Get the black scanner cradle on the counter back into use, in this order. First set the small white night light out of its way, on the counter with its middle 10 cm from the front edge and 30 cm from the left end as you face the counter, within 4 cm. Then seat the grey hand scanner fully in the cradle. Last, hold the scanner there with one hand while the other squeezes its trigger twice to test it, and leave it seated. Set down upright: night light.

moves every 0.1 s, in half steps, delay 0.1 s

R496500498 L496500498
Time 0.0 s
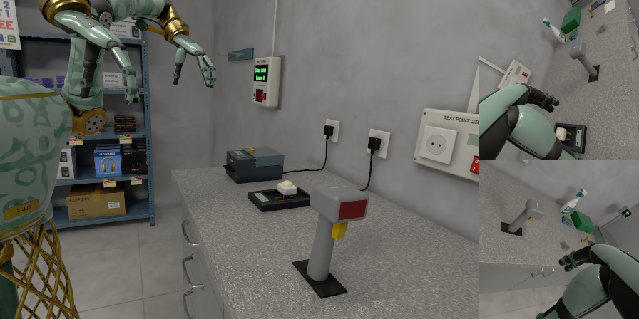C515 R450508368500600500590500457081t513490603i518589604m503590605e403481330 L470504444500600500410500543080t513510603i518411604m503411605e426473411

Lt500501500i500498500
Lt500507497i500492496m500495498
Lt500513493i500486493m500489494
Lt499517489i500482487m500482488
Lt499514489i500485489m500487490
Lt499509492i500491492m500491493
Li500495495m500494495
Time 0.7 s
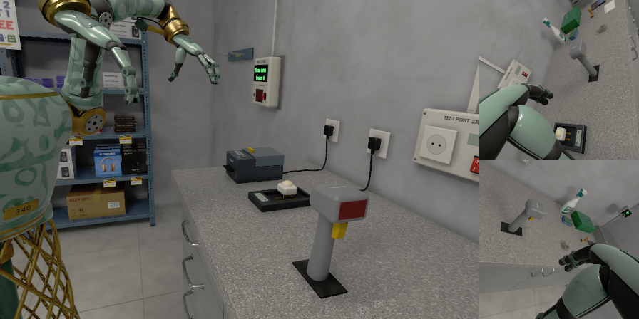C515 R450508367500600500590500457081t513490603i518589604m503590605e403481330 L470504444500600500410500543080t512527594i518395594m503395596e426473411

Lt501502498
hold
Rt506503501i500503499m500501500 Lt501501499
Rt531522501i501508497m500508499
Rt549548489i503521488m500519496
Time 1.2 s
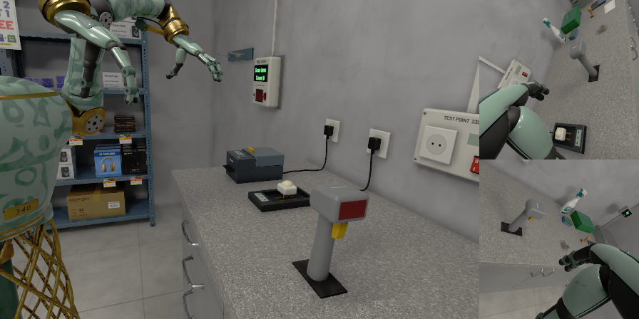C515 R450508367500600500590500457081t513490603i518589604m503590605e403481330 L470504444500600500410500543080t512531590i518390590m503389591e426473411

Rt543570472i504527481m500530487
Rt511576460i504523481m500529483
Rt488556467i502514486m500516489
Rt481531482i501505494m500508492
Rt491511493m500505495
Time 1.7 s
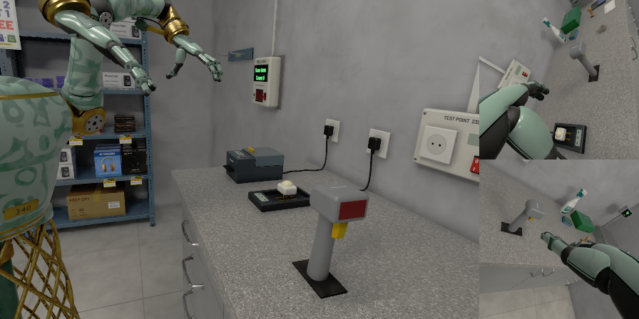C515 R450508367500600500590500457034t561575569i522617585m503624590e403481330 L470504444500600500410500543080t513531589i518390589m503389591e426473411

Rt493504498i500502497
R498504497503496501500 L508496505501498494500
R502510492506488501500t496502500e495504482 L524492511503496486500
R506516487509484503500t499501500e495508470 L544490516507494478500
R508520483512480504500 L560488523509492470500
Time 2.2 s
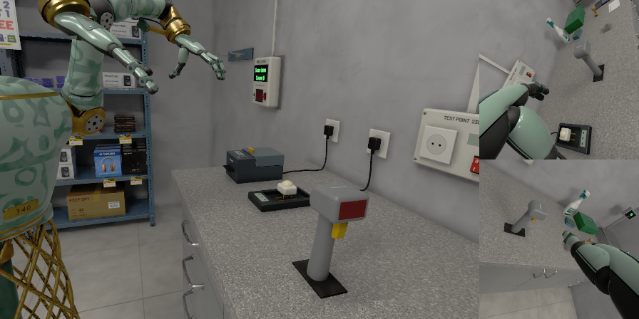C515 R451509367499600502592502461024t547587563i522618585m503629585e402482328 L473503446504600501409504542080t513531589i518390589m503389591e427473412

R509524480512478504500 L569486524509490466500
R510526482511478502500 L571486525510488465500
R510526482513478501500t501500500 L567482530510486465500
R510526482513478501500 L563480535507484467500
R508528483512480500500 L559480535504482466500
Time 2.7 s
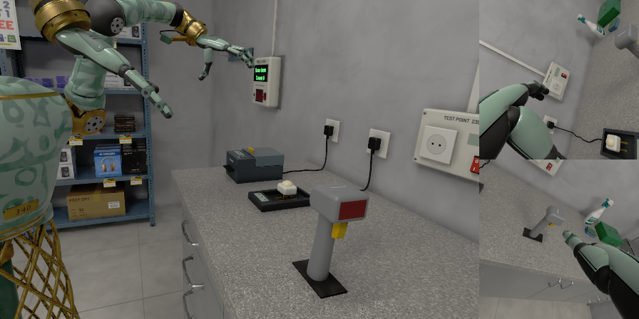C515 R454516362494599513598508480024t547587563i522618585m503629585e403488317 L493499453533594511410527534080t513531589i518390589m503389591e432474414

R507530481513480498500 L557480537504480466500
R506532480513480498500t499501500 L554480539505478468500
R506534480514480496500 L548482540504476469500
R505534478514480493500 L542482542500476471500
R503534479514480493500 L536484544499474472500
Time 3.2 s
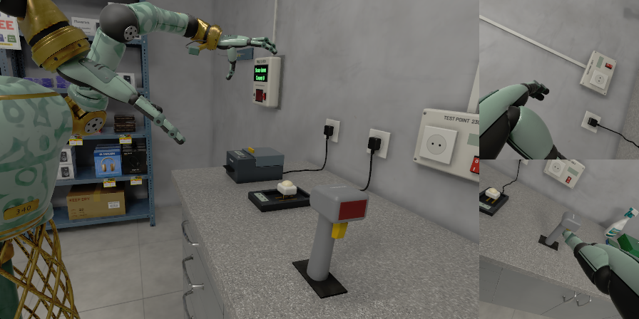C515 R457524358492597524600508501024t547587563i522618585m503629585e402499306 L510494464555580523417552519080t513531589i518390589m503389591e437477417

R500536478514482493500 L532486546499472472500
R497540478515484490500 L529488548497472473500
R495542477514484488500 L520494549494472476500
R494542476515486486500 L510500548493470478500
R491542475515488486500 L506502549491470479500
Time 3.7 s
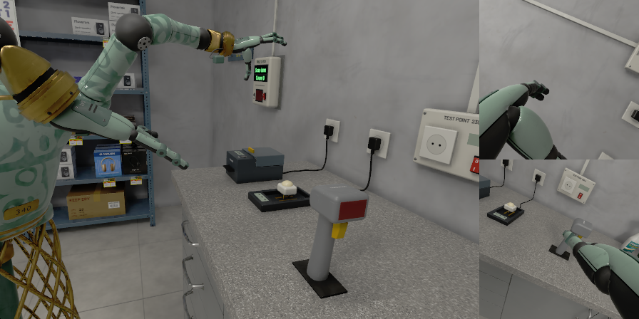C515 R458534353495594535598499517024t547587562i522618585m503629585e397512297 L520490476565568534428570499080t513531589i518390589m503389591e444480420

R490544473513490484500 L506502549490470480500
R487544473514492481500 L501508549489470483500
R484544472513494480500 L496516548487470484500
R482540473510498482500e456548488 L490522547486468485500
R482534476508500483500 L486526545485468488500
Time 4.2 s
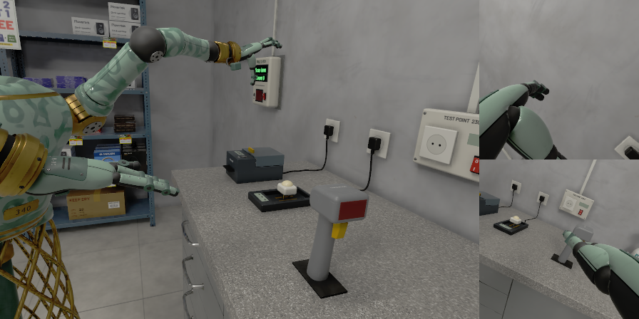C515 R456547346507587548594478526024t547587562i522618585m503629585e384526290 L522492492564560547447580470080t513531589i518390589m503389591e450486422

R487524484505500490500 L485528546483470489500
L484528544482470488500
R497502499500500500500 L481536541482470490500
L480546535478472493500
L475550531477472494500
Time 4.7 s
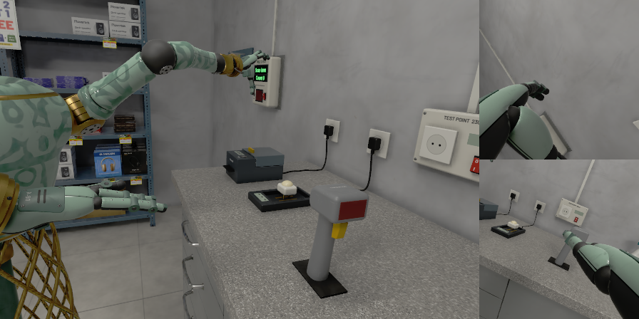C515 R454552342514584552592469525024t547587562i522618584m503629585e378531289 L518501505555562555468577445080t513531589i518390589m503389591e455492424

L473548527477472494500
L473550525477472494500
L472552523476472496500
L473556518475474498500
L474558512472476497500
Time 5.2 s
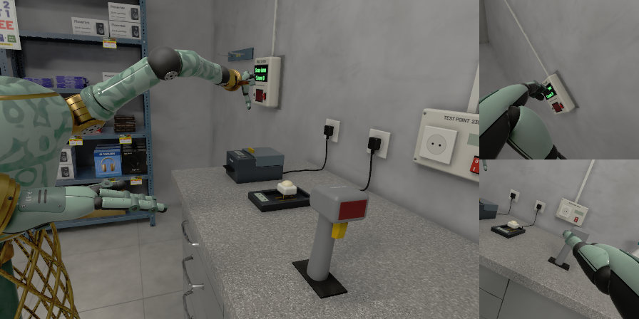C515 R454552342514584552592469525024t547587562i522618584m503629585e378531289 L512516513544572553491563423080t513531589i518390589m503389591e457494428

L474560508472478497500
L473560506472478497500
L473562503472478497500
L475562498470478498500
L477560491468480499500e495500529
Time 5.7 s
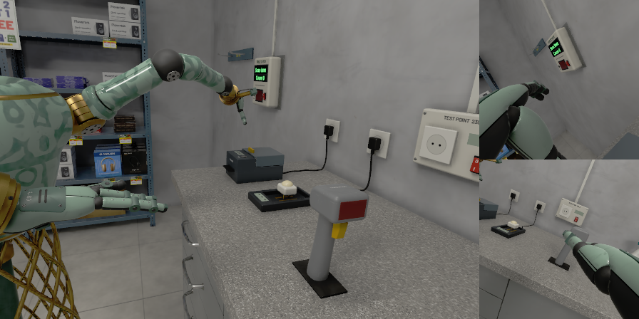C515 R454552342514585552592469525024t547587562i522618584m503629585e378531289 L505533515536584541511540409080t513531589i518390589m503389591e457495434

L480558487467482497500
L480558484467484497500
L481560482467484497500
L484552482472486497500
L487540487477488498500
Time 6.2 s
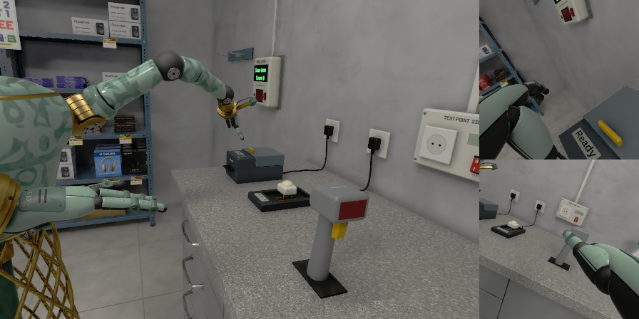C515 R454552342514585552592469525024t547587562i522618585m503629585e378531289 L501549511533592522526514404080t513531589i518390589m503389591e456495441

L490524492486494500500
L493508497496498501500
hold
hold
L496498498
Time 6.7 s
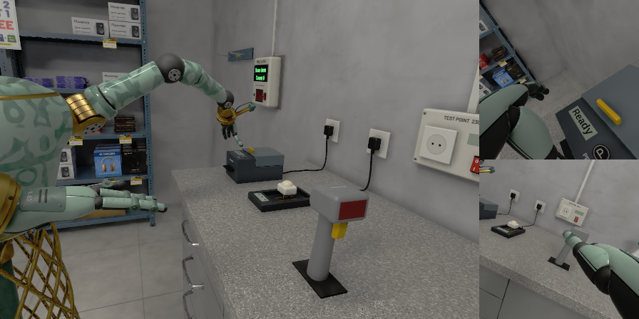C515 R454552342514585552592469525024t547587562i522618584m503629585e378531289 L499557509532594511533500406080t513531589i518390589m503389591e455496444

hold
R496500501 L494498499
R494500502 L492498498
hold
hold
L497500499
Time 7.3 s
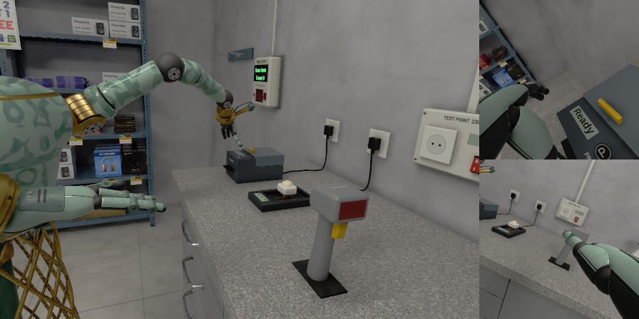C515 R454552342514585552592469525024t547587562i522618585m503629585e378531289 L498556509532594511533500406080t513531589i518390589m503389591e455496444

L502514503
L506530506
L510540508499502498500
L511544510
L510540508
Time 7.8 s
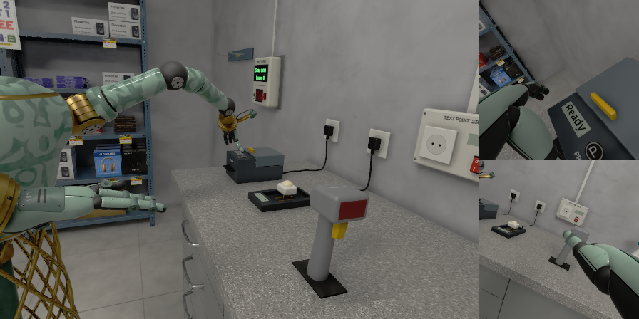C515 R454552342514585552592469525024t547587562i522618584m503629585e378531289 L501564511533594511533500406080t513531589i518390589m503389591e457500446

L509532506
L504518502
hold
hold
Lt500497503i500504504m500504504
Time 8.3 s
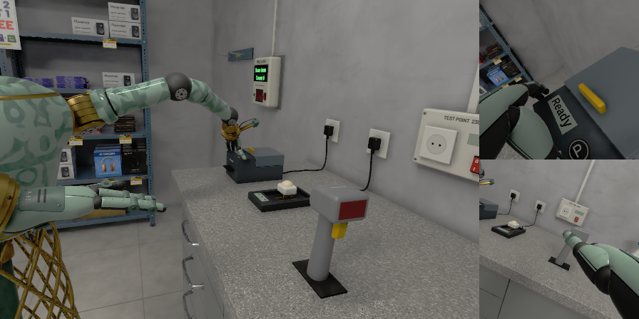C515 R454552342514585552592469525024t547587562i522618584m503629585e377531289 L503570512533594511533499405080t513532589i518390589m503389591e459507448

Lt500495504i500505504m500505504
Li500505504m500505504
Lt500500501i500501500m500506504
Lt500497502i500504502m500502500
Lt499496503i500504503m500502500
L495500496t499495503i500504503
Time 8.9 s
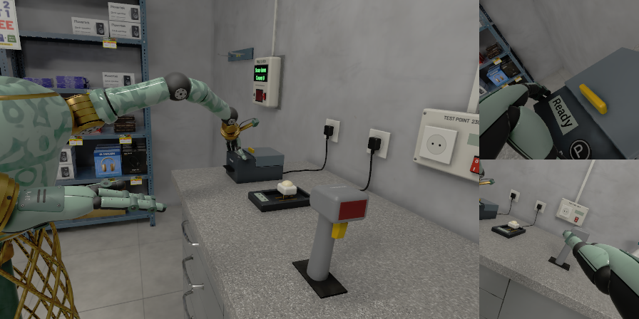C515 R453552342514585552592469525024t547587562i522618584m503629585e378531289 L503569512533594511533499405080t513530591i518393592m503394595e459507448

R496500498 L494500487500494500500t499495503
L491500479500486500500i499505503
L488500470500480500500i499506503m500504502
L488500463500478500500m499504502
L485500459500476500500
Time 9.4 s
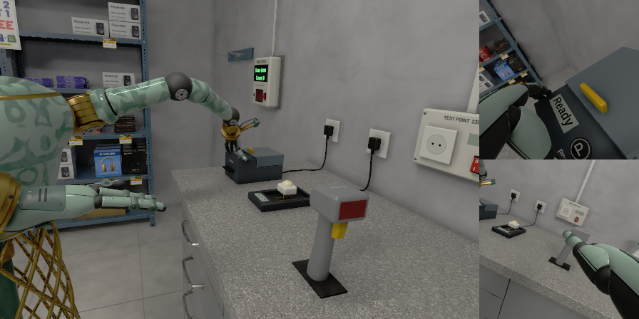C515 R454552343514585551592469525024t547587562i522618584m503629585e377531289 L502569509532594513541499409080t514528592i519393593m504393594e460507445

L485500459501476502500
L486500461501476502500
R497500499 L486500464500478500500
L486502468500480500500
L487502473500484500500
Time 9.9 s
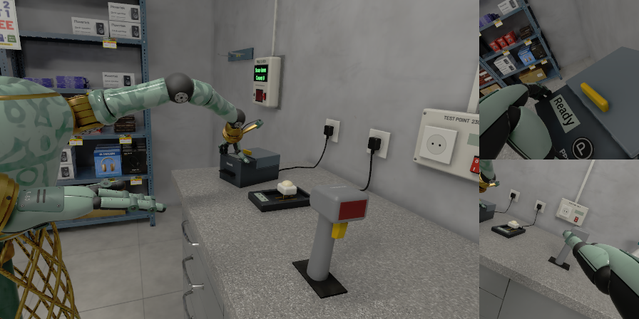C515 R454552342514585552592469525024t547587562i522618585m503629585e377531289 L500569500528594520559499419080t515528592i519394593m504393594e462507436

L491500482
L492500491501496502500
hold
Lt496496502i497505503m500503501
L496502498t497497502i498504502m501502501
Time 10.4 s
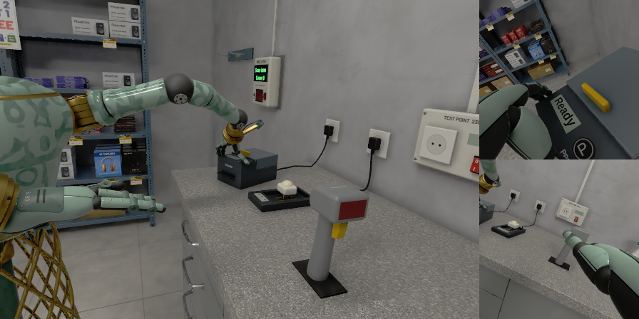C515 R454552342514585552592469525024t547587562i522618585m503629585e377531288 L499569497527594522565499424080t515528592i519394593m504394595e463508434

Lt499499501i500501501m500501501
Lt501501499i501499499m500499499
Lt501502498i500498498m500498498
Li500498497m500497497
Li500498498m500498498
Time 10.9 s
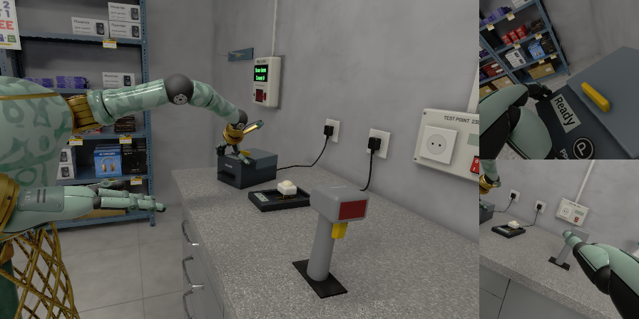C515 R453552342514585552592469525024t547587562i522618585m503629585e378531289 L499570496526594522565500424080t515530590i520393592m504393594e463508434

L496494501
L496472501
L496450498500502500500t498498502i498503503m500504503
L502444492501510502500t498491508i498511509m500512509
L509448485504518502500t498488509
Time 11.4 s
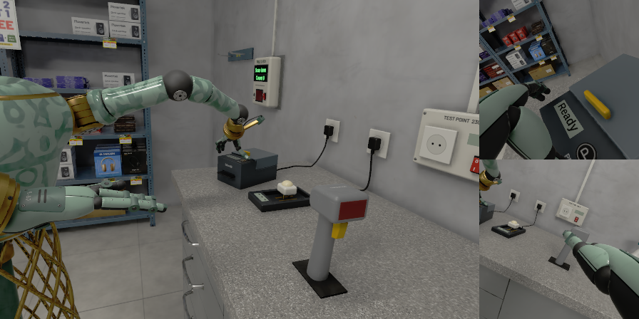C515 R454552342514585552592469525024t547587562i522618584m503629585e378531289 L499564496526594522564500423080t515530590i519391591m504391592e462505434

L516464480505528504500t499490507i500512508m500512508
L518482481504534507500t500494504i500513508m500512507
R497500499 L520492480504536507500t500496502i500512507m500512505
L521494477506538506500t500496502i500512504m500512502
L521494477506538506500t500495503i500512502m500511501
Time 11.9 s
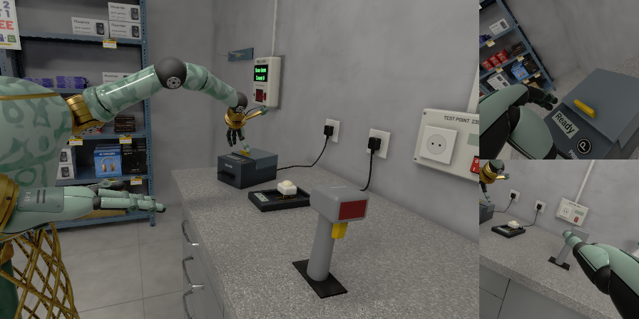C515 R454552342514585552592469525024t547587562i522618584m503629585e378531289 L504556492527595518542505409080t513518600i518409603m504410605e459499429

L521494477504536507500t500493503i500510500m500505500
L522494476503536505500t500492503i500506499m499505500
L522494476505536504500t500487502i500501499m499504500
L521492477506536506500i500501500
L521492477504538507500m500502500
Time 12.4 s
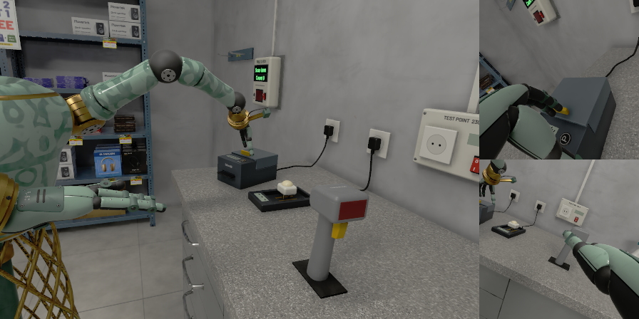C515 R453552342514585552592469525024t547587562i522618584m503629585e378531289 L511555485527595513507512401072t513507604i518423605m503421605e457495426

L521494477504538507500t500499500
L522494479506536506500t500493501i500504500m500503500
L524494477506536506500t500497500i500499500m500501500
L522494476503536505500i500499500
L521494477503536505500m500499500
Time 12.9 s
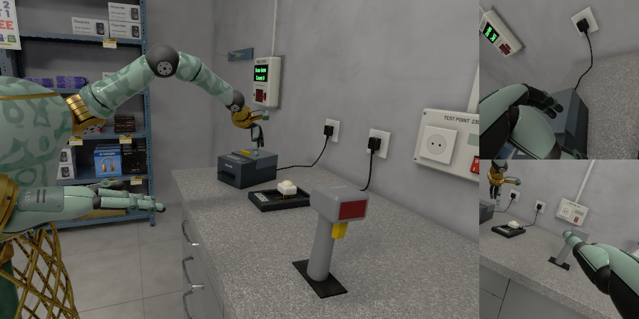C515 R453552342514585552592469525024t547587562i522618585m503629585e378531289 L517553480525596510475516404061t513498605i518426605m503424605e456492427

L522492479504536507500
L524492477506536506500
L522494476506536506500
L521494477504538507500
L521494477503538505500
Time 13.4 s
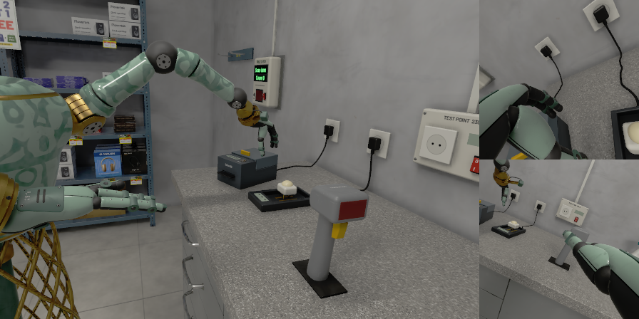C515 R453552342514585552592469525024t547587562i522618584m503629585e378531289 L525552472521598506440517422061t513497604i518424605m503424605e454491433

L521492477505536504500
L522494476504536507500
L522494476504536507500
L522494476506536506500
L522494476506538506500
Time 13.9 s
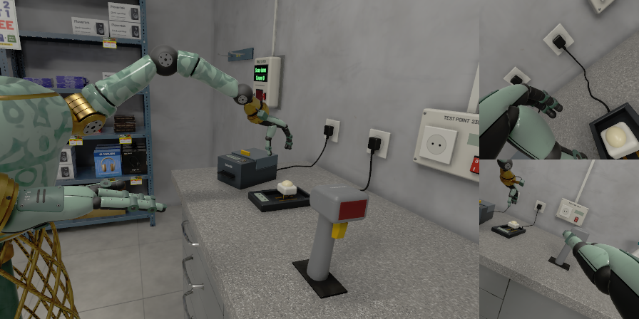C515 R454552342514585552592469525024t547587562i522618584m503629585e378531289 L532550466516599503416516448061t513497604i518424605m503424605e453492443

L521494477503536505500
L514494481502528503500
L507496486502520503500
L502496492501512502500
hold
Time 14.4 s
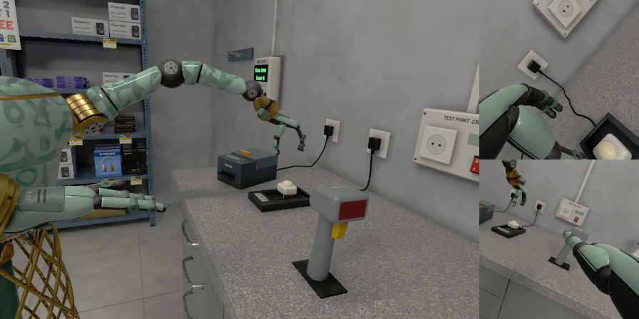C515 R454552342514585552592469525024t547587562i522618585m503629585e377531289 L538549461512599503404513475061t513497604i518424605m503424605e455500449

hold
L493500497
hold
L493506497e504510502
L492520495501498502500e508516505
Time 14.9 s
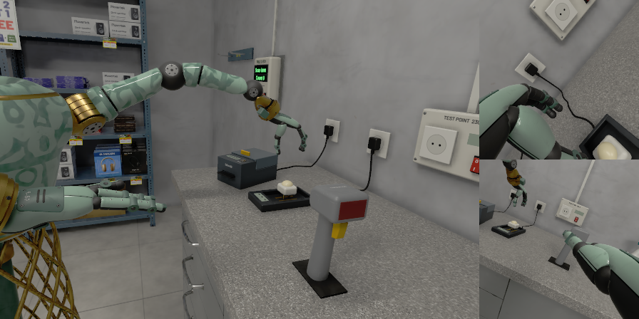C515 R453552342514585552592469525024t547587562i522618584m503629585e377531288 L539549461512599502403512477061t513497604i518424605m503424605e456501450

L491538494501496504500e510526505
L491552494499494506500e513534506
L492556495501492504500e513540508
L493550497500492500500e509538511
L494538502501492497500e507534510
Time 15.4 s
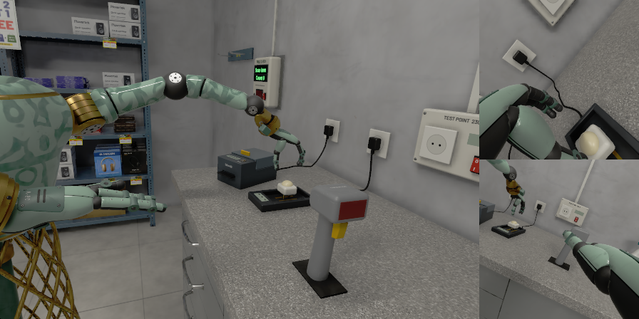C515 R454552342514585552592469525024t547587562i522618584m503629585e377531289 L538561460508600503404509472061t513497604i518424605m503424605e457507453

L495526503501492494500e504528507
L495514503501494494500e503522505
L496504501
hold
hold
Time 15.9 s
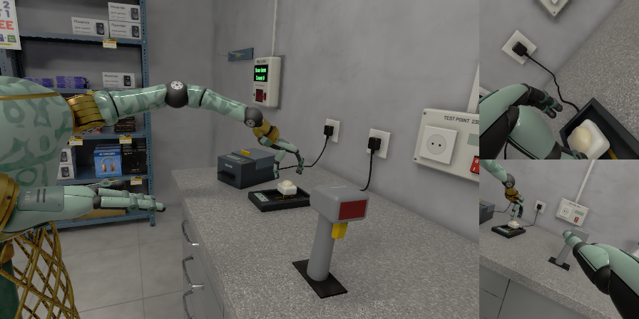C515 R453552342514585552592469525024t547587562i522618584m503629585e377531289 L539567461511599504406512467061t513497604i518424605m503424605e457512456

hold
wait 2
L492498498
L490498499
hold
hold
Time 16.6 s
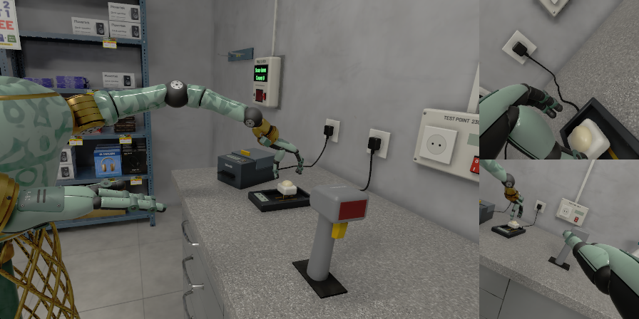C515 R454552342514585552592469525024t547587562i522618585m503629585e377531288 L538567461511599504406512467061t513497604i518424605m503424605e457512456

hold
L492514495
L491528497
L494532499501498497500
L496532501
L497532499500500500500
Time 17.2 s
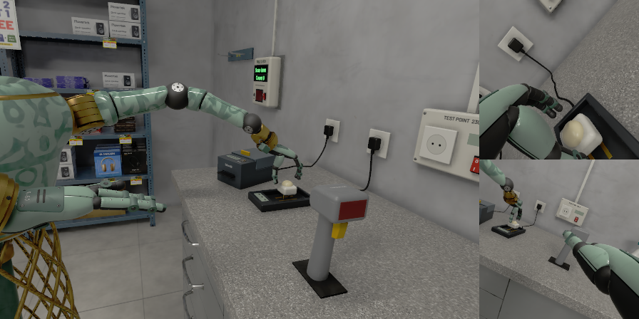C515 R454552342514585552592469525024t547587562i522618584m503629585e377531289 L538572461512599504407512467061t513497604i518424605m503424605e458514455

L497528499
L496514498
hold
L492498498
Lt500495500i500504500m500504500
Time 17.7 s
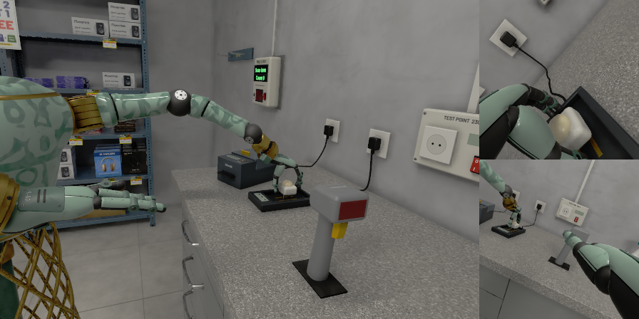C515 R454552342514585552592469525024t547587562i522618584m503629585e377531289 L539578461512599504406512467061t513497604i518424605m503424605e459518453

Lt500488500i500511500m500512500
Li500511500
Lt500494500i500503500m500502500
Lt501479496i500512498m500505498
Lt503464488i499522494m501511496
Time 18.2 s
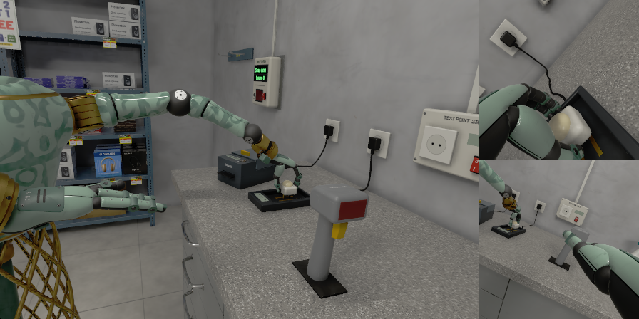C515 R454552342514585552592469525024t547587562i522618585m503629585e377531288 L539578461512599504406512467042t513488604i518433606m503432606e459517454

Lt504457481i499530490m501516495
Lt504462484i499527492m500514496
Lt503465487i500525494m500514497
Lt502472491i500520496m500511498
Lt501479495i500515498m501508499
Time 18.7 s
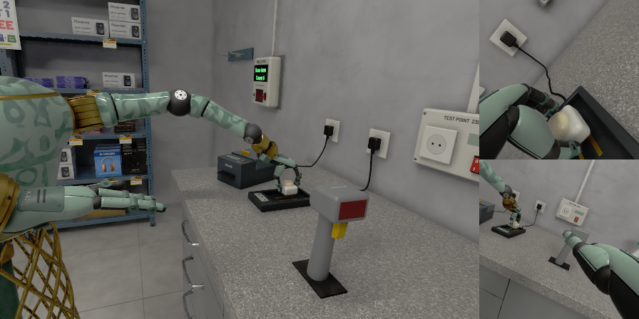C515 R454552342514585552592469525024t547587562i522618585m503629585e377531289 L539578461512599504406512467038t513484604i517434605m503434605e459517454

Lt501485497i500511498m501506499
Lt500490498i500508499m500505499
L493494497t500494499i500505500m500503500
L493476497t500495499i500504500
L487458499t500493499i500505499
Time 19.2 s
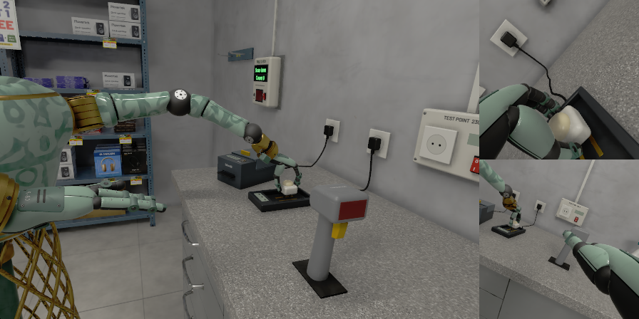C515 R454552342514585552592469525024t547587562i522618585m503629585e377531289 L539578461512599504406512467040t513486604i517434605m503433605e459517454

L468448506500508500500t501487498i500509499m500505499
L445448514497516499500t501480496i500513498m500507498
L426468522497520499500t502478495i500514497m500508498e430494584
L415492524497524499500i500513498e420544593
L418502518496526501500t501480496i500512498m500507499e421604580
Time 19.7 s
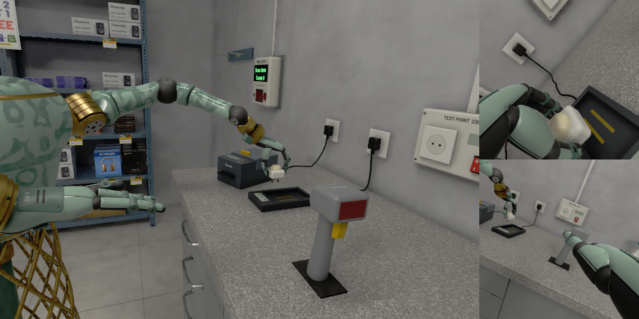C515 R453552342514584552592469525024t547587562i522618584m503629585e377531288 L530567464512599502404512476039t513486604i518435605m503434605e448511468

L428504511496524501500t501481496i499511498m500506499e434640545
L431504512498522501500t501483497i499510498e446620516
L419506522499524503500t501485497i499509499m500505499e440578511
L408502527497528502500t501486498i500508499e432556509
L405504531496528501500e431546504
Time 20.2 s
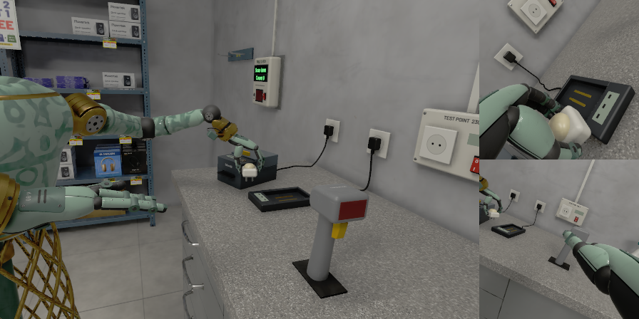C515 R454552342514584552592469525024t547587562i522618585m503629585e377531289 L508568469512599494401512502039t513486604i517434605m503434605e429541480

L413510528497528499500t501487498e442536499
L438524522498520501500t501486498e459526496
L465536516i500509499e475518495
L485540510499502503500e487514494
L494538506
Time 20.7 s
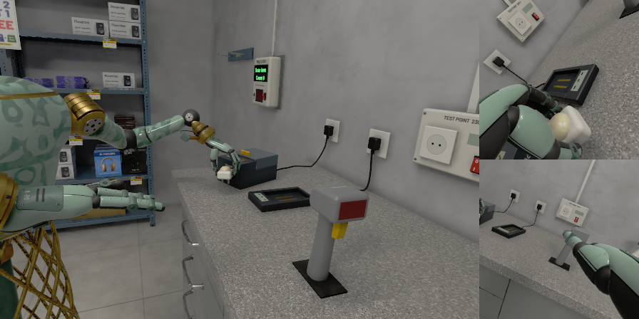C515 R453551342514585552592469525024t547587562i522618584m503629585e378531289 L492572474512599490402513518039t513486605i518434605m503434605e414551479

L497524502
L496508501
hold
hold
hold
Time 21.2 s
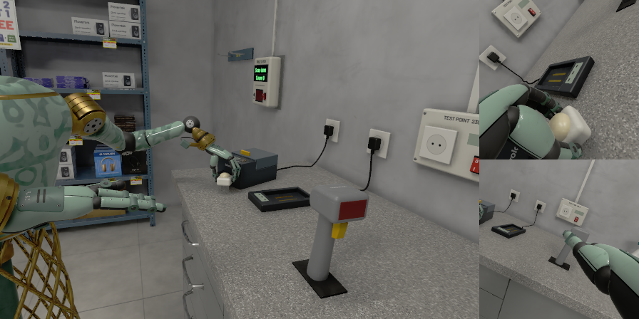C515 R453552342514585552592469525024t547587562i522618584m503629585e378531289 L491578475511599490402512518039t513486605i518435605m503434605e413553478

hold
L499500498
L502500499
hold
hold
L496504505
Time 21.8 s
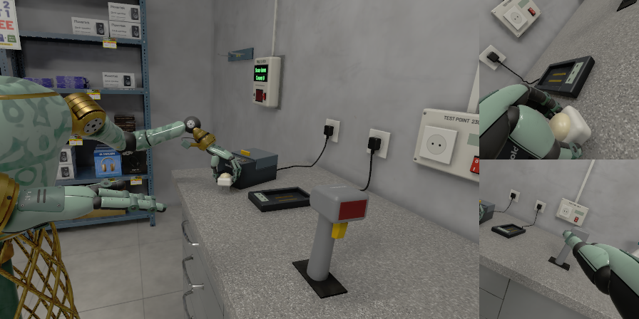C515 R454552342514585552592469525024t547587562i522618585m503629585e378531289 L492578475511599490402512518039t513486605i518435605m503434605e413552479

L495510508
L496512505
L496510501
hold
L497500499
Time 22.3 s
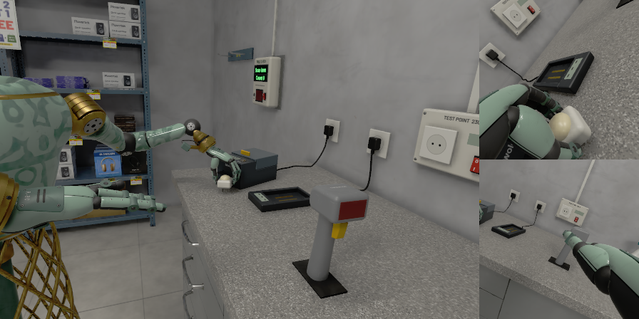C515 R453552342514585552592469525024t547587562i522618585m503629585e378531289 L492581477511599490402512518039t513486605i518435605m503434605e413553478

hold
Lt501489498i500506499m500503499
Lt500496500i500502500m500501500
L497500499t500501500i500499500m500499500
Lt500502500i500498500m500498500
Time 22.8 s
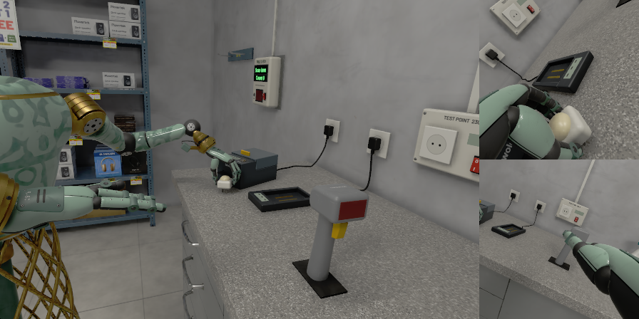C515 R453552342514585552592469525024t547587562i522618585m503629585e378531289 L492581477511599490402512518040t513487605i518434605m503434605e413553478

Lt500503500i500497500m500497500
Lt500504500i500496500m500496500
Lt500508500i500493500m500493500
hold
Lt500504500
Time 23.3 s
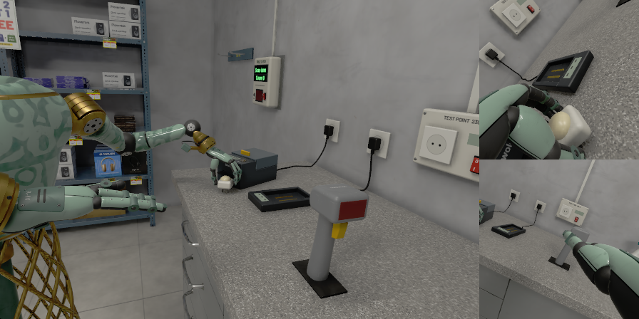C515 R454552342514585552592469525024t547587562i522618584m503629585e378531289 L492581477511599490402512518053t513493605i518428606m503427605e413553478

hold
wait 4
L497494499
L496476498
L495460496
L498452497
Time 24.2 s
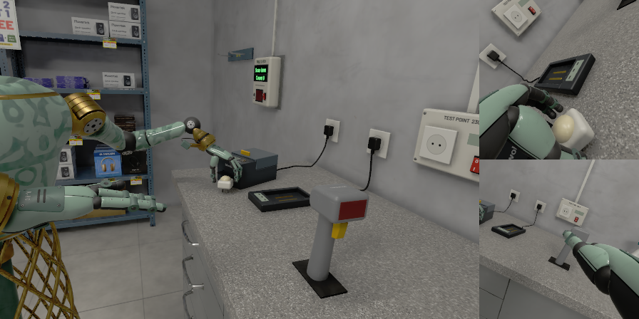C515 R454552342514585552592469525024t547587562i522618585m503629585e378531289 L492578476511599490402512518058t513496605i518425605m503425605e413552479

L498456497e515488505
L496474498
hold
hold
L497498499
L498496497t500505500i500495500m500496500
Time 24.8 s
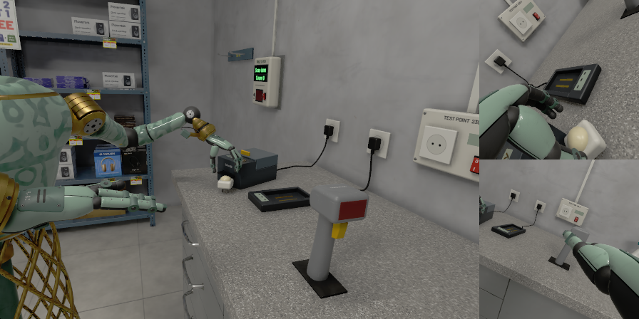C515 R454552342514585552592469525024t547587562i522618585m503629585e378531289 L492570476511599490402512518058t513496605i518425605m503425605e415550480

L502484482t500513499i500487499m500487500
L509472466500502500500t500520495i500480495m500480496
L517472460505510497500t500522491i500476489m501478492
L523480461508518495500t500519489i500482489m501481490
L524490470513526494500t499512492
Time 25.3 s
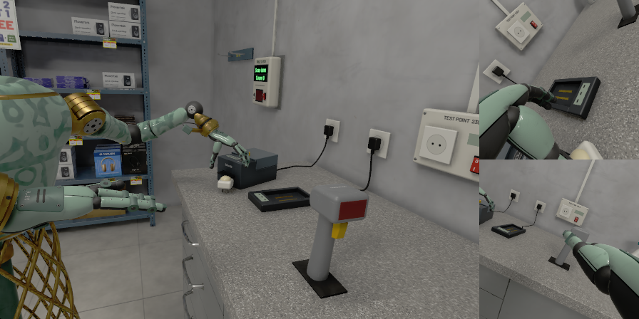C515 R453552342514585552592469525024t547587562i522618585m503629585e378531289 L494566470511599491403513521080t513514601i518406601m503406602e417547481

L521500477514530493500t500506496m500494496
L518504481515530490500
L520504482515530490500
L520504482513530491500
L521506481513530491500
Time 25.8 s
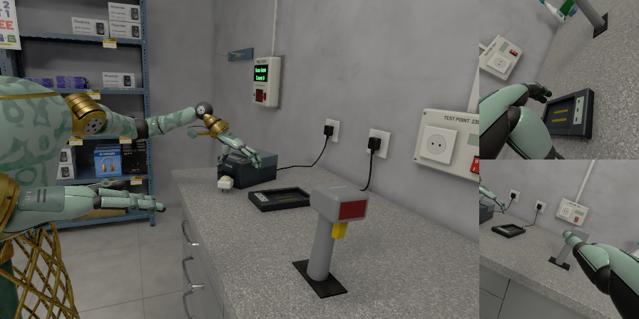C515 R454552342514585552592469525024t547587562i522618584m503629585e378531289 L501566464517599501414514548080t513526594i518395593m504395595e423542481

L520506480516532492500e528482496
L520506480516532492500
L520504480515530490500
L520504482515530490500e527460497
L520506482516530492500
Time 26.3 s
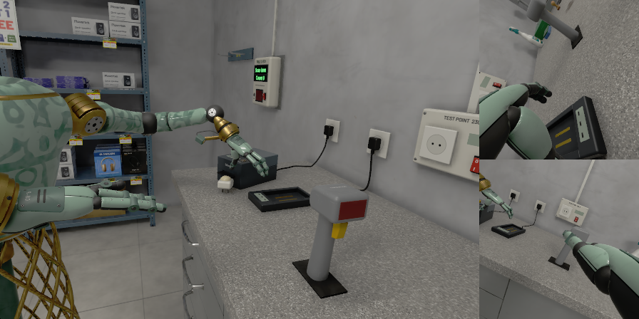C515 R454552342514585552592469525024t547587562i522618585m503629585e378531289 L509568459527596509435511575080t513527594i518395593m504395595e430537480

L518508481514530493500
L517506482514532493500
L515508486515530490500
L514512488513526491500
L512516492510520493500
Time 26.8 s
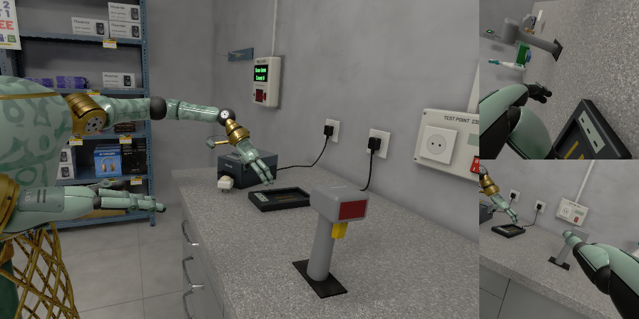C515 R454552342514585552592469525024t547587562i522618584m503629585e378531289 L516570455537592514460503592080t513527594i518395593m504395595e438525478

L514526496505510497500
L515538497
L514544500
L512544504
L509540503
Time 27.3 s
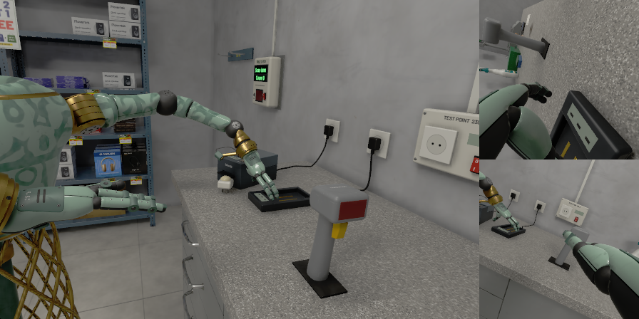C515 R454552342514585552592469525024t547587562i522618584m503629585e378531289 L521580455540591514466500594080t513527594i518395593m504395595e447520471

L507534503
L503520501
hold
hold
Lt500496502i500502502m500504503
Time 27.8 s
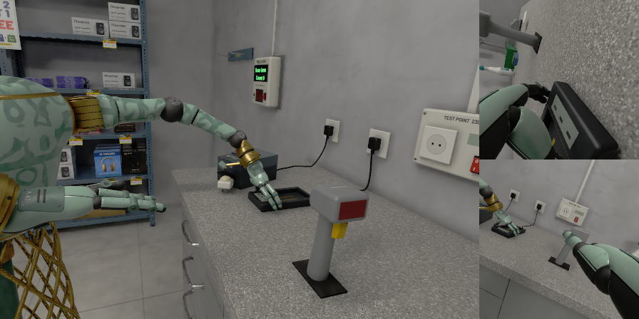C515 R454552342514585552592469525024t547587562i522618584m503629585e377531289 L524587455540591514466500594080t513527594i518395593m504395595e451524466

Lt500490506i500510507m500511508
Lt500488507i500510507m500511508
Lt500498502i500511507m500511507
Lt500498500i500502500m500500498
Lt501498500m500498497
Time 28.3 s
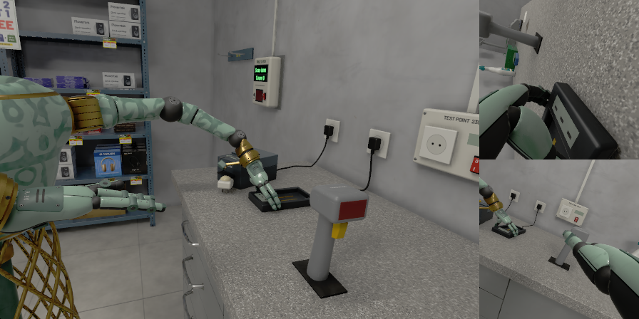C515 R453552342514584552592469525024t547587562i522618585m503629585e378531289 L524586455540591514466500594080t512523597i518402599m504405603e451524466

Lt501496502i500501500m500498498
Lt500493504i500504503m500503502
Lt500493503i500506503m500505502
Lt500493503i500507504m500505502
L495500496t501491503i500508503
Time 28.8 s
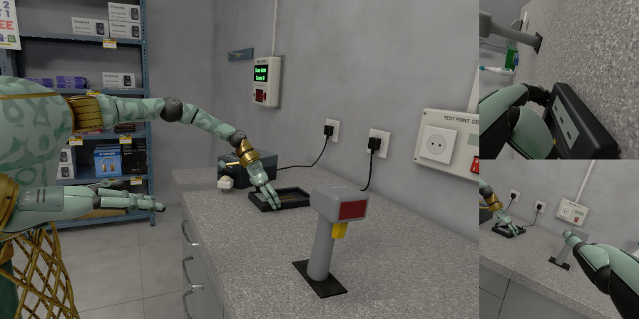C515 R453552342514585552592469525024t547587562i522618585m503629585e378531289 L524586455540591514466500594080t513520598i518402599m504404602e451524466

L497498481502496499500t501490504m500505502
L498498463502492499500i500509503
L499500448500488500500t500489504m500505501
L502500437500486500500t499488504i501508503m500505501
L501500432500486500500t499486505i501509504
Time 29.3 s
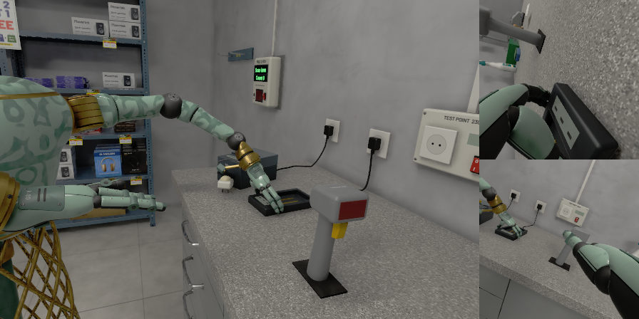C515 R453552343514585551592469525024t547587562i522618584m503629585e378531289 L524586448539591517459501591080t513519599i517404599m503405602e451521466

R499500498 L501500432500486500500
L502500434501484502500t500485505i501511504m500507501
L502500437501484502500
L500500438500486500500t501483505i501512504
L500500438502486499500t501481505m500508501
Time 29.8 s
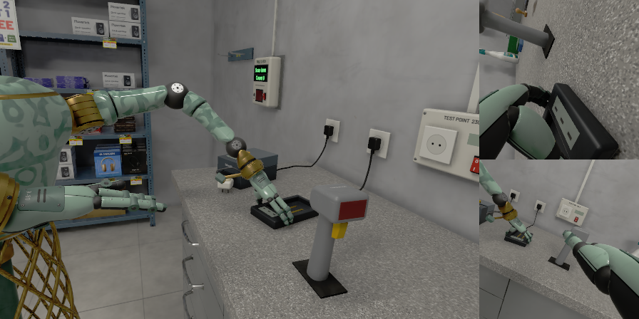C515 R454552342514585552592469525024t547587562i522618584m503629585e378531289 L526586431536591522446500584080t512519599i517404600m503406602e457513456

L500500445502488499500
R496500498 L499500458500490500500t501480506i501513505m500509502
L496500476t500480505i501515505m500510502
L496500491t500479506
Lt501477506i501516505m500511502
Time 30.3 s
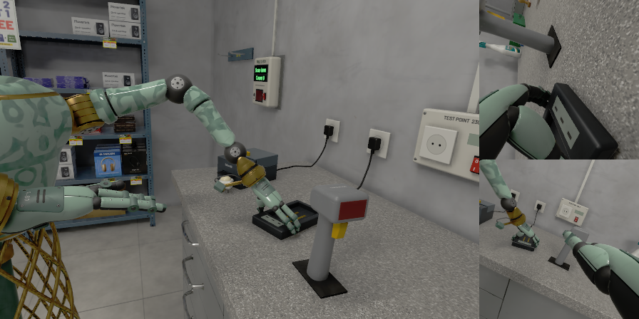C515 R454552342514584552592469525024t547587562i522618585m503629585e378531289 L526586420534591526439501579080t512518599i517404600m503405602e461508443

hold
Lt501475506i501517505
L491500497t501474506m500512502
L485500491t500480506i501513505m500510502
L481502489t500486505i501510504m500508502
L480502487t501490503i502507503m500506501
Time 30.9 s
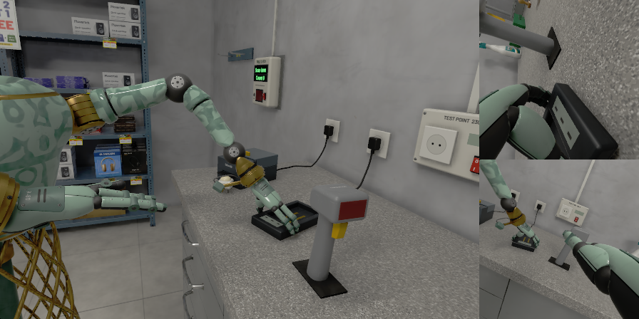C515 R454552342514585552592469525024t547587562i522618584m503629585e378531289 L525586419534591525439501579080t512518599i517404600m503405603e461507443

L480500487t502492503i502506503m500505501
L482500488t502494502i502505502
Lt501496501i502504502m500505501
Lt501497501m500504501
L493500500t501498501i502504502
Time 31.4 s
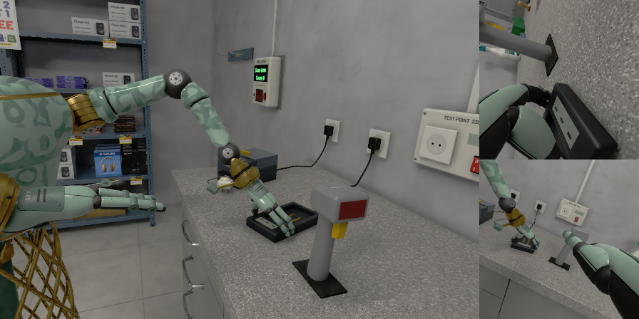C515 R454552342514585552592469525024t547587562i522618584m503629585e377531289 L522586417534591525439501579080t512518599i517403599m503405603e461505441

hold
L494500499t500499501i501504502m500504501
Lm500503501
L490500495t500499500
L485500491t501498500i501503501
L483500489
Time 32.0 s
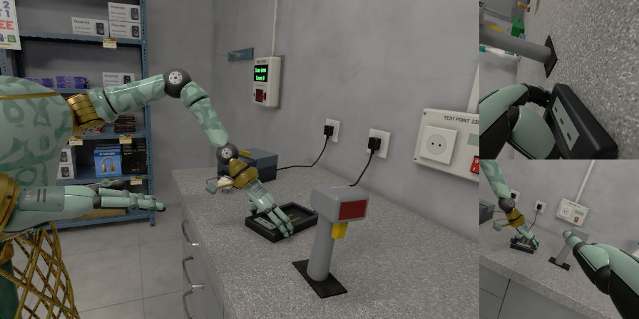C515 R454552342514585552592469525024t547587562i522618585m503629585e377531289 L521586416534591525439501579080t511520598i517402599m503405603e460505441

L482500488m500502500
L482500488
L482500488t501500500
L482498488
L483498489
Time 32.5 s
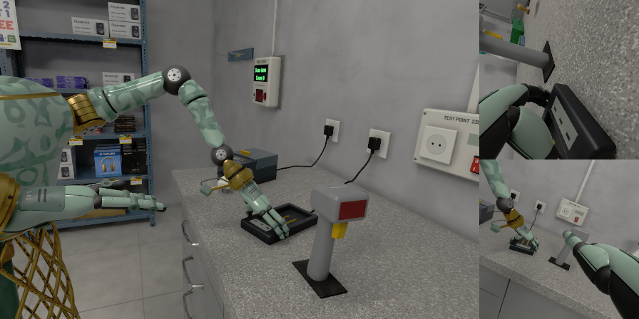C515 R454552342514585552592469525024t547587562i522618585m503629585e377531288 L518586414534591525439501579080t511519598i517402599m502404602e460503439

L487500492
hold
hold
hold
L500500507t504497502i501505503m501504501
L506500517t504496502
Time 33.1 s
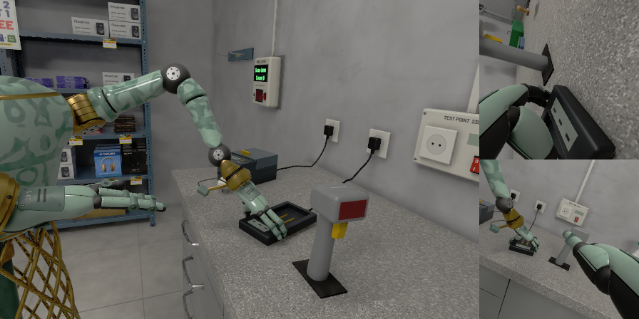C515 R454552342514585552592469525024t547587562i522618585m503629585e377531288 L517586413534591525439501579080t510519598i517402599m502404602e460502438

L512500526502502499500
L515500531502504499500
L517500534t501496502
L519500536500502500500
R498500501 L515502531500502500500t499496502
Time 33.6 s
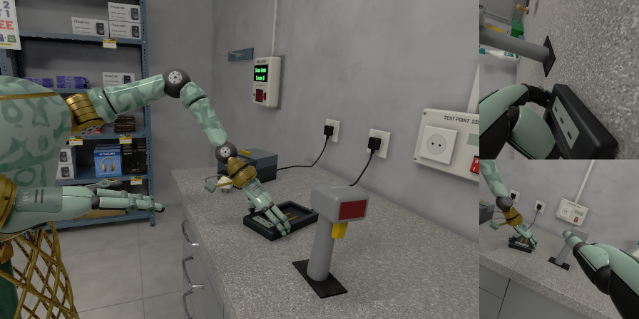C515 R453552342514584552592469525024t547587562i522618584m503629585e377531288 L521586419534591525441500581080t514519599i517402599m503405602e460505445

L511502524t497497502i501504502m500502501
L505500516t500499500i500501500m500501500
Lt501500499i500499499m500499499
Lt501501499i500498499m500498499
L498500501t502503498i500497498m500497498
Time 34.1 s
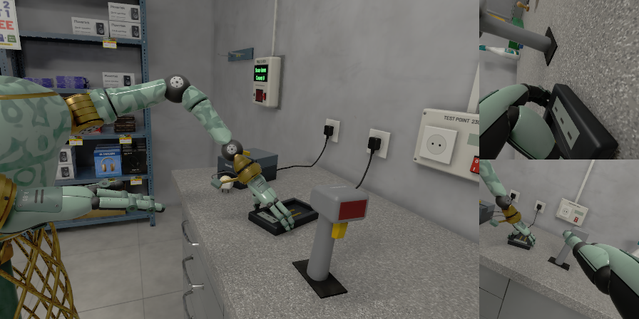C515 R453552342514584552592469525024t547587562i522618585m503629585e378531289 L524586425534591525442500581080t513520598i518401598m504404602e459509449

R497500502 Lt499505497i500496497m500496497
Lt497509492i500492493m500489492
Lt499507494i500494495
Lt500503497
Lm500498498
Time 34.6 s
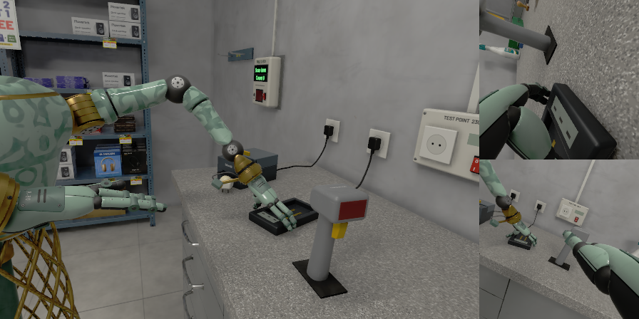C515 R454552342514585552592469525024t547587562i522618584m503629585e378531289 L524586425534591525441500581080t512529591i518393592m503394595e459509449

hold
Li500501501
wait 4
L493498500
hold
L496498501
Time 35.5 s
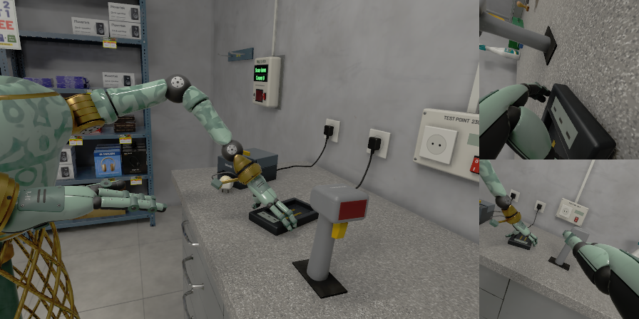C515 R454552342514585552592469525024t547587562i522618584m503629585e378531289 L524586425534591525441500581080t513529591i518393593m503392593e459508449

hold
hold
L492474495
L487448492t500496503i500505504m500504504
L484428487498500501500t500490507i500512508m500512508
L485420484494496502500t500488508i500509506m500511508
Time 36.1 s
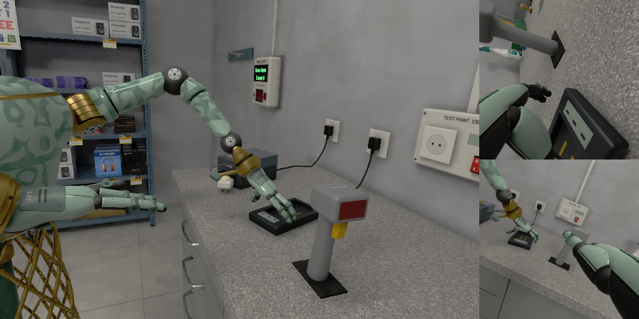C515 R454552342514585552592469525024t547587562i522618584m503629585e378531289 L523579424534591524441500581080t513527593i518395595m503394595e458503448

L491438487486488504500i500506504m500506504
L499462491477480508500t500496503i500502501m500501500
L505472492472478509500t500491503i500511504m500506501
L505476492472478509500t500504498i500502501m500502501
L505476492472478509500t500500499i500499500m500499500
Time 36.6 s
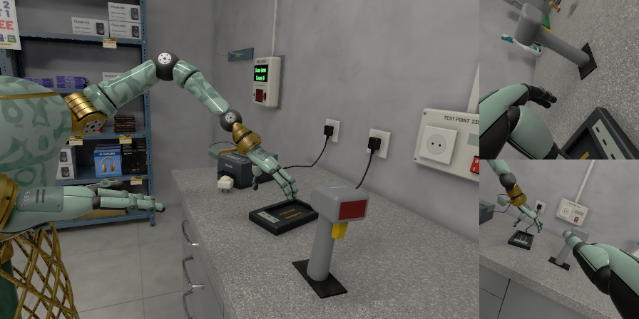C515 R453552342514584552592469525024t547587562i522618584m503629585e378531289 L522566420526596511430511570080t513514601i518408602m504405601e453495448

L503474491472478509500t500488503i500507502m500504501
L503474491472478509500t500501499i500498499m500499500
L502474489472478509500t500495501i500504501m500503501
L503474491472478509500t500507498i500494498m500498500
L503476491472478509500
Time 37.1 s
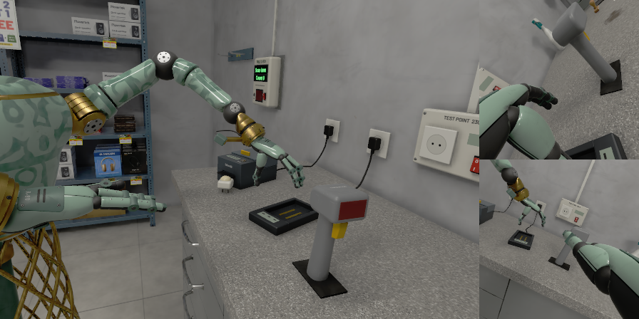C515 R453552342514585552592469525024t547587562i522618585m503629585e378531289 L524559417517598490415520550080t513512601i518409602m504406602e452494450

L503476491472478509500
L503476491472478509500
L503476491472478509500m500499500
L503476491474478508500
L501476490474478508500
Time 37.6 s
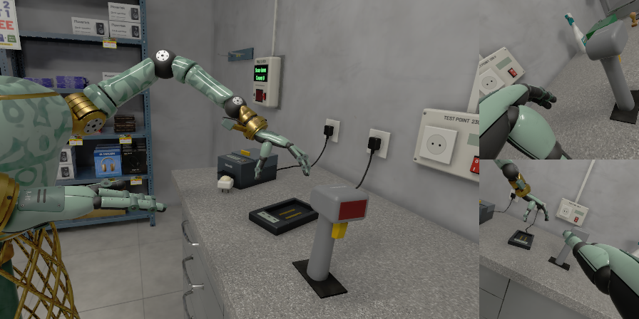C515 R454552342514585552592469525024t547587562i522618585m503629585e378531289 L526553414513594467406522525080t513516600i518405601m504405602e451494451

L501476490472478509500
L502476489472478509500
L502476489472478509500
L501476490472478509500
L501478490472478509500
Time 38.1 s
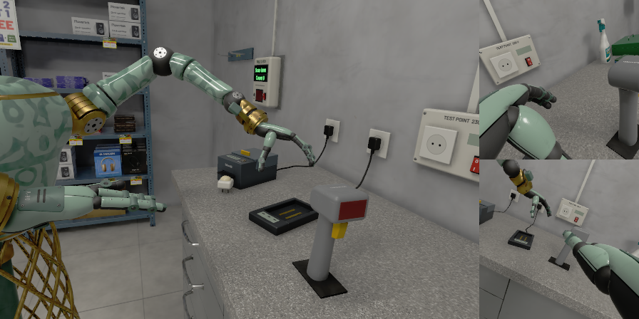C515 R454552342514585552592469525024t547587562i522618585m503629585e378531289 L527546410515583446401516499080t513516600i518405601m504404602e450492450

L502478489472478509500
L503478486472478509500
L502482484472478509500
L504484476475480509500
L512484452483486506500
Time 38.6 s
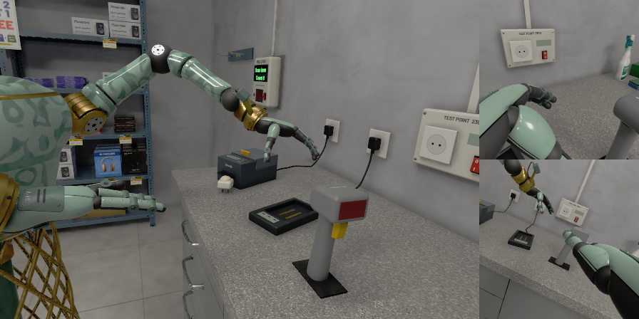C515 R454552342514585552592469525024t547587562i522618584m503629585e378531289 L529540406521568430403504475080t513516600i518405601m504404602e449491450

L520486425491492501500
L525492407
L525498403500500500500
L518500419
L511498443
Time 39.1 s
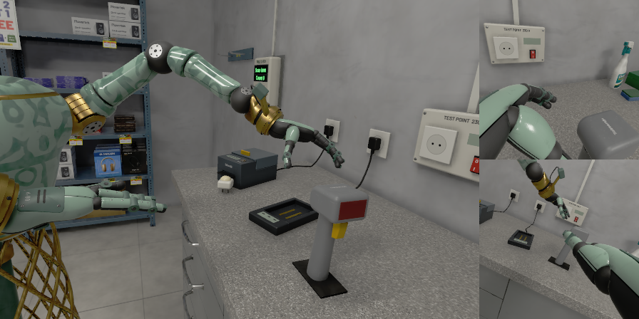C515 R454552342514585552592469525024t547587562i522618584m503629585e378531289 L536538384523565427405500470080t513516600i518405601m504404602e454491430

L503498472
hold
hold
R498500504
hold
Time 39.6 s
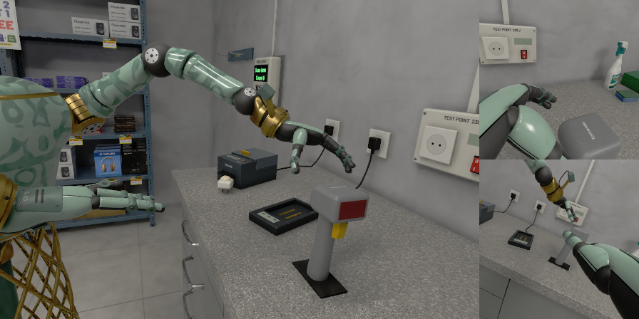C515 R453552342514584552592469525024t547587562i522618584m503629585e377531288 L538538378523564427405500470080t513516600i518405601m504404602e455493422

L497500502
L498508494t500497501i500501500m500502500
L502520482t500490503i500506502m500504501
L507530474t500495503i500504503m500505503
L509532470i500502502
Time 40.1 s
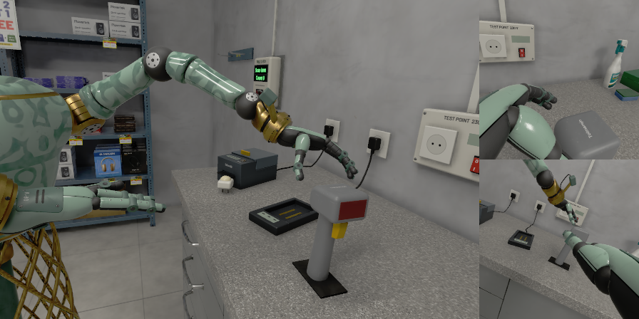C515 R453552342514584552592469525024t547587562i522618585m503629585e377531289 L539540375523565427405500470080t513511602i518408602m504407603e456495420

L506530470t500500501i500502502m500504502
L503528472t500492502i500508503m500504501
L500520481497502499500t500478504i500515504m500508501
Lt500495501i500504501m500502500
L493502504500500500500t500506499i500497499m500498500
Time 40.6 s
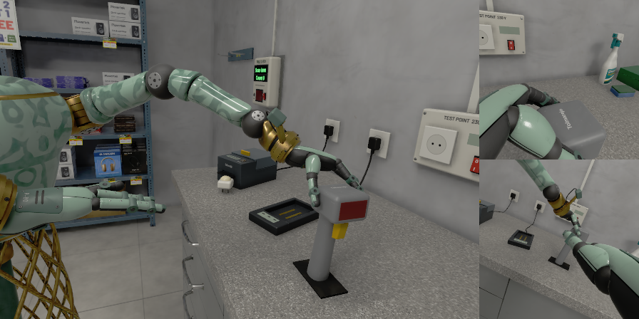C515 R453552342514584552592469525024t547587562i522618585m503629585e377531288 L541547367523564426404500471074t513502605i518416606m504415606e459503413

Lt499510497i500495498
Lt500502500i500499500m500509500
hold
Lt500496501i500502501m500511500
Lt500490502i500507502m500500499
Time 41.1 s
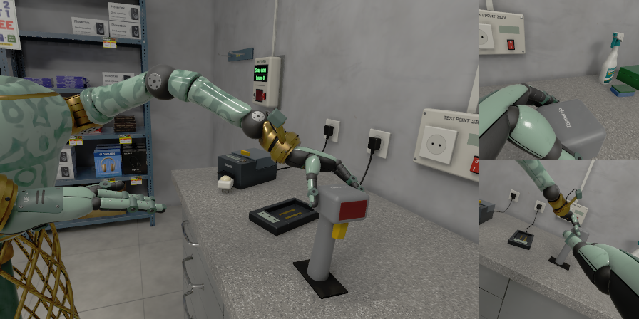C515 R453552342514584552592469525024t547587562i522618584m503629585e377531289 L541547368523564427404500471078t513508604i518412605m504421606e459504413

Lt501471502i499520503m500504500
Lt502453497i499531502m500511499
Lt503451492i499534500m500514499
Lm500515498
Lt503456492
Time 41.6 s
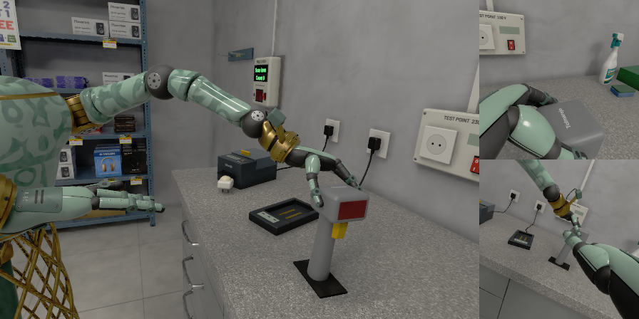C515 R453552342514584552592469525024t547587562i522618585m503629585e377531289 L541547368523564427404500471061t512496606i518421607m504423605e459504413

hold
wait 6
L494504506
L494504509
L494504506
hold
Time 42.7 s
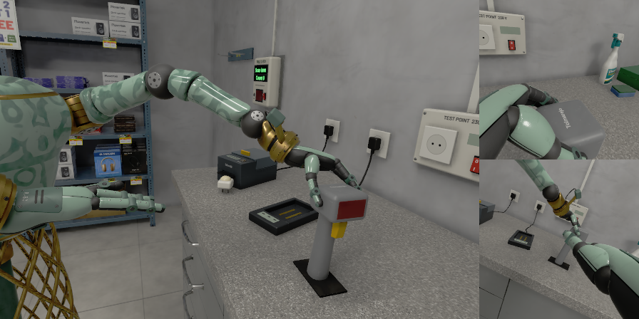C515 R453552342514584552592469525024t547587562i522618584m503629585e377531289 L541547368523564427404500471061t513496606i519421607m504423605e459504413

hold
L486490507500502500500
L474478512500508500500
L462478518500520500500
L449488524500530500500
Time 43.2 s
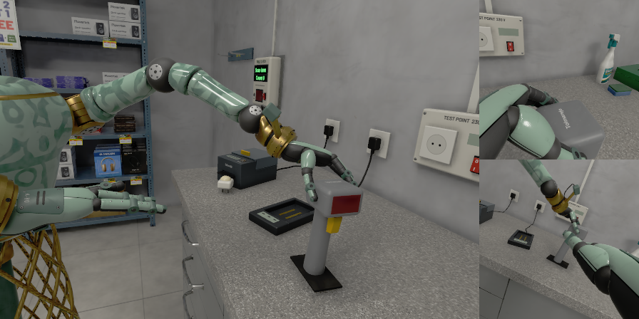C515 R454552342514584552592469525024t547587562i522618584m503629585e377531289 L538545369519564426403500475061t512496606i518421607m503423605e458500416

L445494526500536500500
L446498523500538500500t505456492i498529499m500515499
L447502521500538500500
L448500519500538500500
L450500518500536500500e498506525
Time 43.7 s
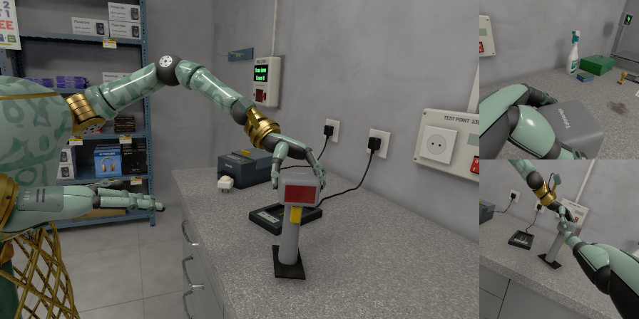C515 R453552342514584552592469525024t547587562i522618584m503629585e377531288 L525544374496564423400500505061t512496606i518422607m503423606e458497435

L452500517500534500500
L461504514500526500500
L475510509500516500500
L486518504500508500500
L491520501t503466496i499521500m501511499
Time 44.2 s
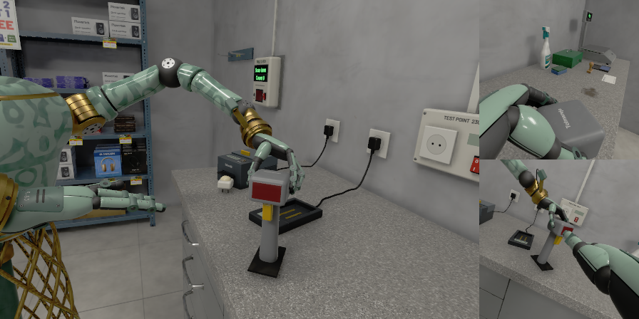C515 R453552342514584552592469525024t547587562i522618585m503629585e377531288 L514546379476564427405501532060t513496606i517422606m503423606e457499443

L496514501t501489500i500507501m500504500
L496506501t500501500i500499500m500499500
L497506499501500502500t499502500i500498500m499498500
Lt499502500i499498500m500497500
Lt499503500i499498500m500496500
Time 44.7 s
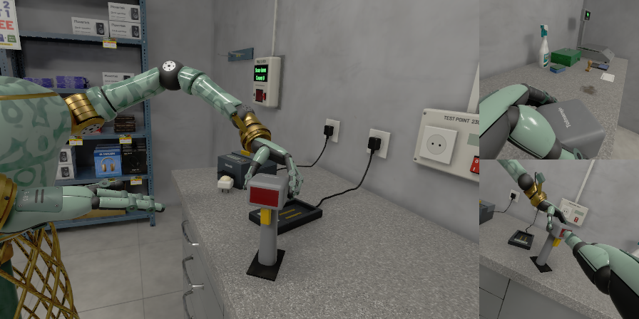C515 R453552342514584552592469525024t547587562i522618584m503629585e378531289 L514547378475564427406501533067t514500605i518418606m503421606e458500443

Lt499512496i499487495m500485497
Lt499518493i499484492m500485496
Lt499518492i500484492
Lt500508496i500496497
Lt500501500i500502502
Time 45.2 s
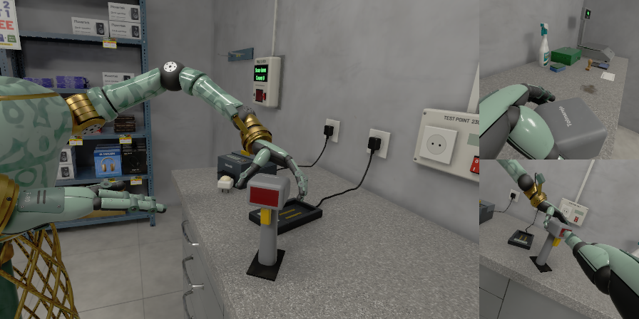C515 R454552342514584552592469525024t547587562i522618585m503629585e378531289 L514548378475564428405500533080t512519599i517400598m503405602e458501443

Lt501497502i500505503
hold
Le506512501
Lt500499500e507520510
Le506524513
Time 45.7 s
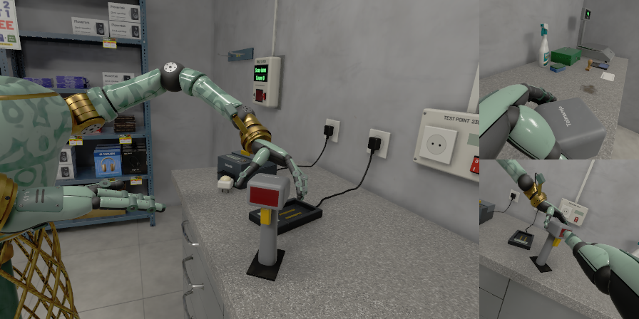C515 R453552342514584552592469525024t547587562i522618584m503629585e377531289 L514548378475564428406500533080t513517600i517405601m503404602e458501444

L496498501e506526513
Le507526510
Le507526507
Le507528507
L497498502505500497500
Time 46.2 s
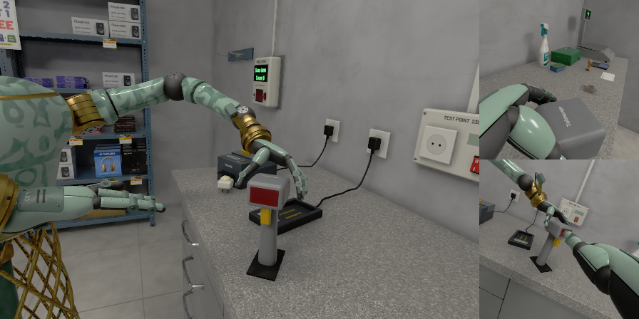C515 R453552342514584552592469525024t547587562i522618584m503629585e377531289 L514548378475564427405500533080t513516600i517405601m503404602e459507449

L497494502513500494500
L497488502522502493500
L497484502529502490500
L496484501535500487500
L493488497535500487500
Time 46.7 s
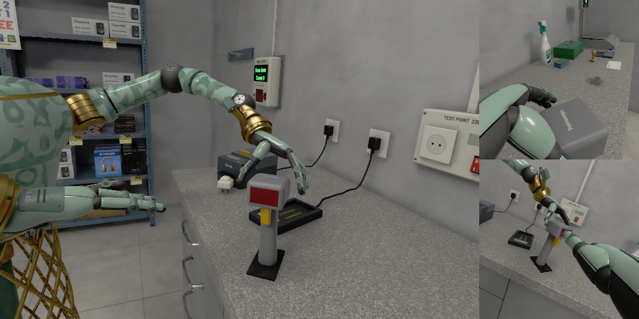C515 R454552342514585552592469525024t547587562i522618585m503629585e377531289 L515546380478576438406500533080t513516600i517405601m503404602e458502446

L492492495535500487500
L494494494535500487500
L494494494535500487500
L494496494533502488500
L494498494533502488500
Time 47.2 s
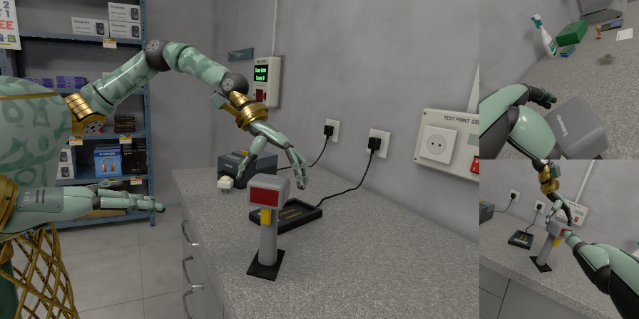C515 R453552342514584552592469525024t547587562i522618585m503629585e377531289 L514545379489594466406501533080t513516600i517405601m503404602e453490434

L496498493535500487500
L494498494535500487500
L493498493533500488500
L494500494535500487500
L494502494535500487500
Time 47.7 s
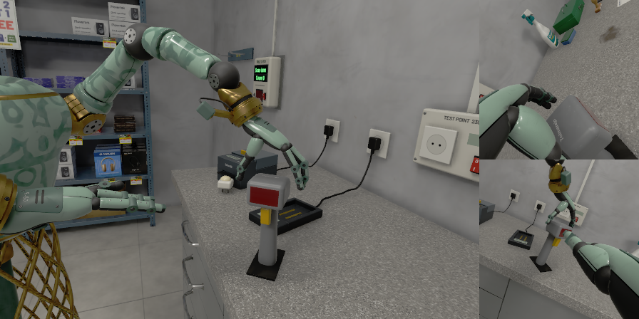C515 R453552342514584552592469525024t547587562i522618585m503629585e377531289 L514544378501600501406501534080t513516600i517405601m503404602e448484418

L494504494533502488500
L495506496533502488500e497520454
L494506499529500490500
L496504501522500493500
L497502502514500496500
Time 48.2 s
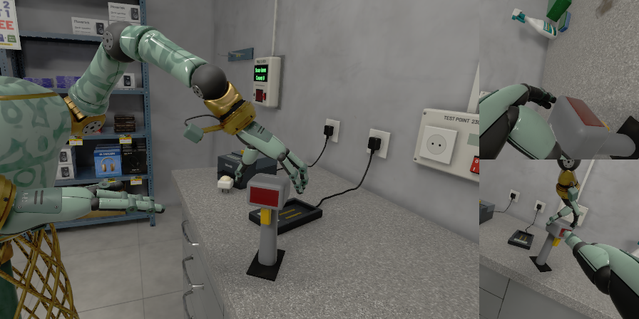C515 R453552342514584552592469525024t547587562i522618585m503629585e377531289 L514545377512594531406500535080t513516600i517405601m503404602e443486404

hold
hold
hold
hold
L499500503
hold
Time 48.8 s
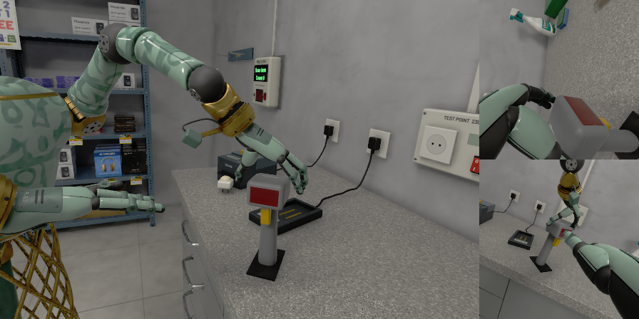C515 R453552342514584552592469525024t547587562i522618585m503629585e378531289 L514545377513593535406500535080t513516600i517405601m503404602e442487402

hold
Li500501501
L498506508t500496502i500506503m500504503
L499512513t500492504i500510504m500509504
L498510511t500489504i500514503m500512503
Lt500490502m500512501
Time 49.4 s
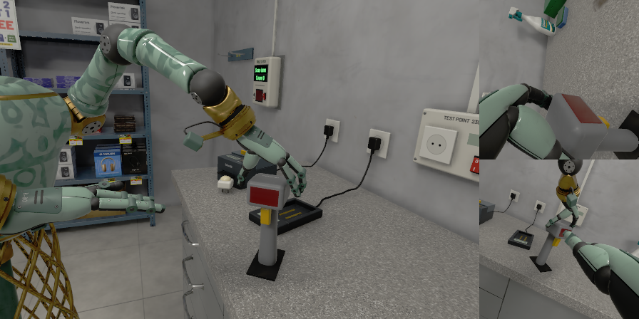C515 R453552342514584552592469525024t547587562i522618585m503629585e377531289 L514547378513593535406500535080t513512603i517412604m503410605e443488402

Lt500491501i500511500m500512500
Li500505500m500511500
Lt500494500i500505500m500505500
Lt500497500i501500500m500504500
Lt500481501i500512500m500505500
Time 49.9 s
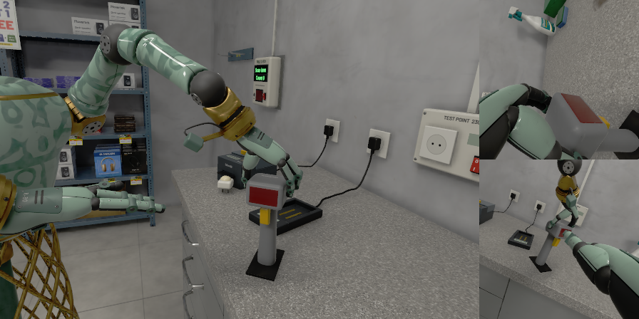C515 R453552342514584552592469525024t547587562i522618584m503629585e377531289 L514547378513593535406500535064t513501604i517424605m503424605e443488402

Lt501463496i500524498m500512499
Lt503450488i499534494m500517497
hold
Lt504452486i499535492m501519496
Lt504453487i500535493
Lt503454488i500534493
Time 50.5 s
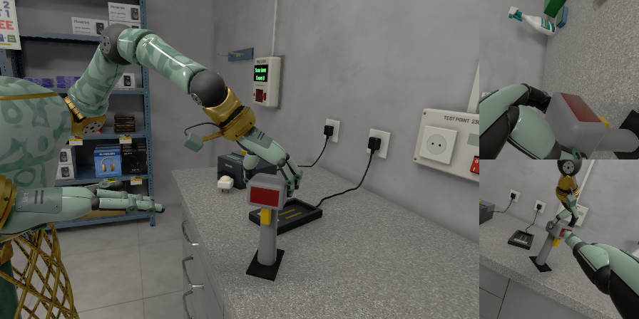C515 R453552342514584552592469525024t547587562i522618584m503629585e377531289 L514547378513593535406500535059t513497605i517425605m503424605e443488402

L498496504t503458491i500530495m500517497
L498478504t502465494i499526497m500514498
L498456508t502469496i499523498m500513498
L505444533499508498500t501473497i499521498m500512498
L513446561499516498500t501475498i499519499m500511499
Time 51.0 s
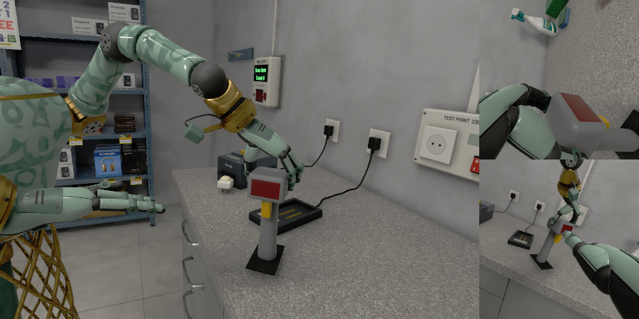C515 R453552342514584552592469525024t547587562i522618585m503629585e377531288 L514542378513593535406500535060t513497605i518425605m503424605e442486403

L520466585500524500500t501472497i499522498
L526488598502528499500t501470497m500512499
L528498601502530499500t501467496i500524497m500513498
L528500601502530499500
L527500600500530500500t501466495i500525497m501513498
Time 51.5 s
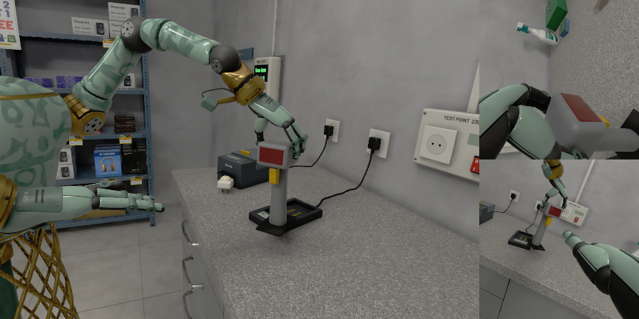C515 R453552342514584552592469525024t547587562i522618584m503629585e378531289 L520535397520593531415501553060t514498605i517425605m503425605e445481426

L526500598500530500500t501464495
L525500596502530499500i499525497
L523504590502528499500t502465495
L513514563502520499500
L505522533502510499500
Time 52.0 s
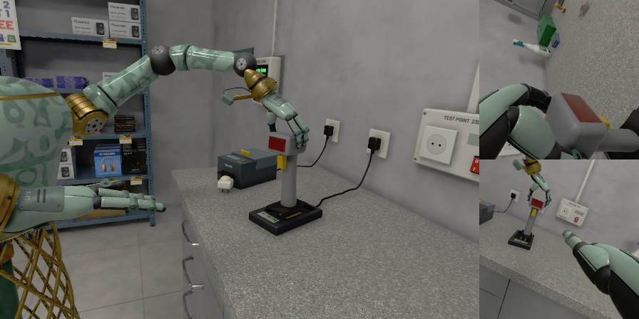C515 R453552342514584552592469525024t547587562i522618585m503629585e377531288 L530535426529593523436501577060t513498605i518426605m504425605e451493450

L499514510
L494502499t502466495i499524497
L492498498502500499500
L492498498
Lt501467496i500523497m500512498
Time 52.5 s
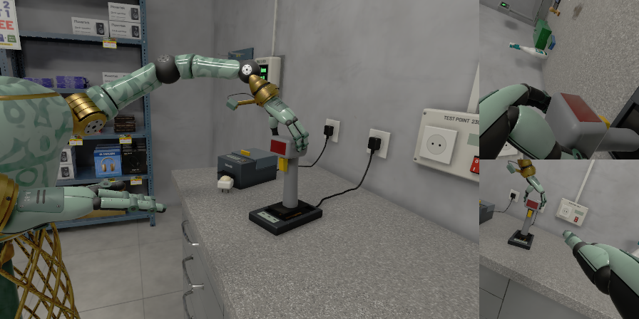C515 R453552342514584552592469525024t547587562i522618584m503629585e377531288 L531539431530593522439501580060t514498605i517425605m504425605e452497453

L494500499
L495508496t501468496
L496514493500502500500
L496516493
L495514496
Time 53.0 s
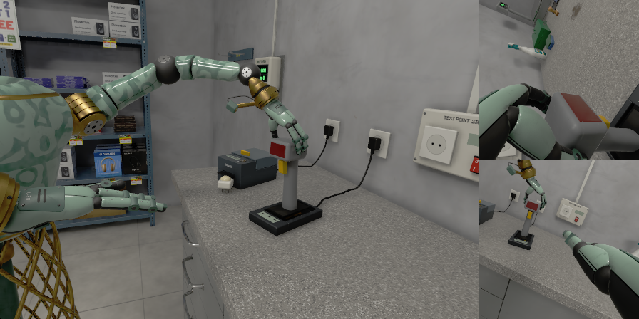C515 R454552342514585552592469525024t547587562i522618585m503629585e377531288 L531541430530593522440501580060t514498605i518426605m503425605e452497453

L494514499
L493512500t501476498i499517499m500509499
L493508500t500492500i500506500m500503500
L494502499t500501500i500499500m500499500
Lt500502500i500498500m500498500
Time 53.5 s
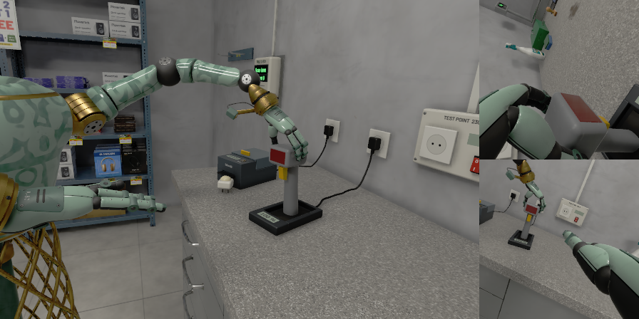C515 R453552342514585552592469525024t547587562i522618584m503629585e377531288 L531544430530593522440501580061t513499604i517425605m503425605e453498454

Lt500503500i500497500m500497500
Lt500503500i500496500m500496500
Lt500510499i500491500m500489500
Lt500516495i500482495m500481496
Lt500514494i500484494m500483495
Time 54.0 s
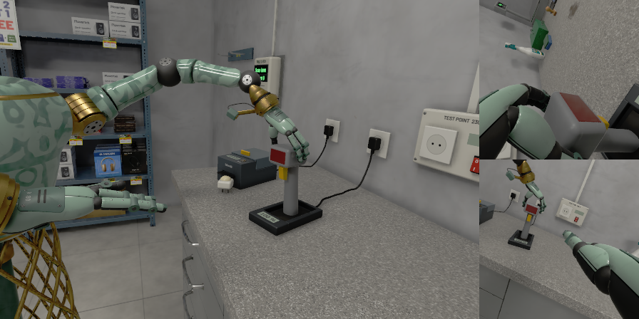C515 R454552342514585552592469525024t547587562i522618584m503629585e378531289 L532544430530593522440501580073t513505604i518419605m503419606e453498453

Lt500508496
hold
hold
hold
hold
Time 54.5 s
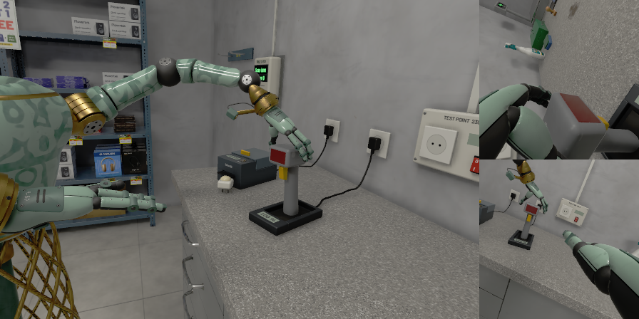C515 R453552342514585552592469525024t547587562i522618584m503629585e378531289 L531544430530593522440501580080t513518599i518403599m503402601e453498453

L494496499
L494484499496496501500
L494470502487490502500
L493456504479484501500
L493448507473480503500
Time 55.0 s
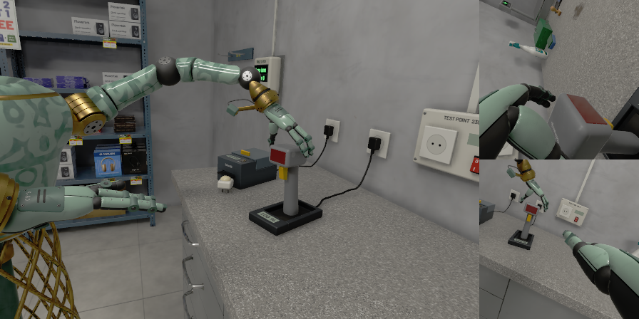C515 R454552342514585552592469525024t547587562i522618584m503629585e377531289 L531542430529594520438502579080t513518599i518403599m503402601e452498453

L493464507472478504500
L494484509472478504500
L493492512473478503500
L493494512473478503500
L492494513472478504500e494514520
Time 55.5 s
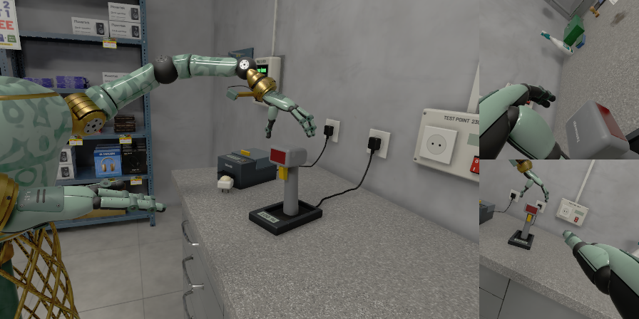C515 R453552342514585552592469525024t547587562i522618585m503629585e378531289 L531533432524597501424518562080t513518599i518403599m503402601e450497457

L492496513472480504500
L492496513473480503500
R498500501 L492496513473478503500
R506498517501500497500 L492496513473478503500
R517496537500498493500 L490498514472478504500
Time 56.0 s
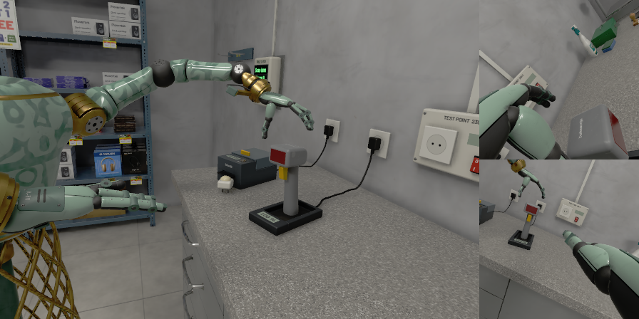C515 R454552342514585552592469525024t547587562i522618584m503629585e378531289 L530532435522595478412529537080t513518599i518403599m503402601e446500464

R525496548501498490500 L490500514472480504500
R526496555502500492500 L492500513473480503500t500496502i500504502m500505502
R527496556502500492500 L492500513474478505500t500495503i500510506m500510505
R526496555502498489500 L489502512473478506500i500509505m500505503
R526496555502498489500e552518528 L488502510472480504500t500496502i500504503m500504503
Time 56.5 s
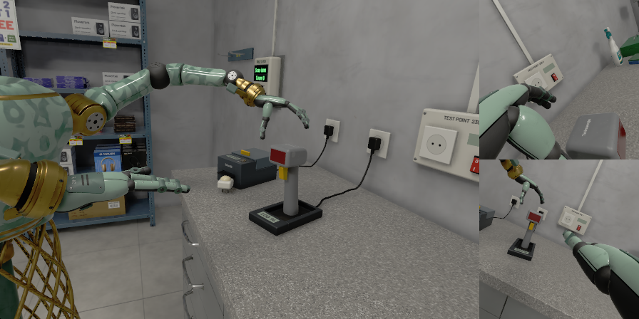C515 R461551356519583552589463526024t547587562i522618584m503629585e389532292 L529532439525587458406532509080t513516601i518406601m503406603e442501469

R525496553501498490500e552518533 L488502508473480503500t500494502i500502500m500501500
R523496550501500490500e545516533 L490504507476482504500t500479505i500511503m500507501e494480494
R520496545502500492500e540514531 L491504508478484503500t500495501i500503501m500502500e499464479
R520496542502498492500e538512533 L490502511479482501500t500483503i500510502m500507501e499466477
R522496545502498492500e540512536 L490504511476480504500t500508498i500493498m500499500e501476480
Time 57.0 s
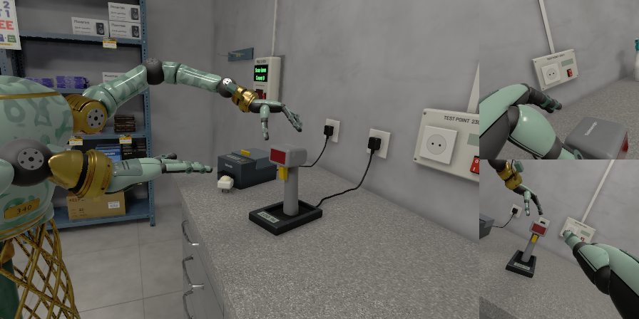C515 R469550370526581553585455527024t547587562i522618584m503629585e401536299 L528533441531576443405527485072t513501606i517420607m503413605e438497469

R524496551501500490500e542514542 L490506511474480505500e503482483
R526496555501500490500e541514548 L492508513473480503500t500510498e504488488
R527496556501498490500e537512550 L492508513472478504500e505490490
R526496555501498490500e536510551 L490508511472478504500e505492490
R526496555501498490500e532508553 L489508509471478503500e505496490
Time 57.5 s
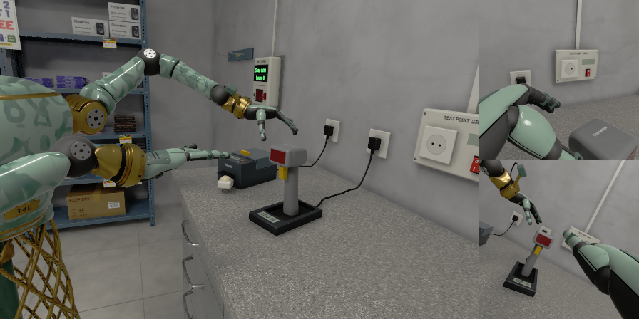C515 R477549384531578554581448528024t547587562i522618584m503629585e412539311 L527535444540563433409517461080t513508604i517414605m503412605e437492466

R525496553502500489500 L489506509471478503500e506496491
R524496551502500489500 L491506508473480503500e507498493
R522496545502498492500 L492506505481484503500e508500495
R517496537501498494500 L492504503487488502500e508500495
R505498518 L493500500493494500500e508504497
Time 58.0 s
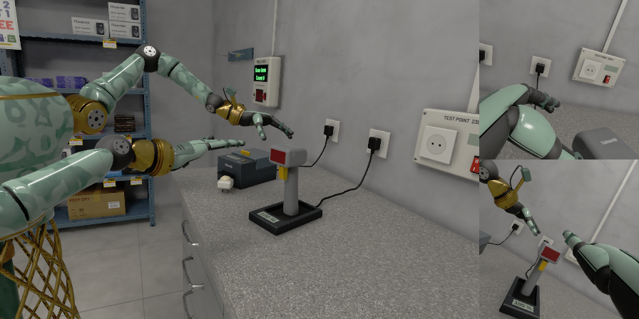C515 R486548399537575555576441529024t547587562i522618584m503629585e419541324 L526536447552547429418502442080t513509604i517414605m503412605e437490464

hold
L495498496
hold
hold
R497500499499500498500
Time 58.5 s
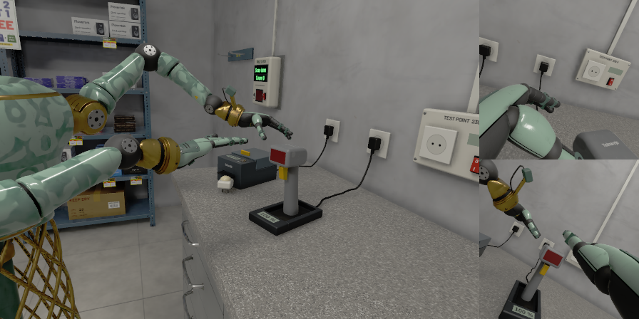C515 R487547402538574556575440529024t547587562i522618585m503629585e420541327 L526537448554545429420501440080t513509604i517414605m503412605e437489464

L495500496
L493498493
L493498493
hold
L495500496
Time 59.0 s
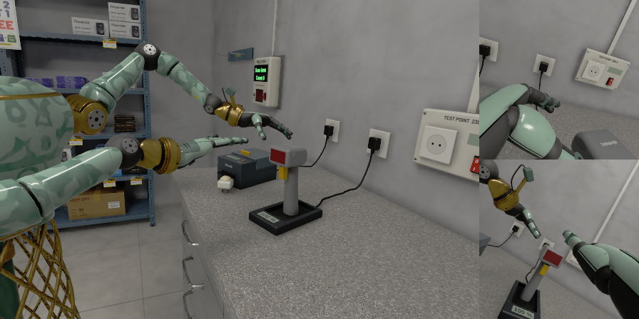C515 R487547402538574555574440529024t547587562i522618585m503629585e420541327 L526536447554545428420500440080t513509604i517414605m503412605e437489463

hold
hold
R496510501e503508505 L496510498e506516501
R494524499e503524505 L496524498e506532501
R494538499e503536505 L496538498e506544501
R496548498e501542504 L495548496e508550502
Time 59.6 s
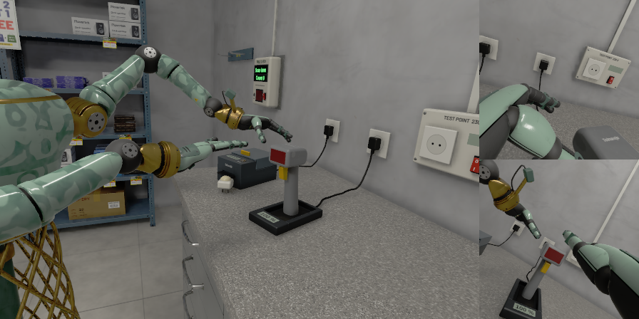C515 R487550402538574555574440529024t547587562i522618584m503629585e420544327 L526539447554545428420500440080t513509604i517414605m503412605e437491463

R497550499e502544506 L493550497e510550501
R496546501e502542506 L494546499e507548500
R494540499e503538505 L496538498e506548501
R494540499e502538503 L495538496e506548501
R494540499e503538505 L493540497500500500500e506548501
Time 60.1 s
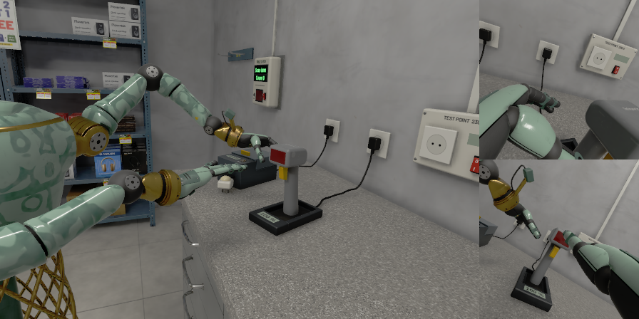C515 R487563402538574555575440529024t547587562i522618585m503629585e420556327 L526552447554545428420500440080t513509604i517414605m503412605e438503463

R494540499e503538505 L494540499e504548502
R496532498e503534505 L496532498e502546503
R497518499e505522504 L496518498e501534504
hold
hold
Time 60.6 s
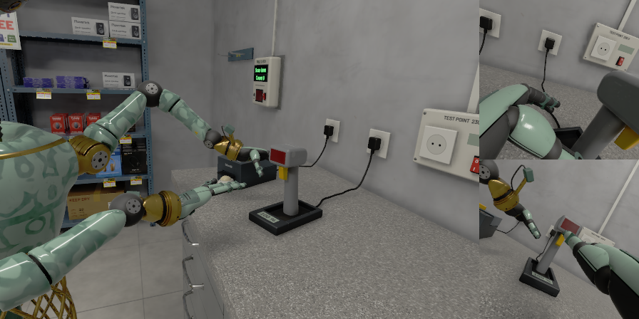C515 R487572402538574555575440529024t547587562i522618585m503629585e420566327 L526561447553545428420500440080t513509604i517414605m503412605e437514463

R494500499
hold
hold
L506508487t500497501i500501500m500501500e523506485
L516516473t500485503i500507502m500505501e539506468
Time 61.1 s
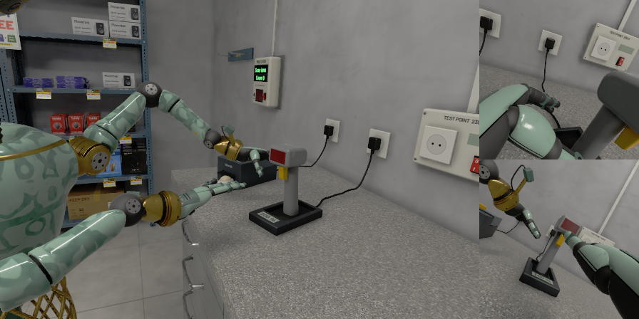C515 R487572402538574555575440529024t547587562i522618585m503629585e420566327 L526562447554545428420500440080t513509604i517414605m503412605e437514463

L524522463t500496500i500501500m500504500e546514465
L527524461t500492501i500502500m500503500
L523522466t500480500i500511501m500507500
L516516470t500500499i500498499m500505500
L512512475i501493498
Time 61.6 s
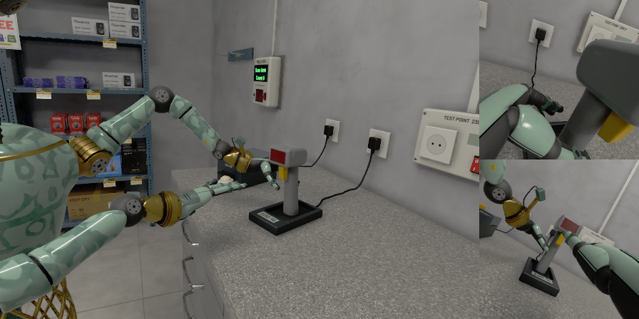C515 R487572401538574555575440529024t547587562i522618584m503629585e420566327 L534568438553545428420500440055t513491606i517427608m503419605e447516454

L509510480i501489497
L502506489
L498502494
Li500495498
Lt500485500i500501500m500505499
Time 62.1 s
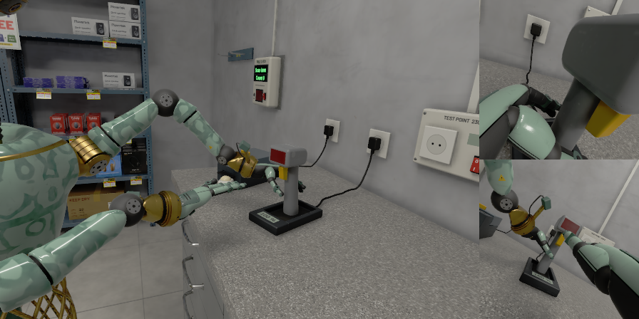C515 R487572402538574555575440529024t547587562i522618584m503629585e420566327 L536570434553545428420500440066t513500604i518421607m503421605e451518450

L494498499t500496500i500495498m500503500
Lt500490500i500503498m500511500
Lt500490500m500512501
Lm500512500
Lt500492500i500507499m500505500
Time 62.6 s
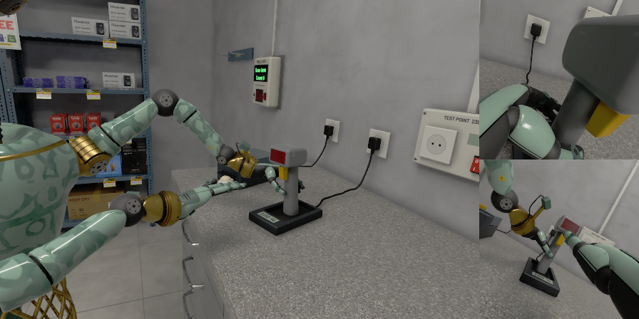C515 R487572402538574555575440529024t547587562i522618584m503629585e420566327 L536570435553545428420500440045t513487605i518425606m503433606e450518450

Lt500503500i500511500m500506500
Li500512500m500501500
Lt500498499i500506500m500502499
Lt502477494i500509498m500507497
Lt504460484i499520494m500514495
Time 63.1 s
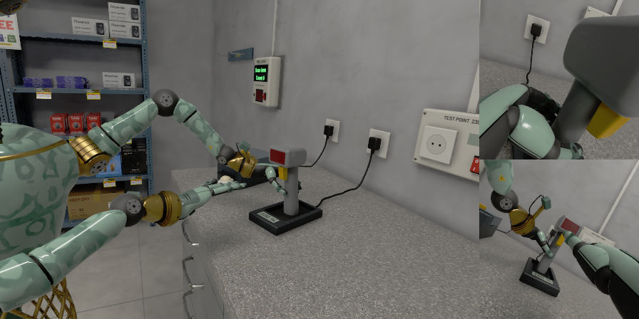C515 R487572402538574555575440529024t547587562i522618584m503629585e420566327 L536570435553545428420500440035t513485605i518436605m503438605e450518450

Lt505456478i499525491m501518493
Lt505460481i499523493
Lt504462483m501519494
Lt503467486i501519495m500518495
Lt502472490i501515497m500513497
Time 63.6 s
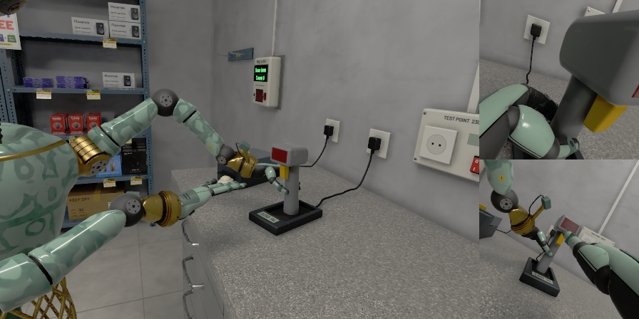C515 R487572402538574555575440529024t547587562i522618584m503629585e420566327 L536570435554545429420501440029t513480604i516438605m504438605e451518450

Lt502479494i501509498m500510497
Lt501486497i500505499m501508498
Lt501490498i500502499m500507498
Lt501487497i499503499m500509497
Lt502473491i499513497m500514496
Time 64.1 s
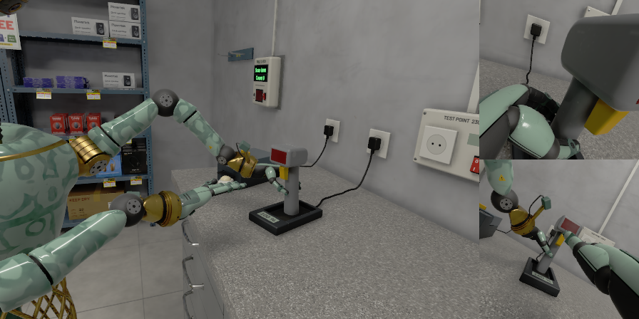C515 R487572402538574555575440529024t547587562i522618584m503629585e420566327 L536570435554545429420500440031t513482604i518438605m503438606e451518450

Lt505459480i499523492m501519493
Lt506457477i499525491m501520492
L493500497t506456477i499526491m501521492
L486500490
R498500501 L479500483
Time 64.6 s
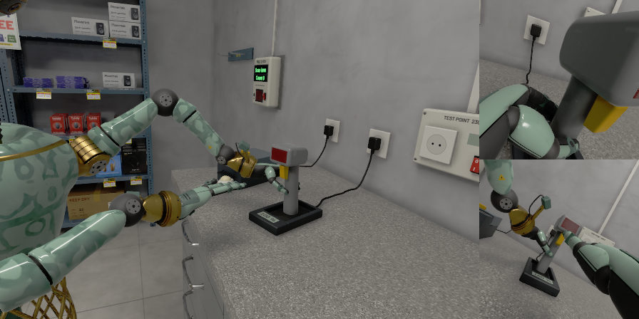C515 R487572402538574555575440529024t547587562i522618584m503629585e420566327 L536570434554545429420501440029t513480604i515439604m503438605e450517450

R503498508 L476500478
R508498516 L472500475
R513498520 L469500475499502503500
R513496520502498499500 L469500475
R512496518 L468500473
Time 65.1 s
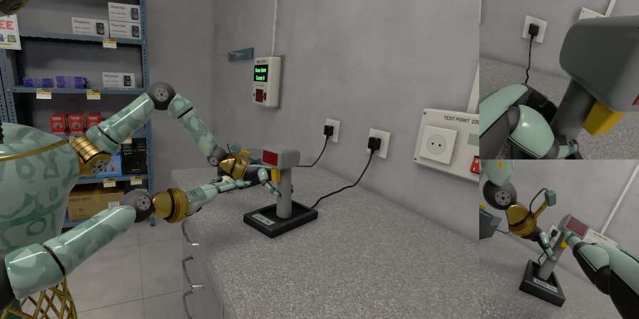C515 R490572406538574556575440529024t547587562i522618584m503629585e422564331 L530570429553545428420501440029t511480604i514439605m503438605e449513446

R512498518 L470502472498502501500
R510498520500498500500 L475504476
R509498518 L479504483
R504498509
L490506492
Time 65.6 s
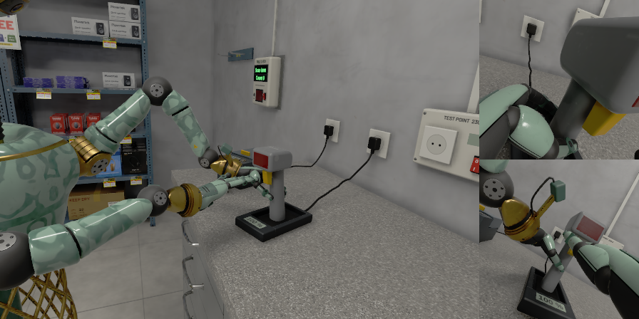C515 R495572411537574556574440530024t547587562i522618584m503629585e424560338 L525569425553545428419501441029t511480604i514439605m503437606e448510441

hold
hold
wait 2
R492500498
R489500498
L494504494
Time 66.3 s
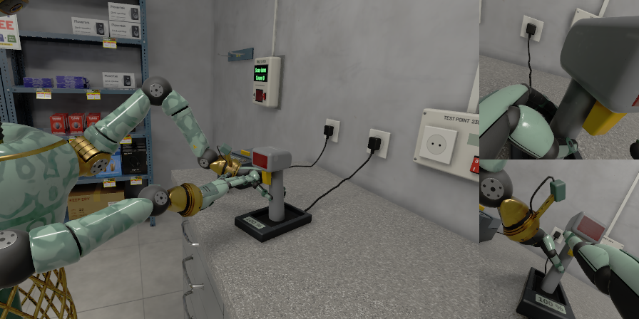C515 R495572411537574556574440530024t547587562i522618584m503629585e424559338 L525570425553545428419501441029t511480604i514439605m503437606e448510441

hold
hold
R504500507
R513500516
R513500516 Li503527490m501523491
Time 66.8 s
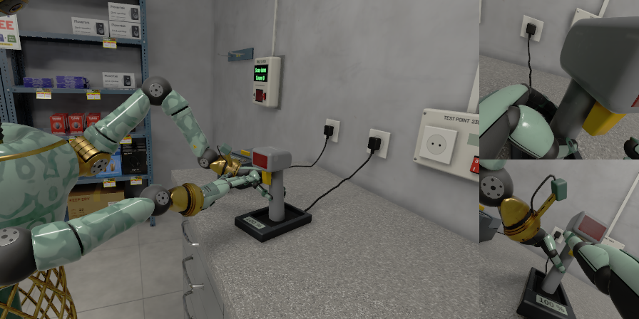C515 R496572412537574556574440530024t547587562i522618585m503629585e424559339 L525569425553545428419501441029t511480604i514439605m503437606e447510441

R509500511
R505500508503500501500 L493504493
R502498506 L491502489
R495498503 Lt504461479m500527489
R489500502 L489502490t504461477m499524492
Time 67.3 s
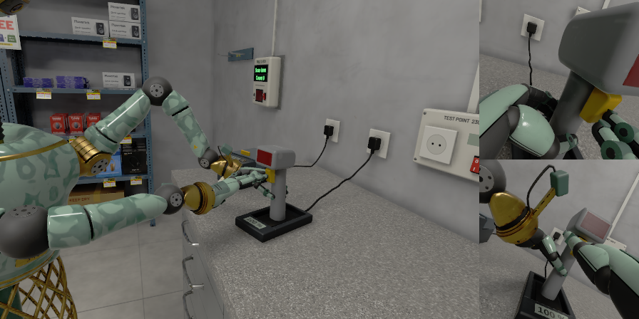C515 R501572415537573558574439529024t547587562i522618584m506629585e425554347 L525570425553545428420500441028t514476603i521435606m505434606e448510441

R486502500497500502500m497499500
Rm496499500
hold
Rm495500500
Rm495501499
Rm494501500 L487504492
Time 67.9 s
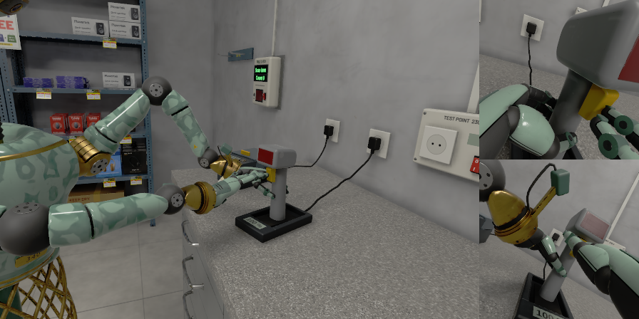C515 R502571415539572557573438529024t547587562i522618584m506629585e425554348 L525570424553545428419500441028t515474603i521434606m503432606e448510441

L486504490
Rm494500501
Rm493499501
hold
Rm493498502
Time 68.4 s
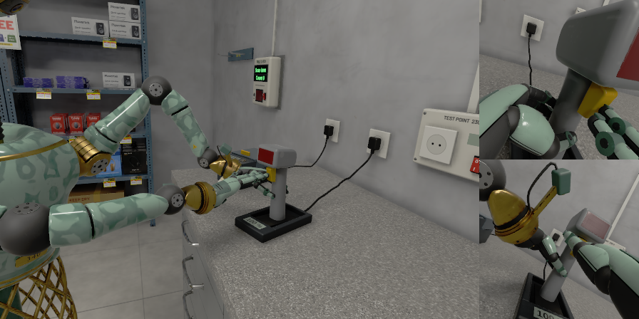C515 R502571415539572558573438529024t547587562i522618584m505629586e425554348 L525570424553545428420501441028t515473603i521433606m503431606e447509440

Rm493499501
Rm493499500
Rm495498501 L487504492
Rm497499501 L486504490
Rm498501498 L486504490
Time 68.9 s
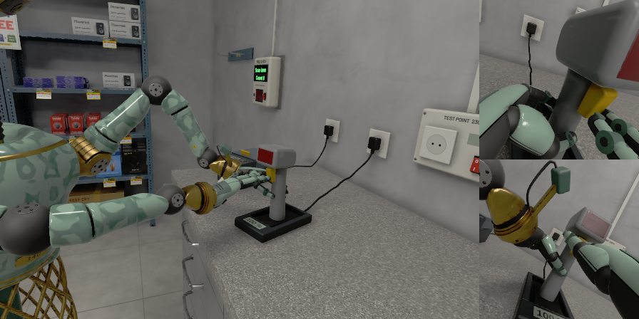C515 R502571415539572557573438529023t547587562i522618584m499626588e425554348 L524570424553545428420501441028t515473603i521433606m503431606e447509440

Rm498503497 L486504490
Rm502504495
Rm503504496
R479500497m501506492
R472500494498498504500m502505493
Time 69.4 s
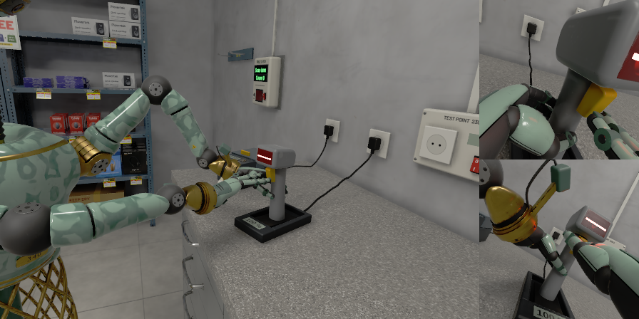C515 R502572415538573557574439529022t547587562i522619584m499625590e425554348 L524570424553545428420501440028t515473603i521433606m503431606e447509440

R465500490m502505492e502496477
R461500487m503505493e501500473
R465500487m503505493
R475502490m504501497 Lt507463478i496530490
R484502498m502500499
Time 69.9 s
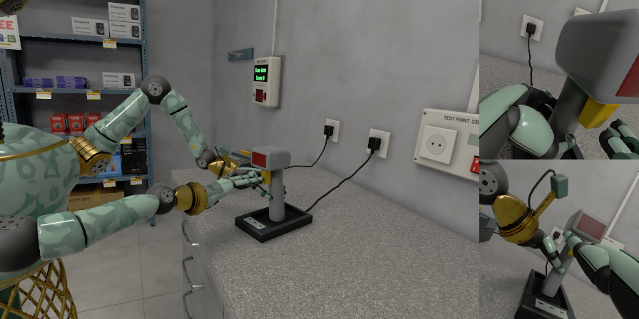C515 R497571412537574557574440530024t547587562i522619584m502629586e425555341 L523570423553545428419501441028t512474603i521435605m503431606e447509440

R494502506m501500500
R503502512i500501499m500499500
R506502513
R505498508
R498498504i500501499m499503496
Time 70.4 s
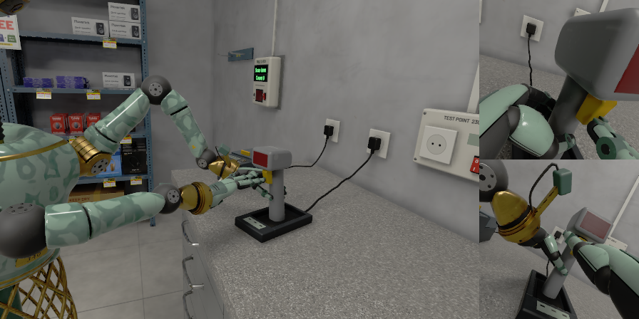C515 R500572415537574557574440530023t547587562i522619583m504625590e425553345 L524570424553545428419501441028t512474603i519434605m502431606e447509440

Ri500501499
Rm499506493
R481500500i500501499
Rm499506492
Rm499507491
Rm498507490
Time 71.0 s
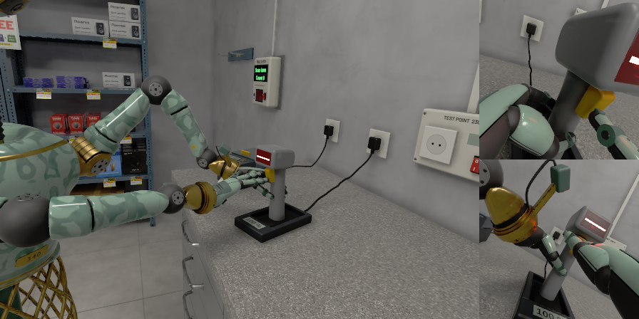C515 R502572415538573557574439529023t547587562i522621581m504624592e425551348 L524569424553545428419501441028t513473603i519433606m502431606e447509440

Rm498507489
Rm498507489
R479500497m498507489
R469502489m498508488
R456502481m498510486 L491506494
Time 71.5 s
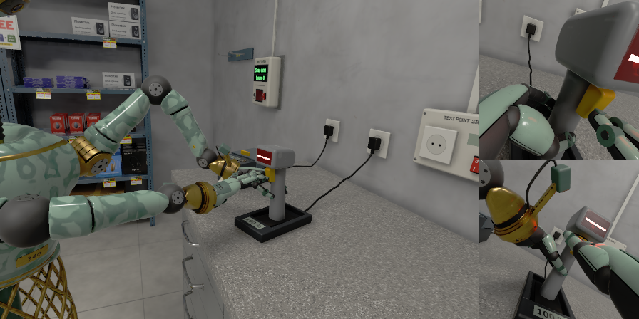C515 R502572415538573557574439529023t547587562i522621581m504625588e425551348 L524569424553545428419501441028t514473603i519432606m502431606e447509440

R448498472m499508488 L502504503e509516521
R442496466m501500502 L517502515
R433494456m501496509 L527500527t507461477
R421492444m501495510 L531500537498500501500
R415488439500500500500 L528502544498498501500i499527491m502522494
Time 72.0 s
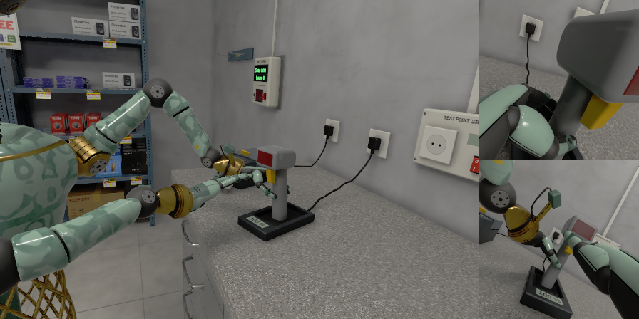C515 R491571408537573557574440530028t547587562i522621581m503634577e422559330 L526570426553545428419501441028t512476604i518436605m502434606e448512444

R413486437m501498503e458510418 L523502547498496501500
R413484437e455506427 L517500551500494500500
R417480439m500499501e451494429 L513498553500494500500t506459475
R431482449e457488445 L511498553500494500500t507460476m500522493
R451486465e467486460 L510500556500492500500
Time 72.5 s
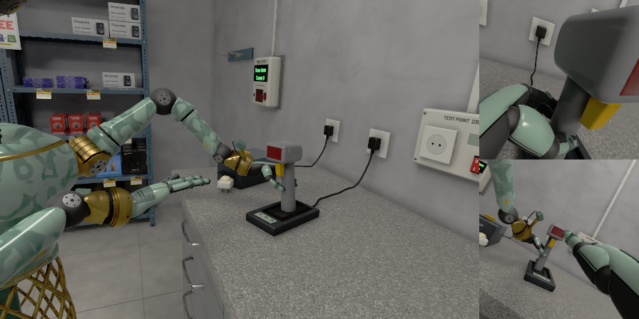C515 R469567391538573557574439529025t547587562i522621581m504629585e411562308 L534570438554545429420501440028t513477604i520437605m504434606e449518454

R475492483e482492480 L511502557498492501500
L512504554498494501500t506458475
L510504548500494500500
L508504538500494500500
Le501512509
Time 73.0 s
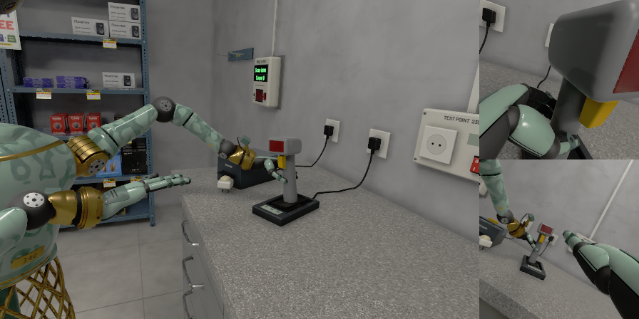C515 R460564384537573557574440529025t547587562i522621581m504629586e406560303 L538569453558545432424501435028t515477604i521437605m504435606e448524461

L497504499t505459476
L495504489t505458475
L496502486
hold
R494500499 L493498493
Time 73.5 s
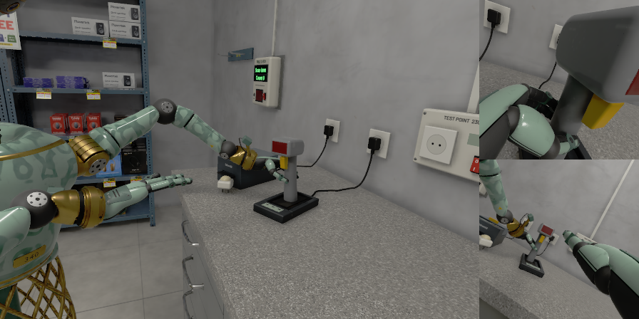C515 R461564385537574557574440530025t547587562i522621581m504629586e406560303 L539570455559545433425501434028t514477604i520437605m504435606e448525462

hold
L494498494498500501500
hold
hold
hold
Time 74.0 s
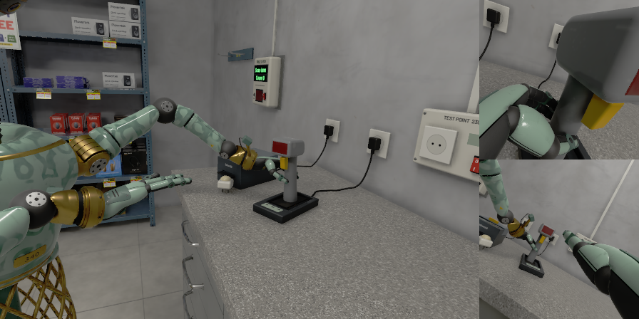C515 R460564385537574557574440529025t547587562i522621581m504629586e406560303 L538570454559545433425501434028t514477604i520437605m504435606e448524462

hold
R500500500 L492498495
R502498499 Lt507458474
hold
hold
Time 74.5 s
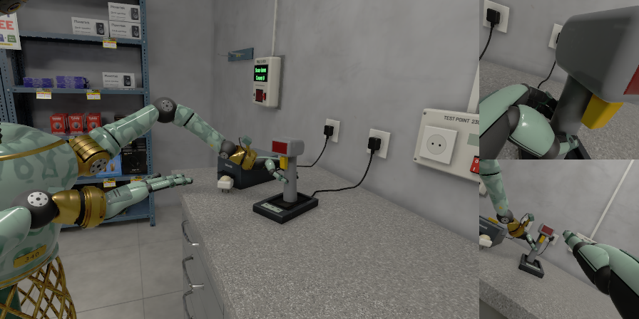C515 R461564385537574557574440530025t547587562i522621581m504629586e406560303 L538570454559545433425500434028t514477604i520437605m503435606e447524462

hold
L495500496503500501500
L497502495504500499500
L495502496504500499500
L494502499504502499500
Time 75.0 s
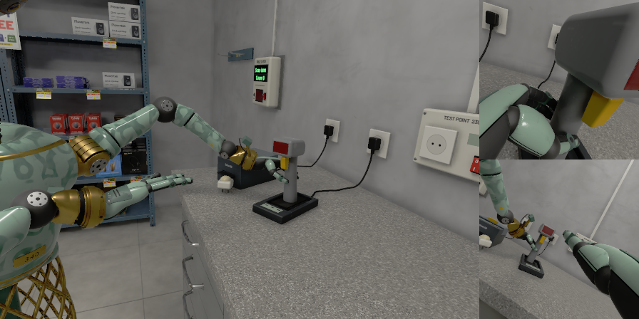C515 R461564385537574557574440529025t547587562i522621581m504629586e406560303 L538570454559547434425502434028t515477604i520437605m503435606e448523461

L494502506
L493500514500502500500
L493500519498502501500
L493502519498502501500
L494504506e500510507
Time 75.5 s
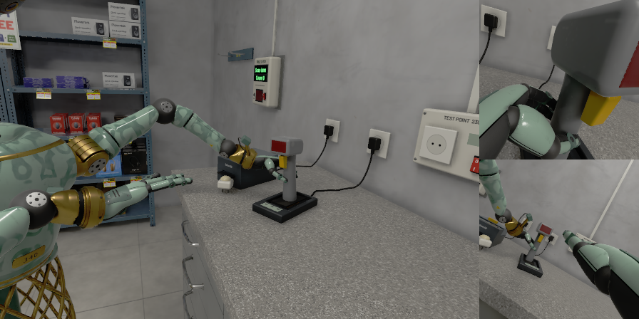C515 R461564385537573557574440529025t547587562i522621581m504629586e406560303 L538570456558548434423504436028t516477604i520437605m503435606e447525463

L496504493499500503500e499506503
L495504484e503502498
R496500498 L494502483
L495502484
L495502489
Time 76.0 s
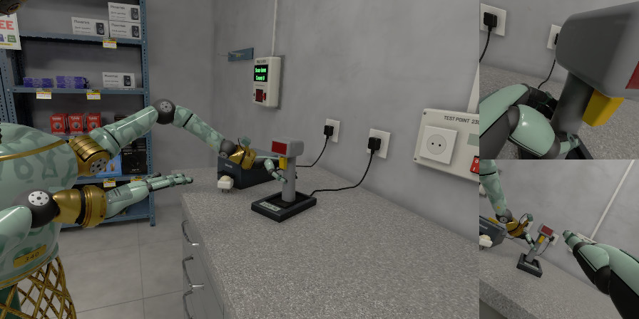C515 R461564385537574557574440530025t547587562i522621581m504629586e406560303 L538570455557548434423503436028t515477604i520437605m504435606e447525464

hold
R498500501 L495502496
hold
hold
R497500499 L494502506
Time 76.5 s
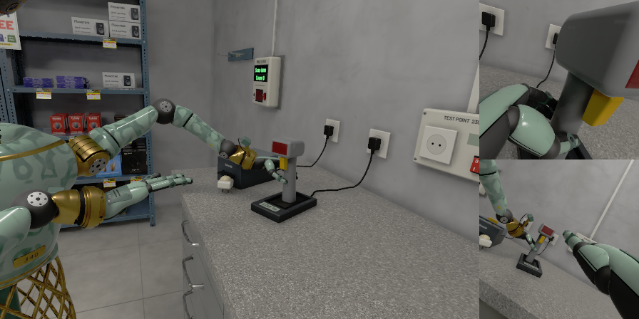C515 R461564385537574557574440529025t547587562i522621581m504629586e406560303 L538570454557548434423503436028t515477604i520437605m504435606e447525463

L493502512
L493502514
L494500516
hold
hold
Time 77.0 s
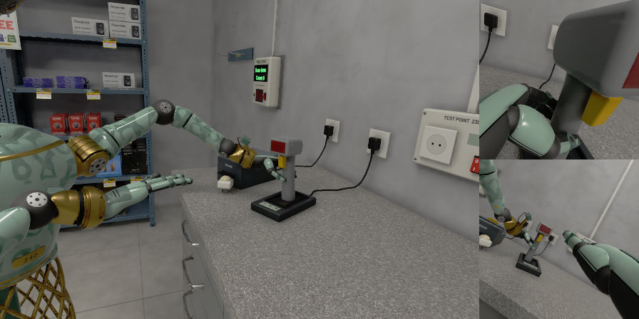C515 R461564385537573557574440529025t547587562i522621581m504629586e406560303 L537570457557548434423503436028t516477604i521437605m504435606e446526464

R497500499 L496498501
L495494496
L495494489
L495496484t506457472m500520494
L494496483
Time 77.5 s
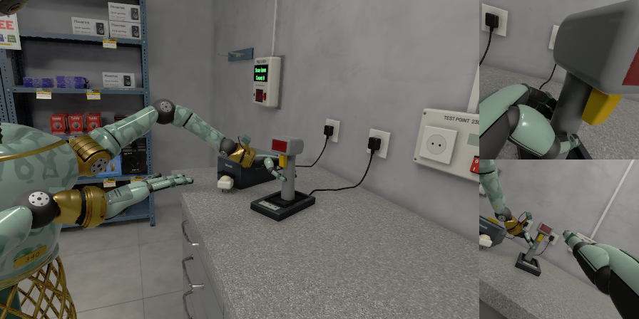C515 R461564385537574557574440530025t547587562i522621581m504629586e406560303 L538570457557548434423503436028t516477604i520437605m503435606e446525464

R494500499 L492498481t506458473
L492504488t505459474
L494508494
hold
R500500500
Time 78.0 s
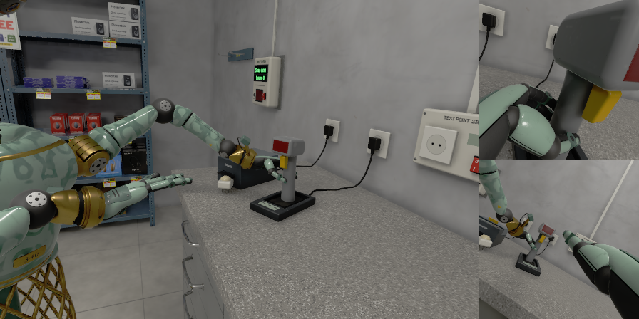C515 R460564385537573557574440529025t547587562i522621581m504629586e406560303 L537570454557548434423503436028t516477604i520437605m502435606e446525464

R500500500
hold
hold
L496506498
L496508498t502467484i497520494m501516496
L494508499t501487496i498507499m500506499
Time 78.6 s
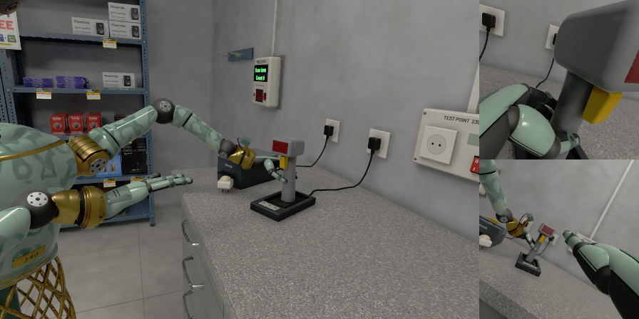C515 R461564385537574557574440529025t547587562i522621581m504629586e406560303 L537570454557548434423504436028t516477604i520437605m502435606e446525463

Lt501500500i500499500m500499500
Lt501501500i501498500m500498500
Lt501502500i501496500m500497500
L496502498500500500500t500503499i500496500m500496500
L494498499t498516500i499489500m500489499
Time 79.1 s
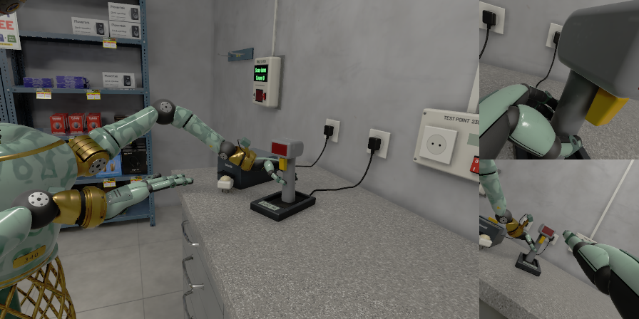C515 R461564385537574557574440530025t547587562i522621581m504629586e406560303 L537571454557548434423503436034t517480604i521434605m503433606e447525464

Lt497523500i498482500m500483499
Lt497520500i498485499m501486499
Lt498511500i498494500m501495500
Li499501500
Lm500502500
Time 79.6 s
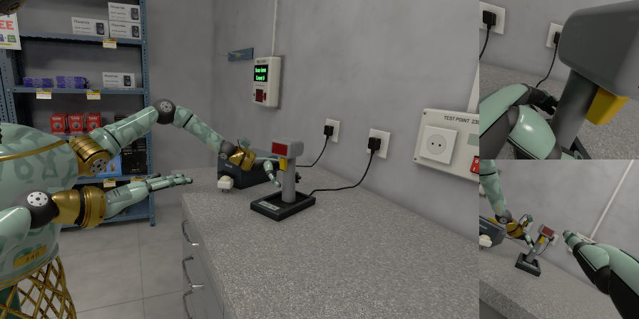C515 R461564385537574557574440530025t547587562i522621581m504629586e406560303 L537571454557548434423503436072t514501604i519417605m503416605e446525464

Lt499500500
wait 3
L492496498
L482486512
L465476527
L448462537e470460498
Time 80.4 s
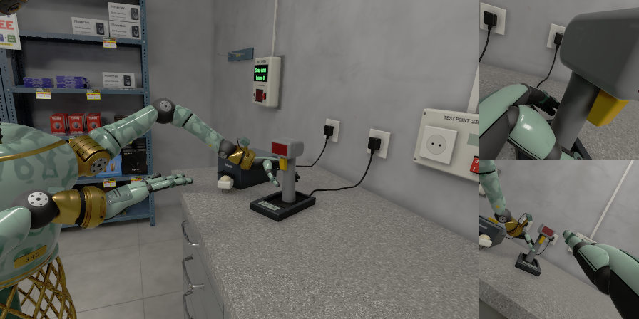C515 R461564385537574557574440529025t547587562i522621581m504629586e406560303 L536570456557548434423503436072t513503604i518419606m503418605e445524465

L432448535e469436475
L421440511e466426455
L419442489e466428444
L431452483e472444446
L451466487e484464458
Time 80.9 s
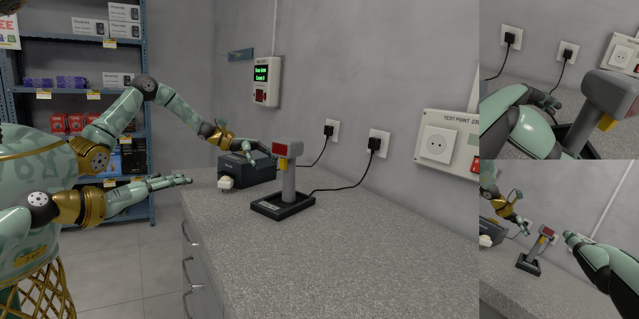C515 R461564385537574557574440530025t547587562i522621581m504629586e406560303 L519557462558548434423503436072t513503604i518419606m503418605e434507457

L476482492e495484474
hold
L497500499
hold
L495498496
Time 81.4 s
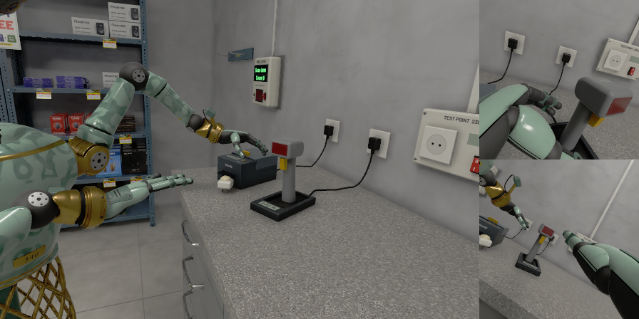C515 R461564385537574557574440530025t547587562i522621581m504629586e406560303 L513552460557548434423503436072t513503604i518419606m503418605e431502452

hold
hold
hold
hold
hold
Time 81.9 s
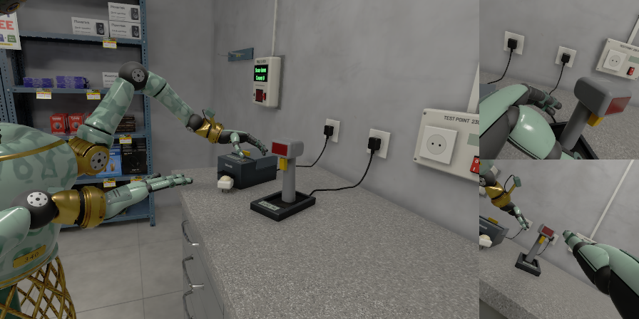C515 R461564385537574557574440529025t547587562i522621581m504629586e406560303 L512552460557548434423503436072t513503604i518419606m503418605e431502451

hold
hold
hold
hold
hold
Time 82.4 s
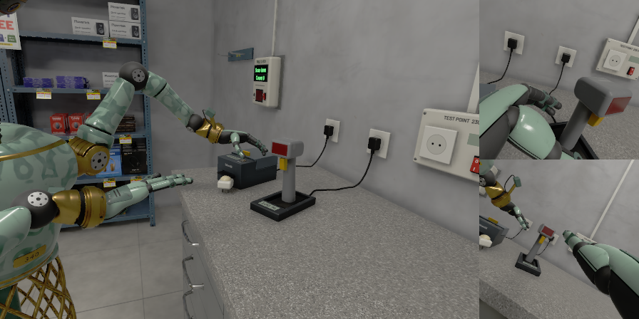C515 R461564385537574557574440530025t547587562i522621581m504629586e406560303 L512552460557548434423503436072t513503604i518419606m503418605e431502451

done
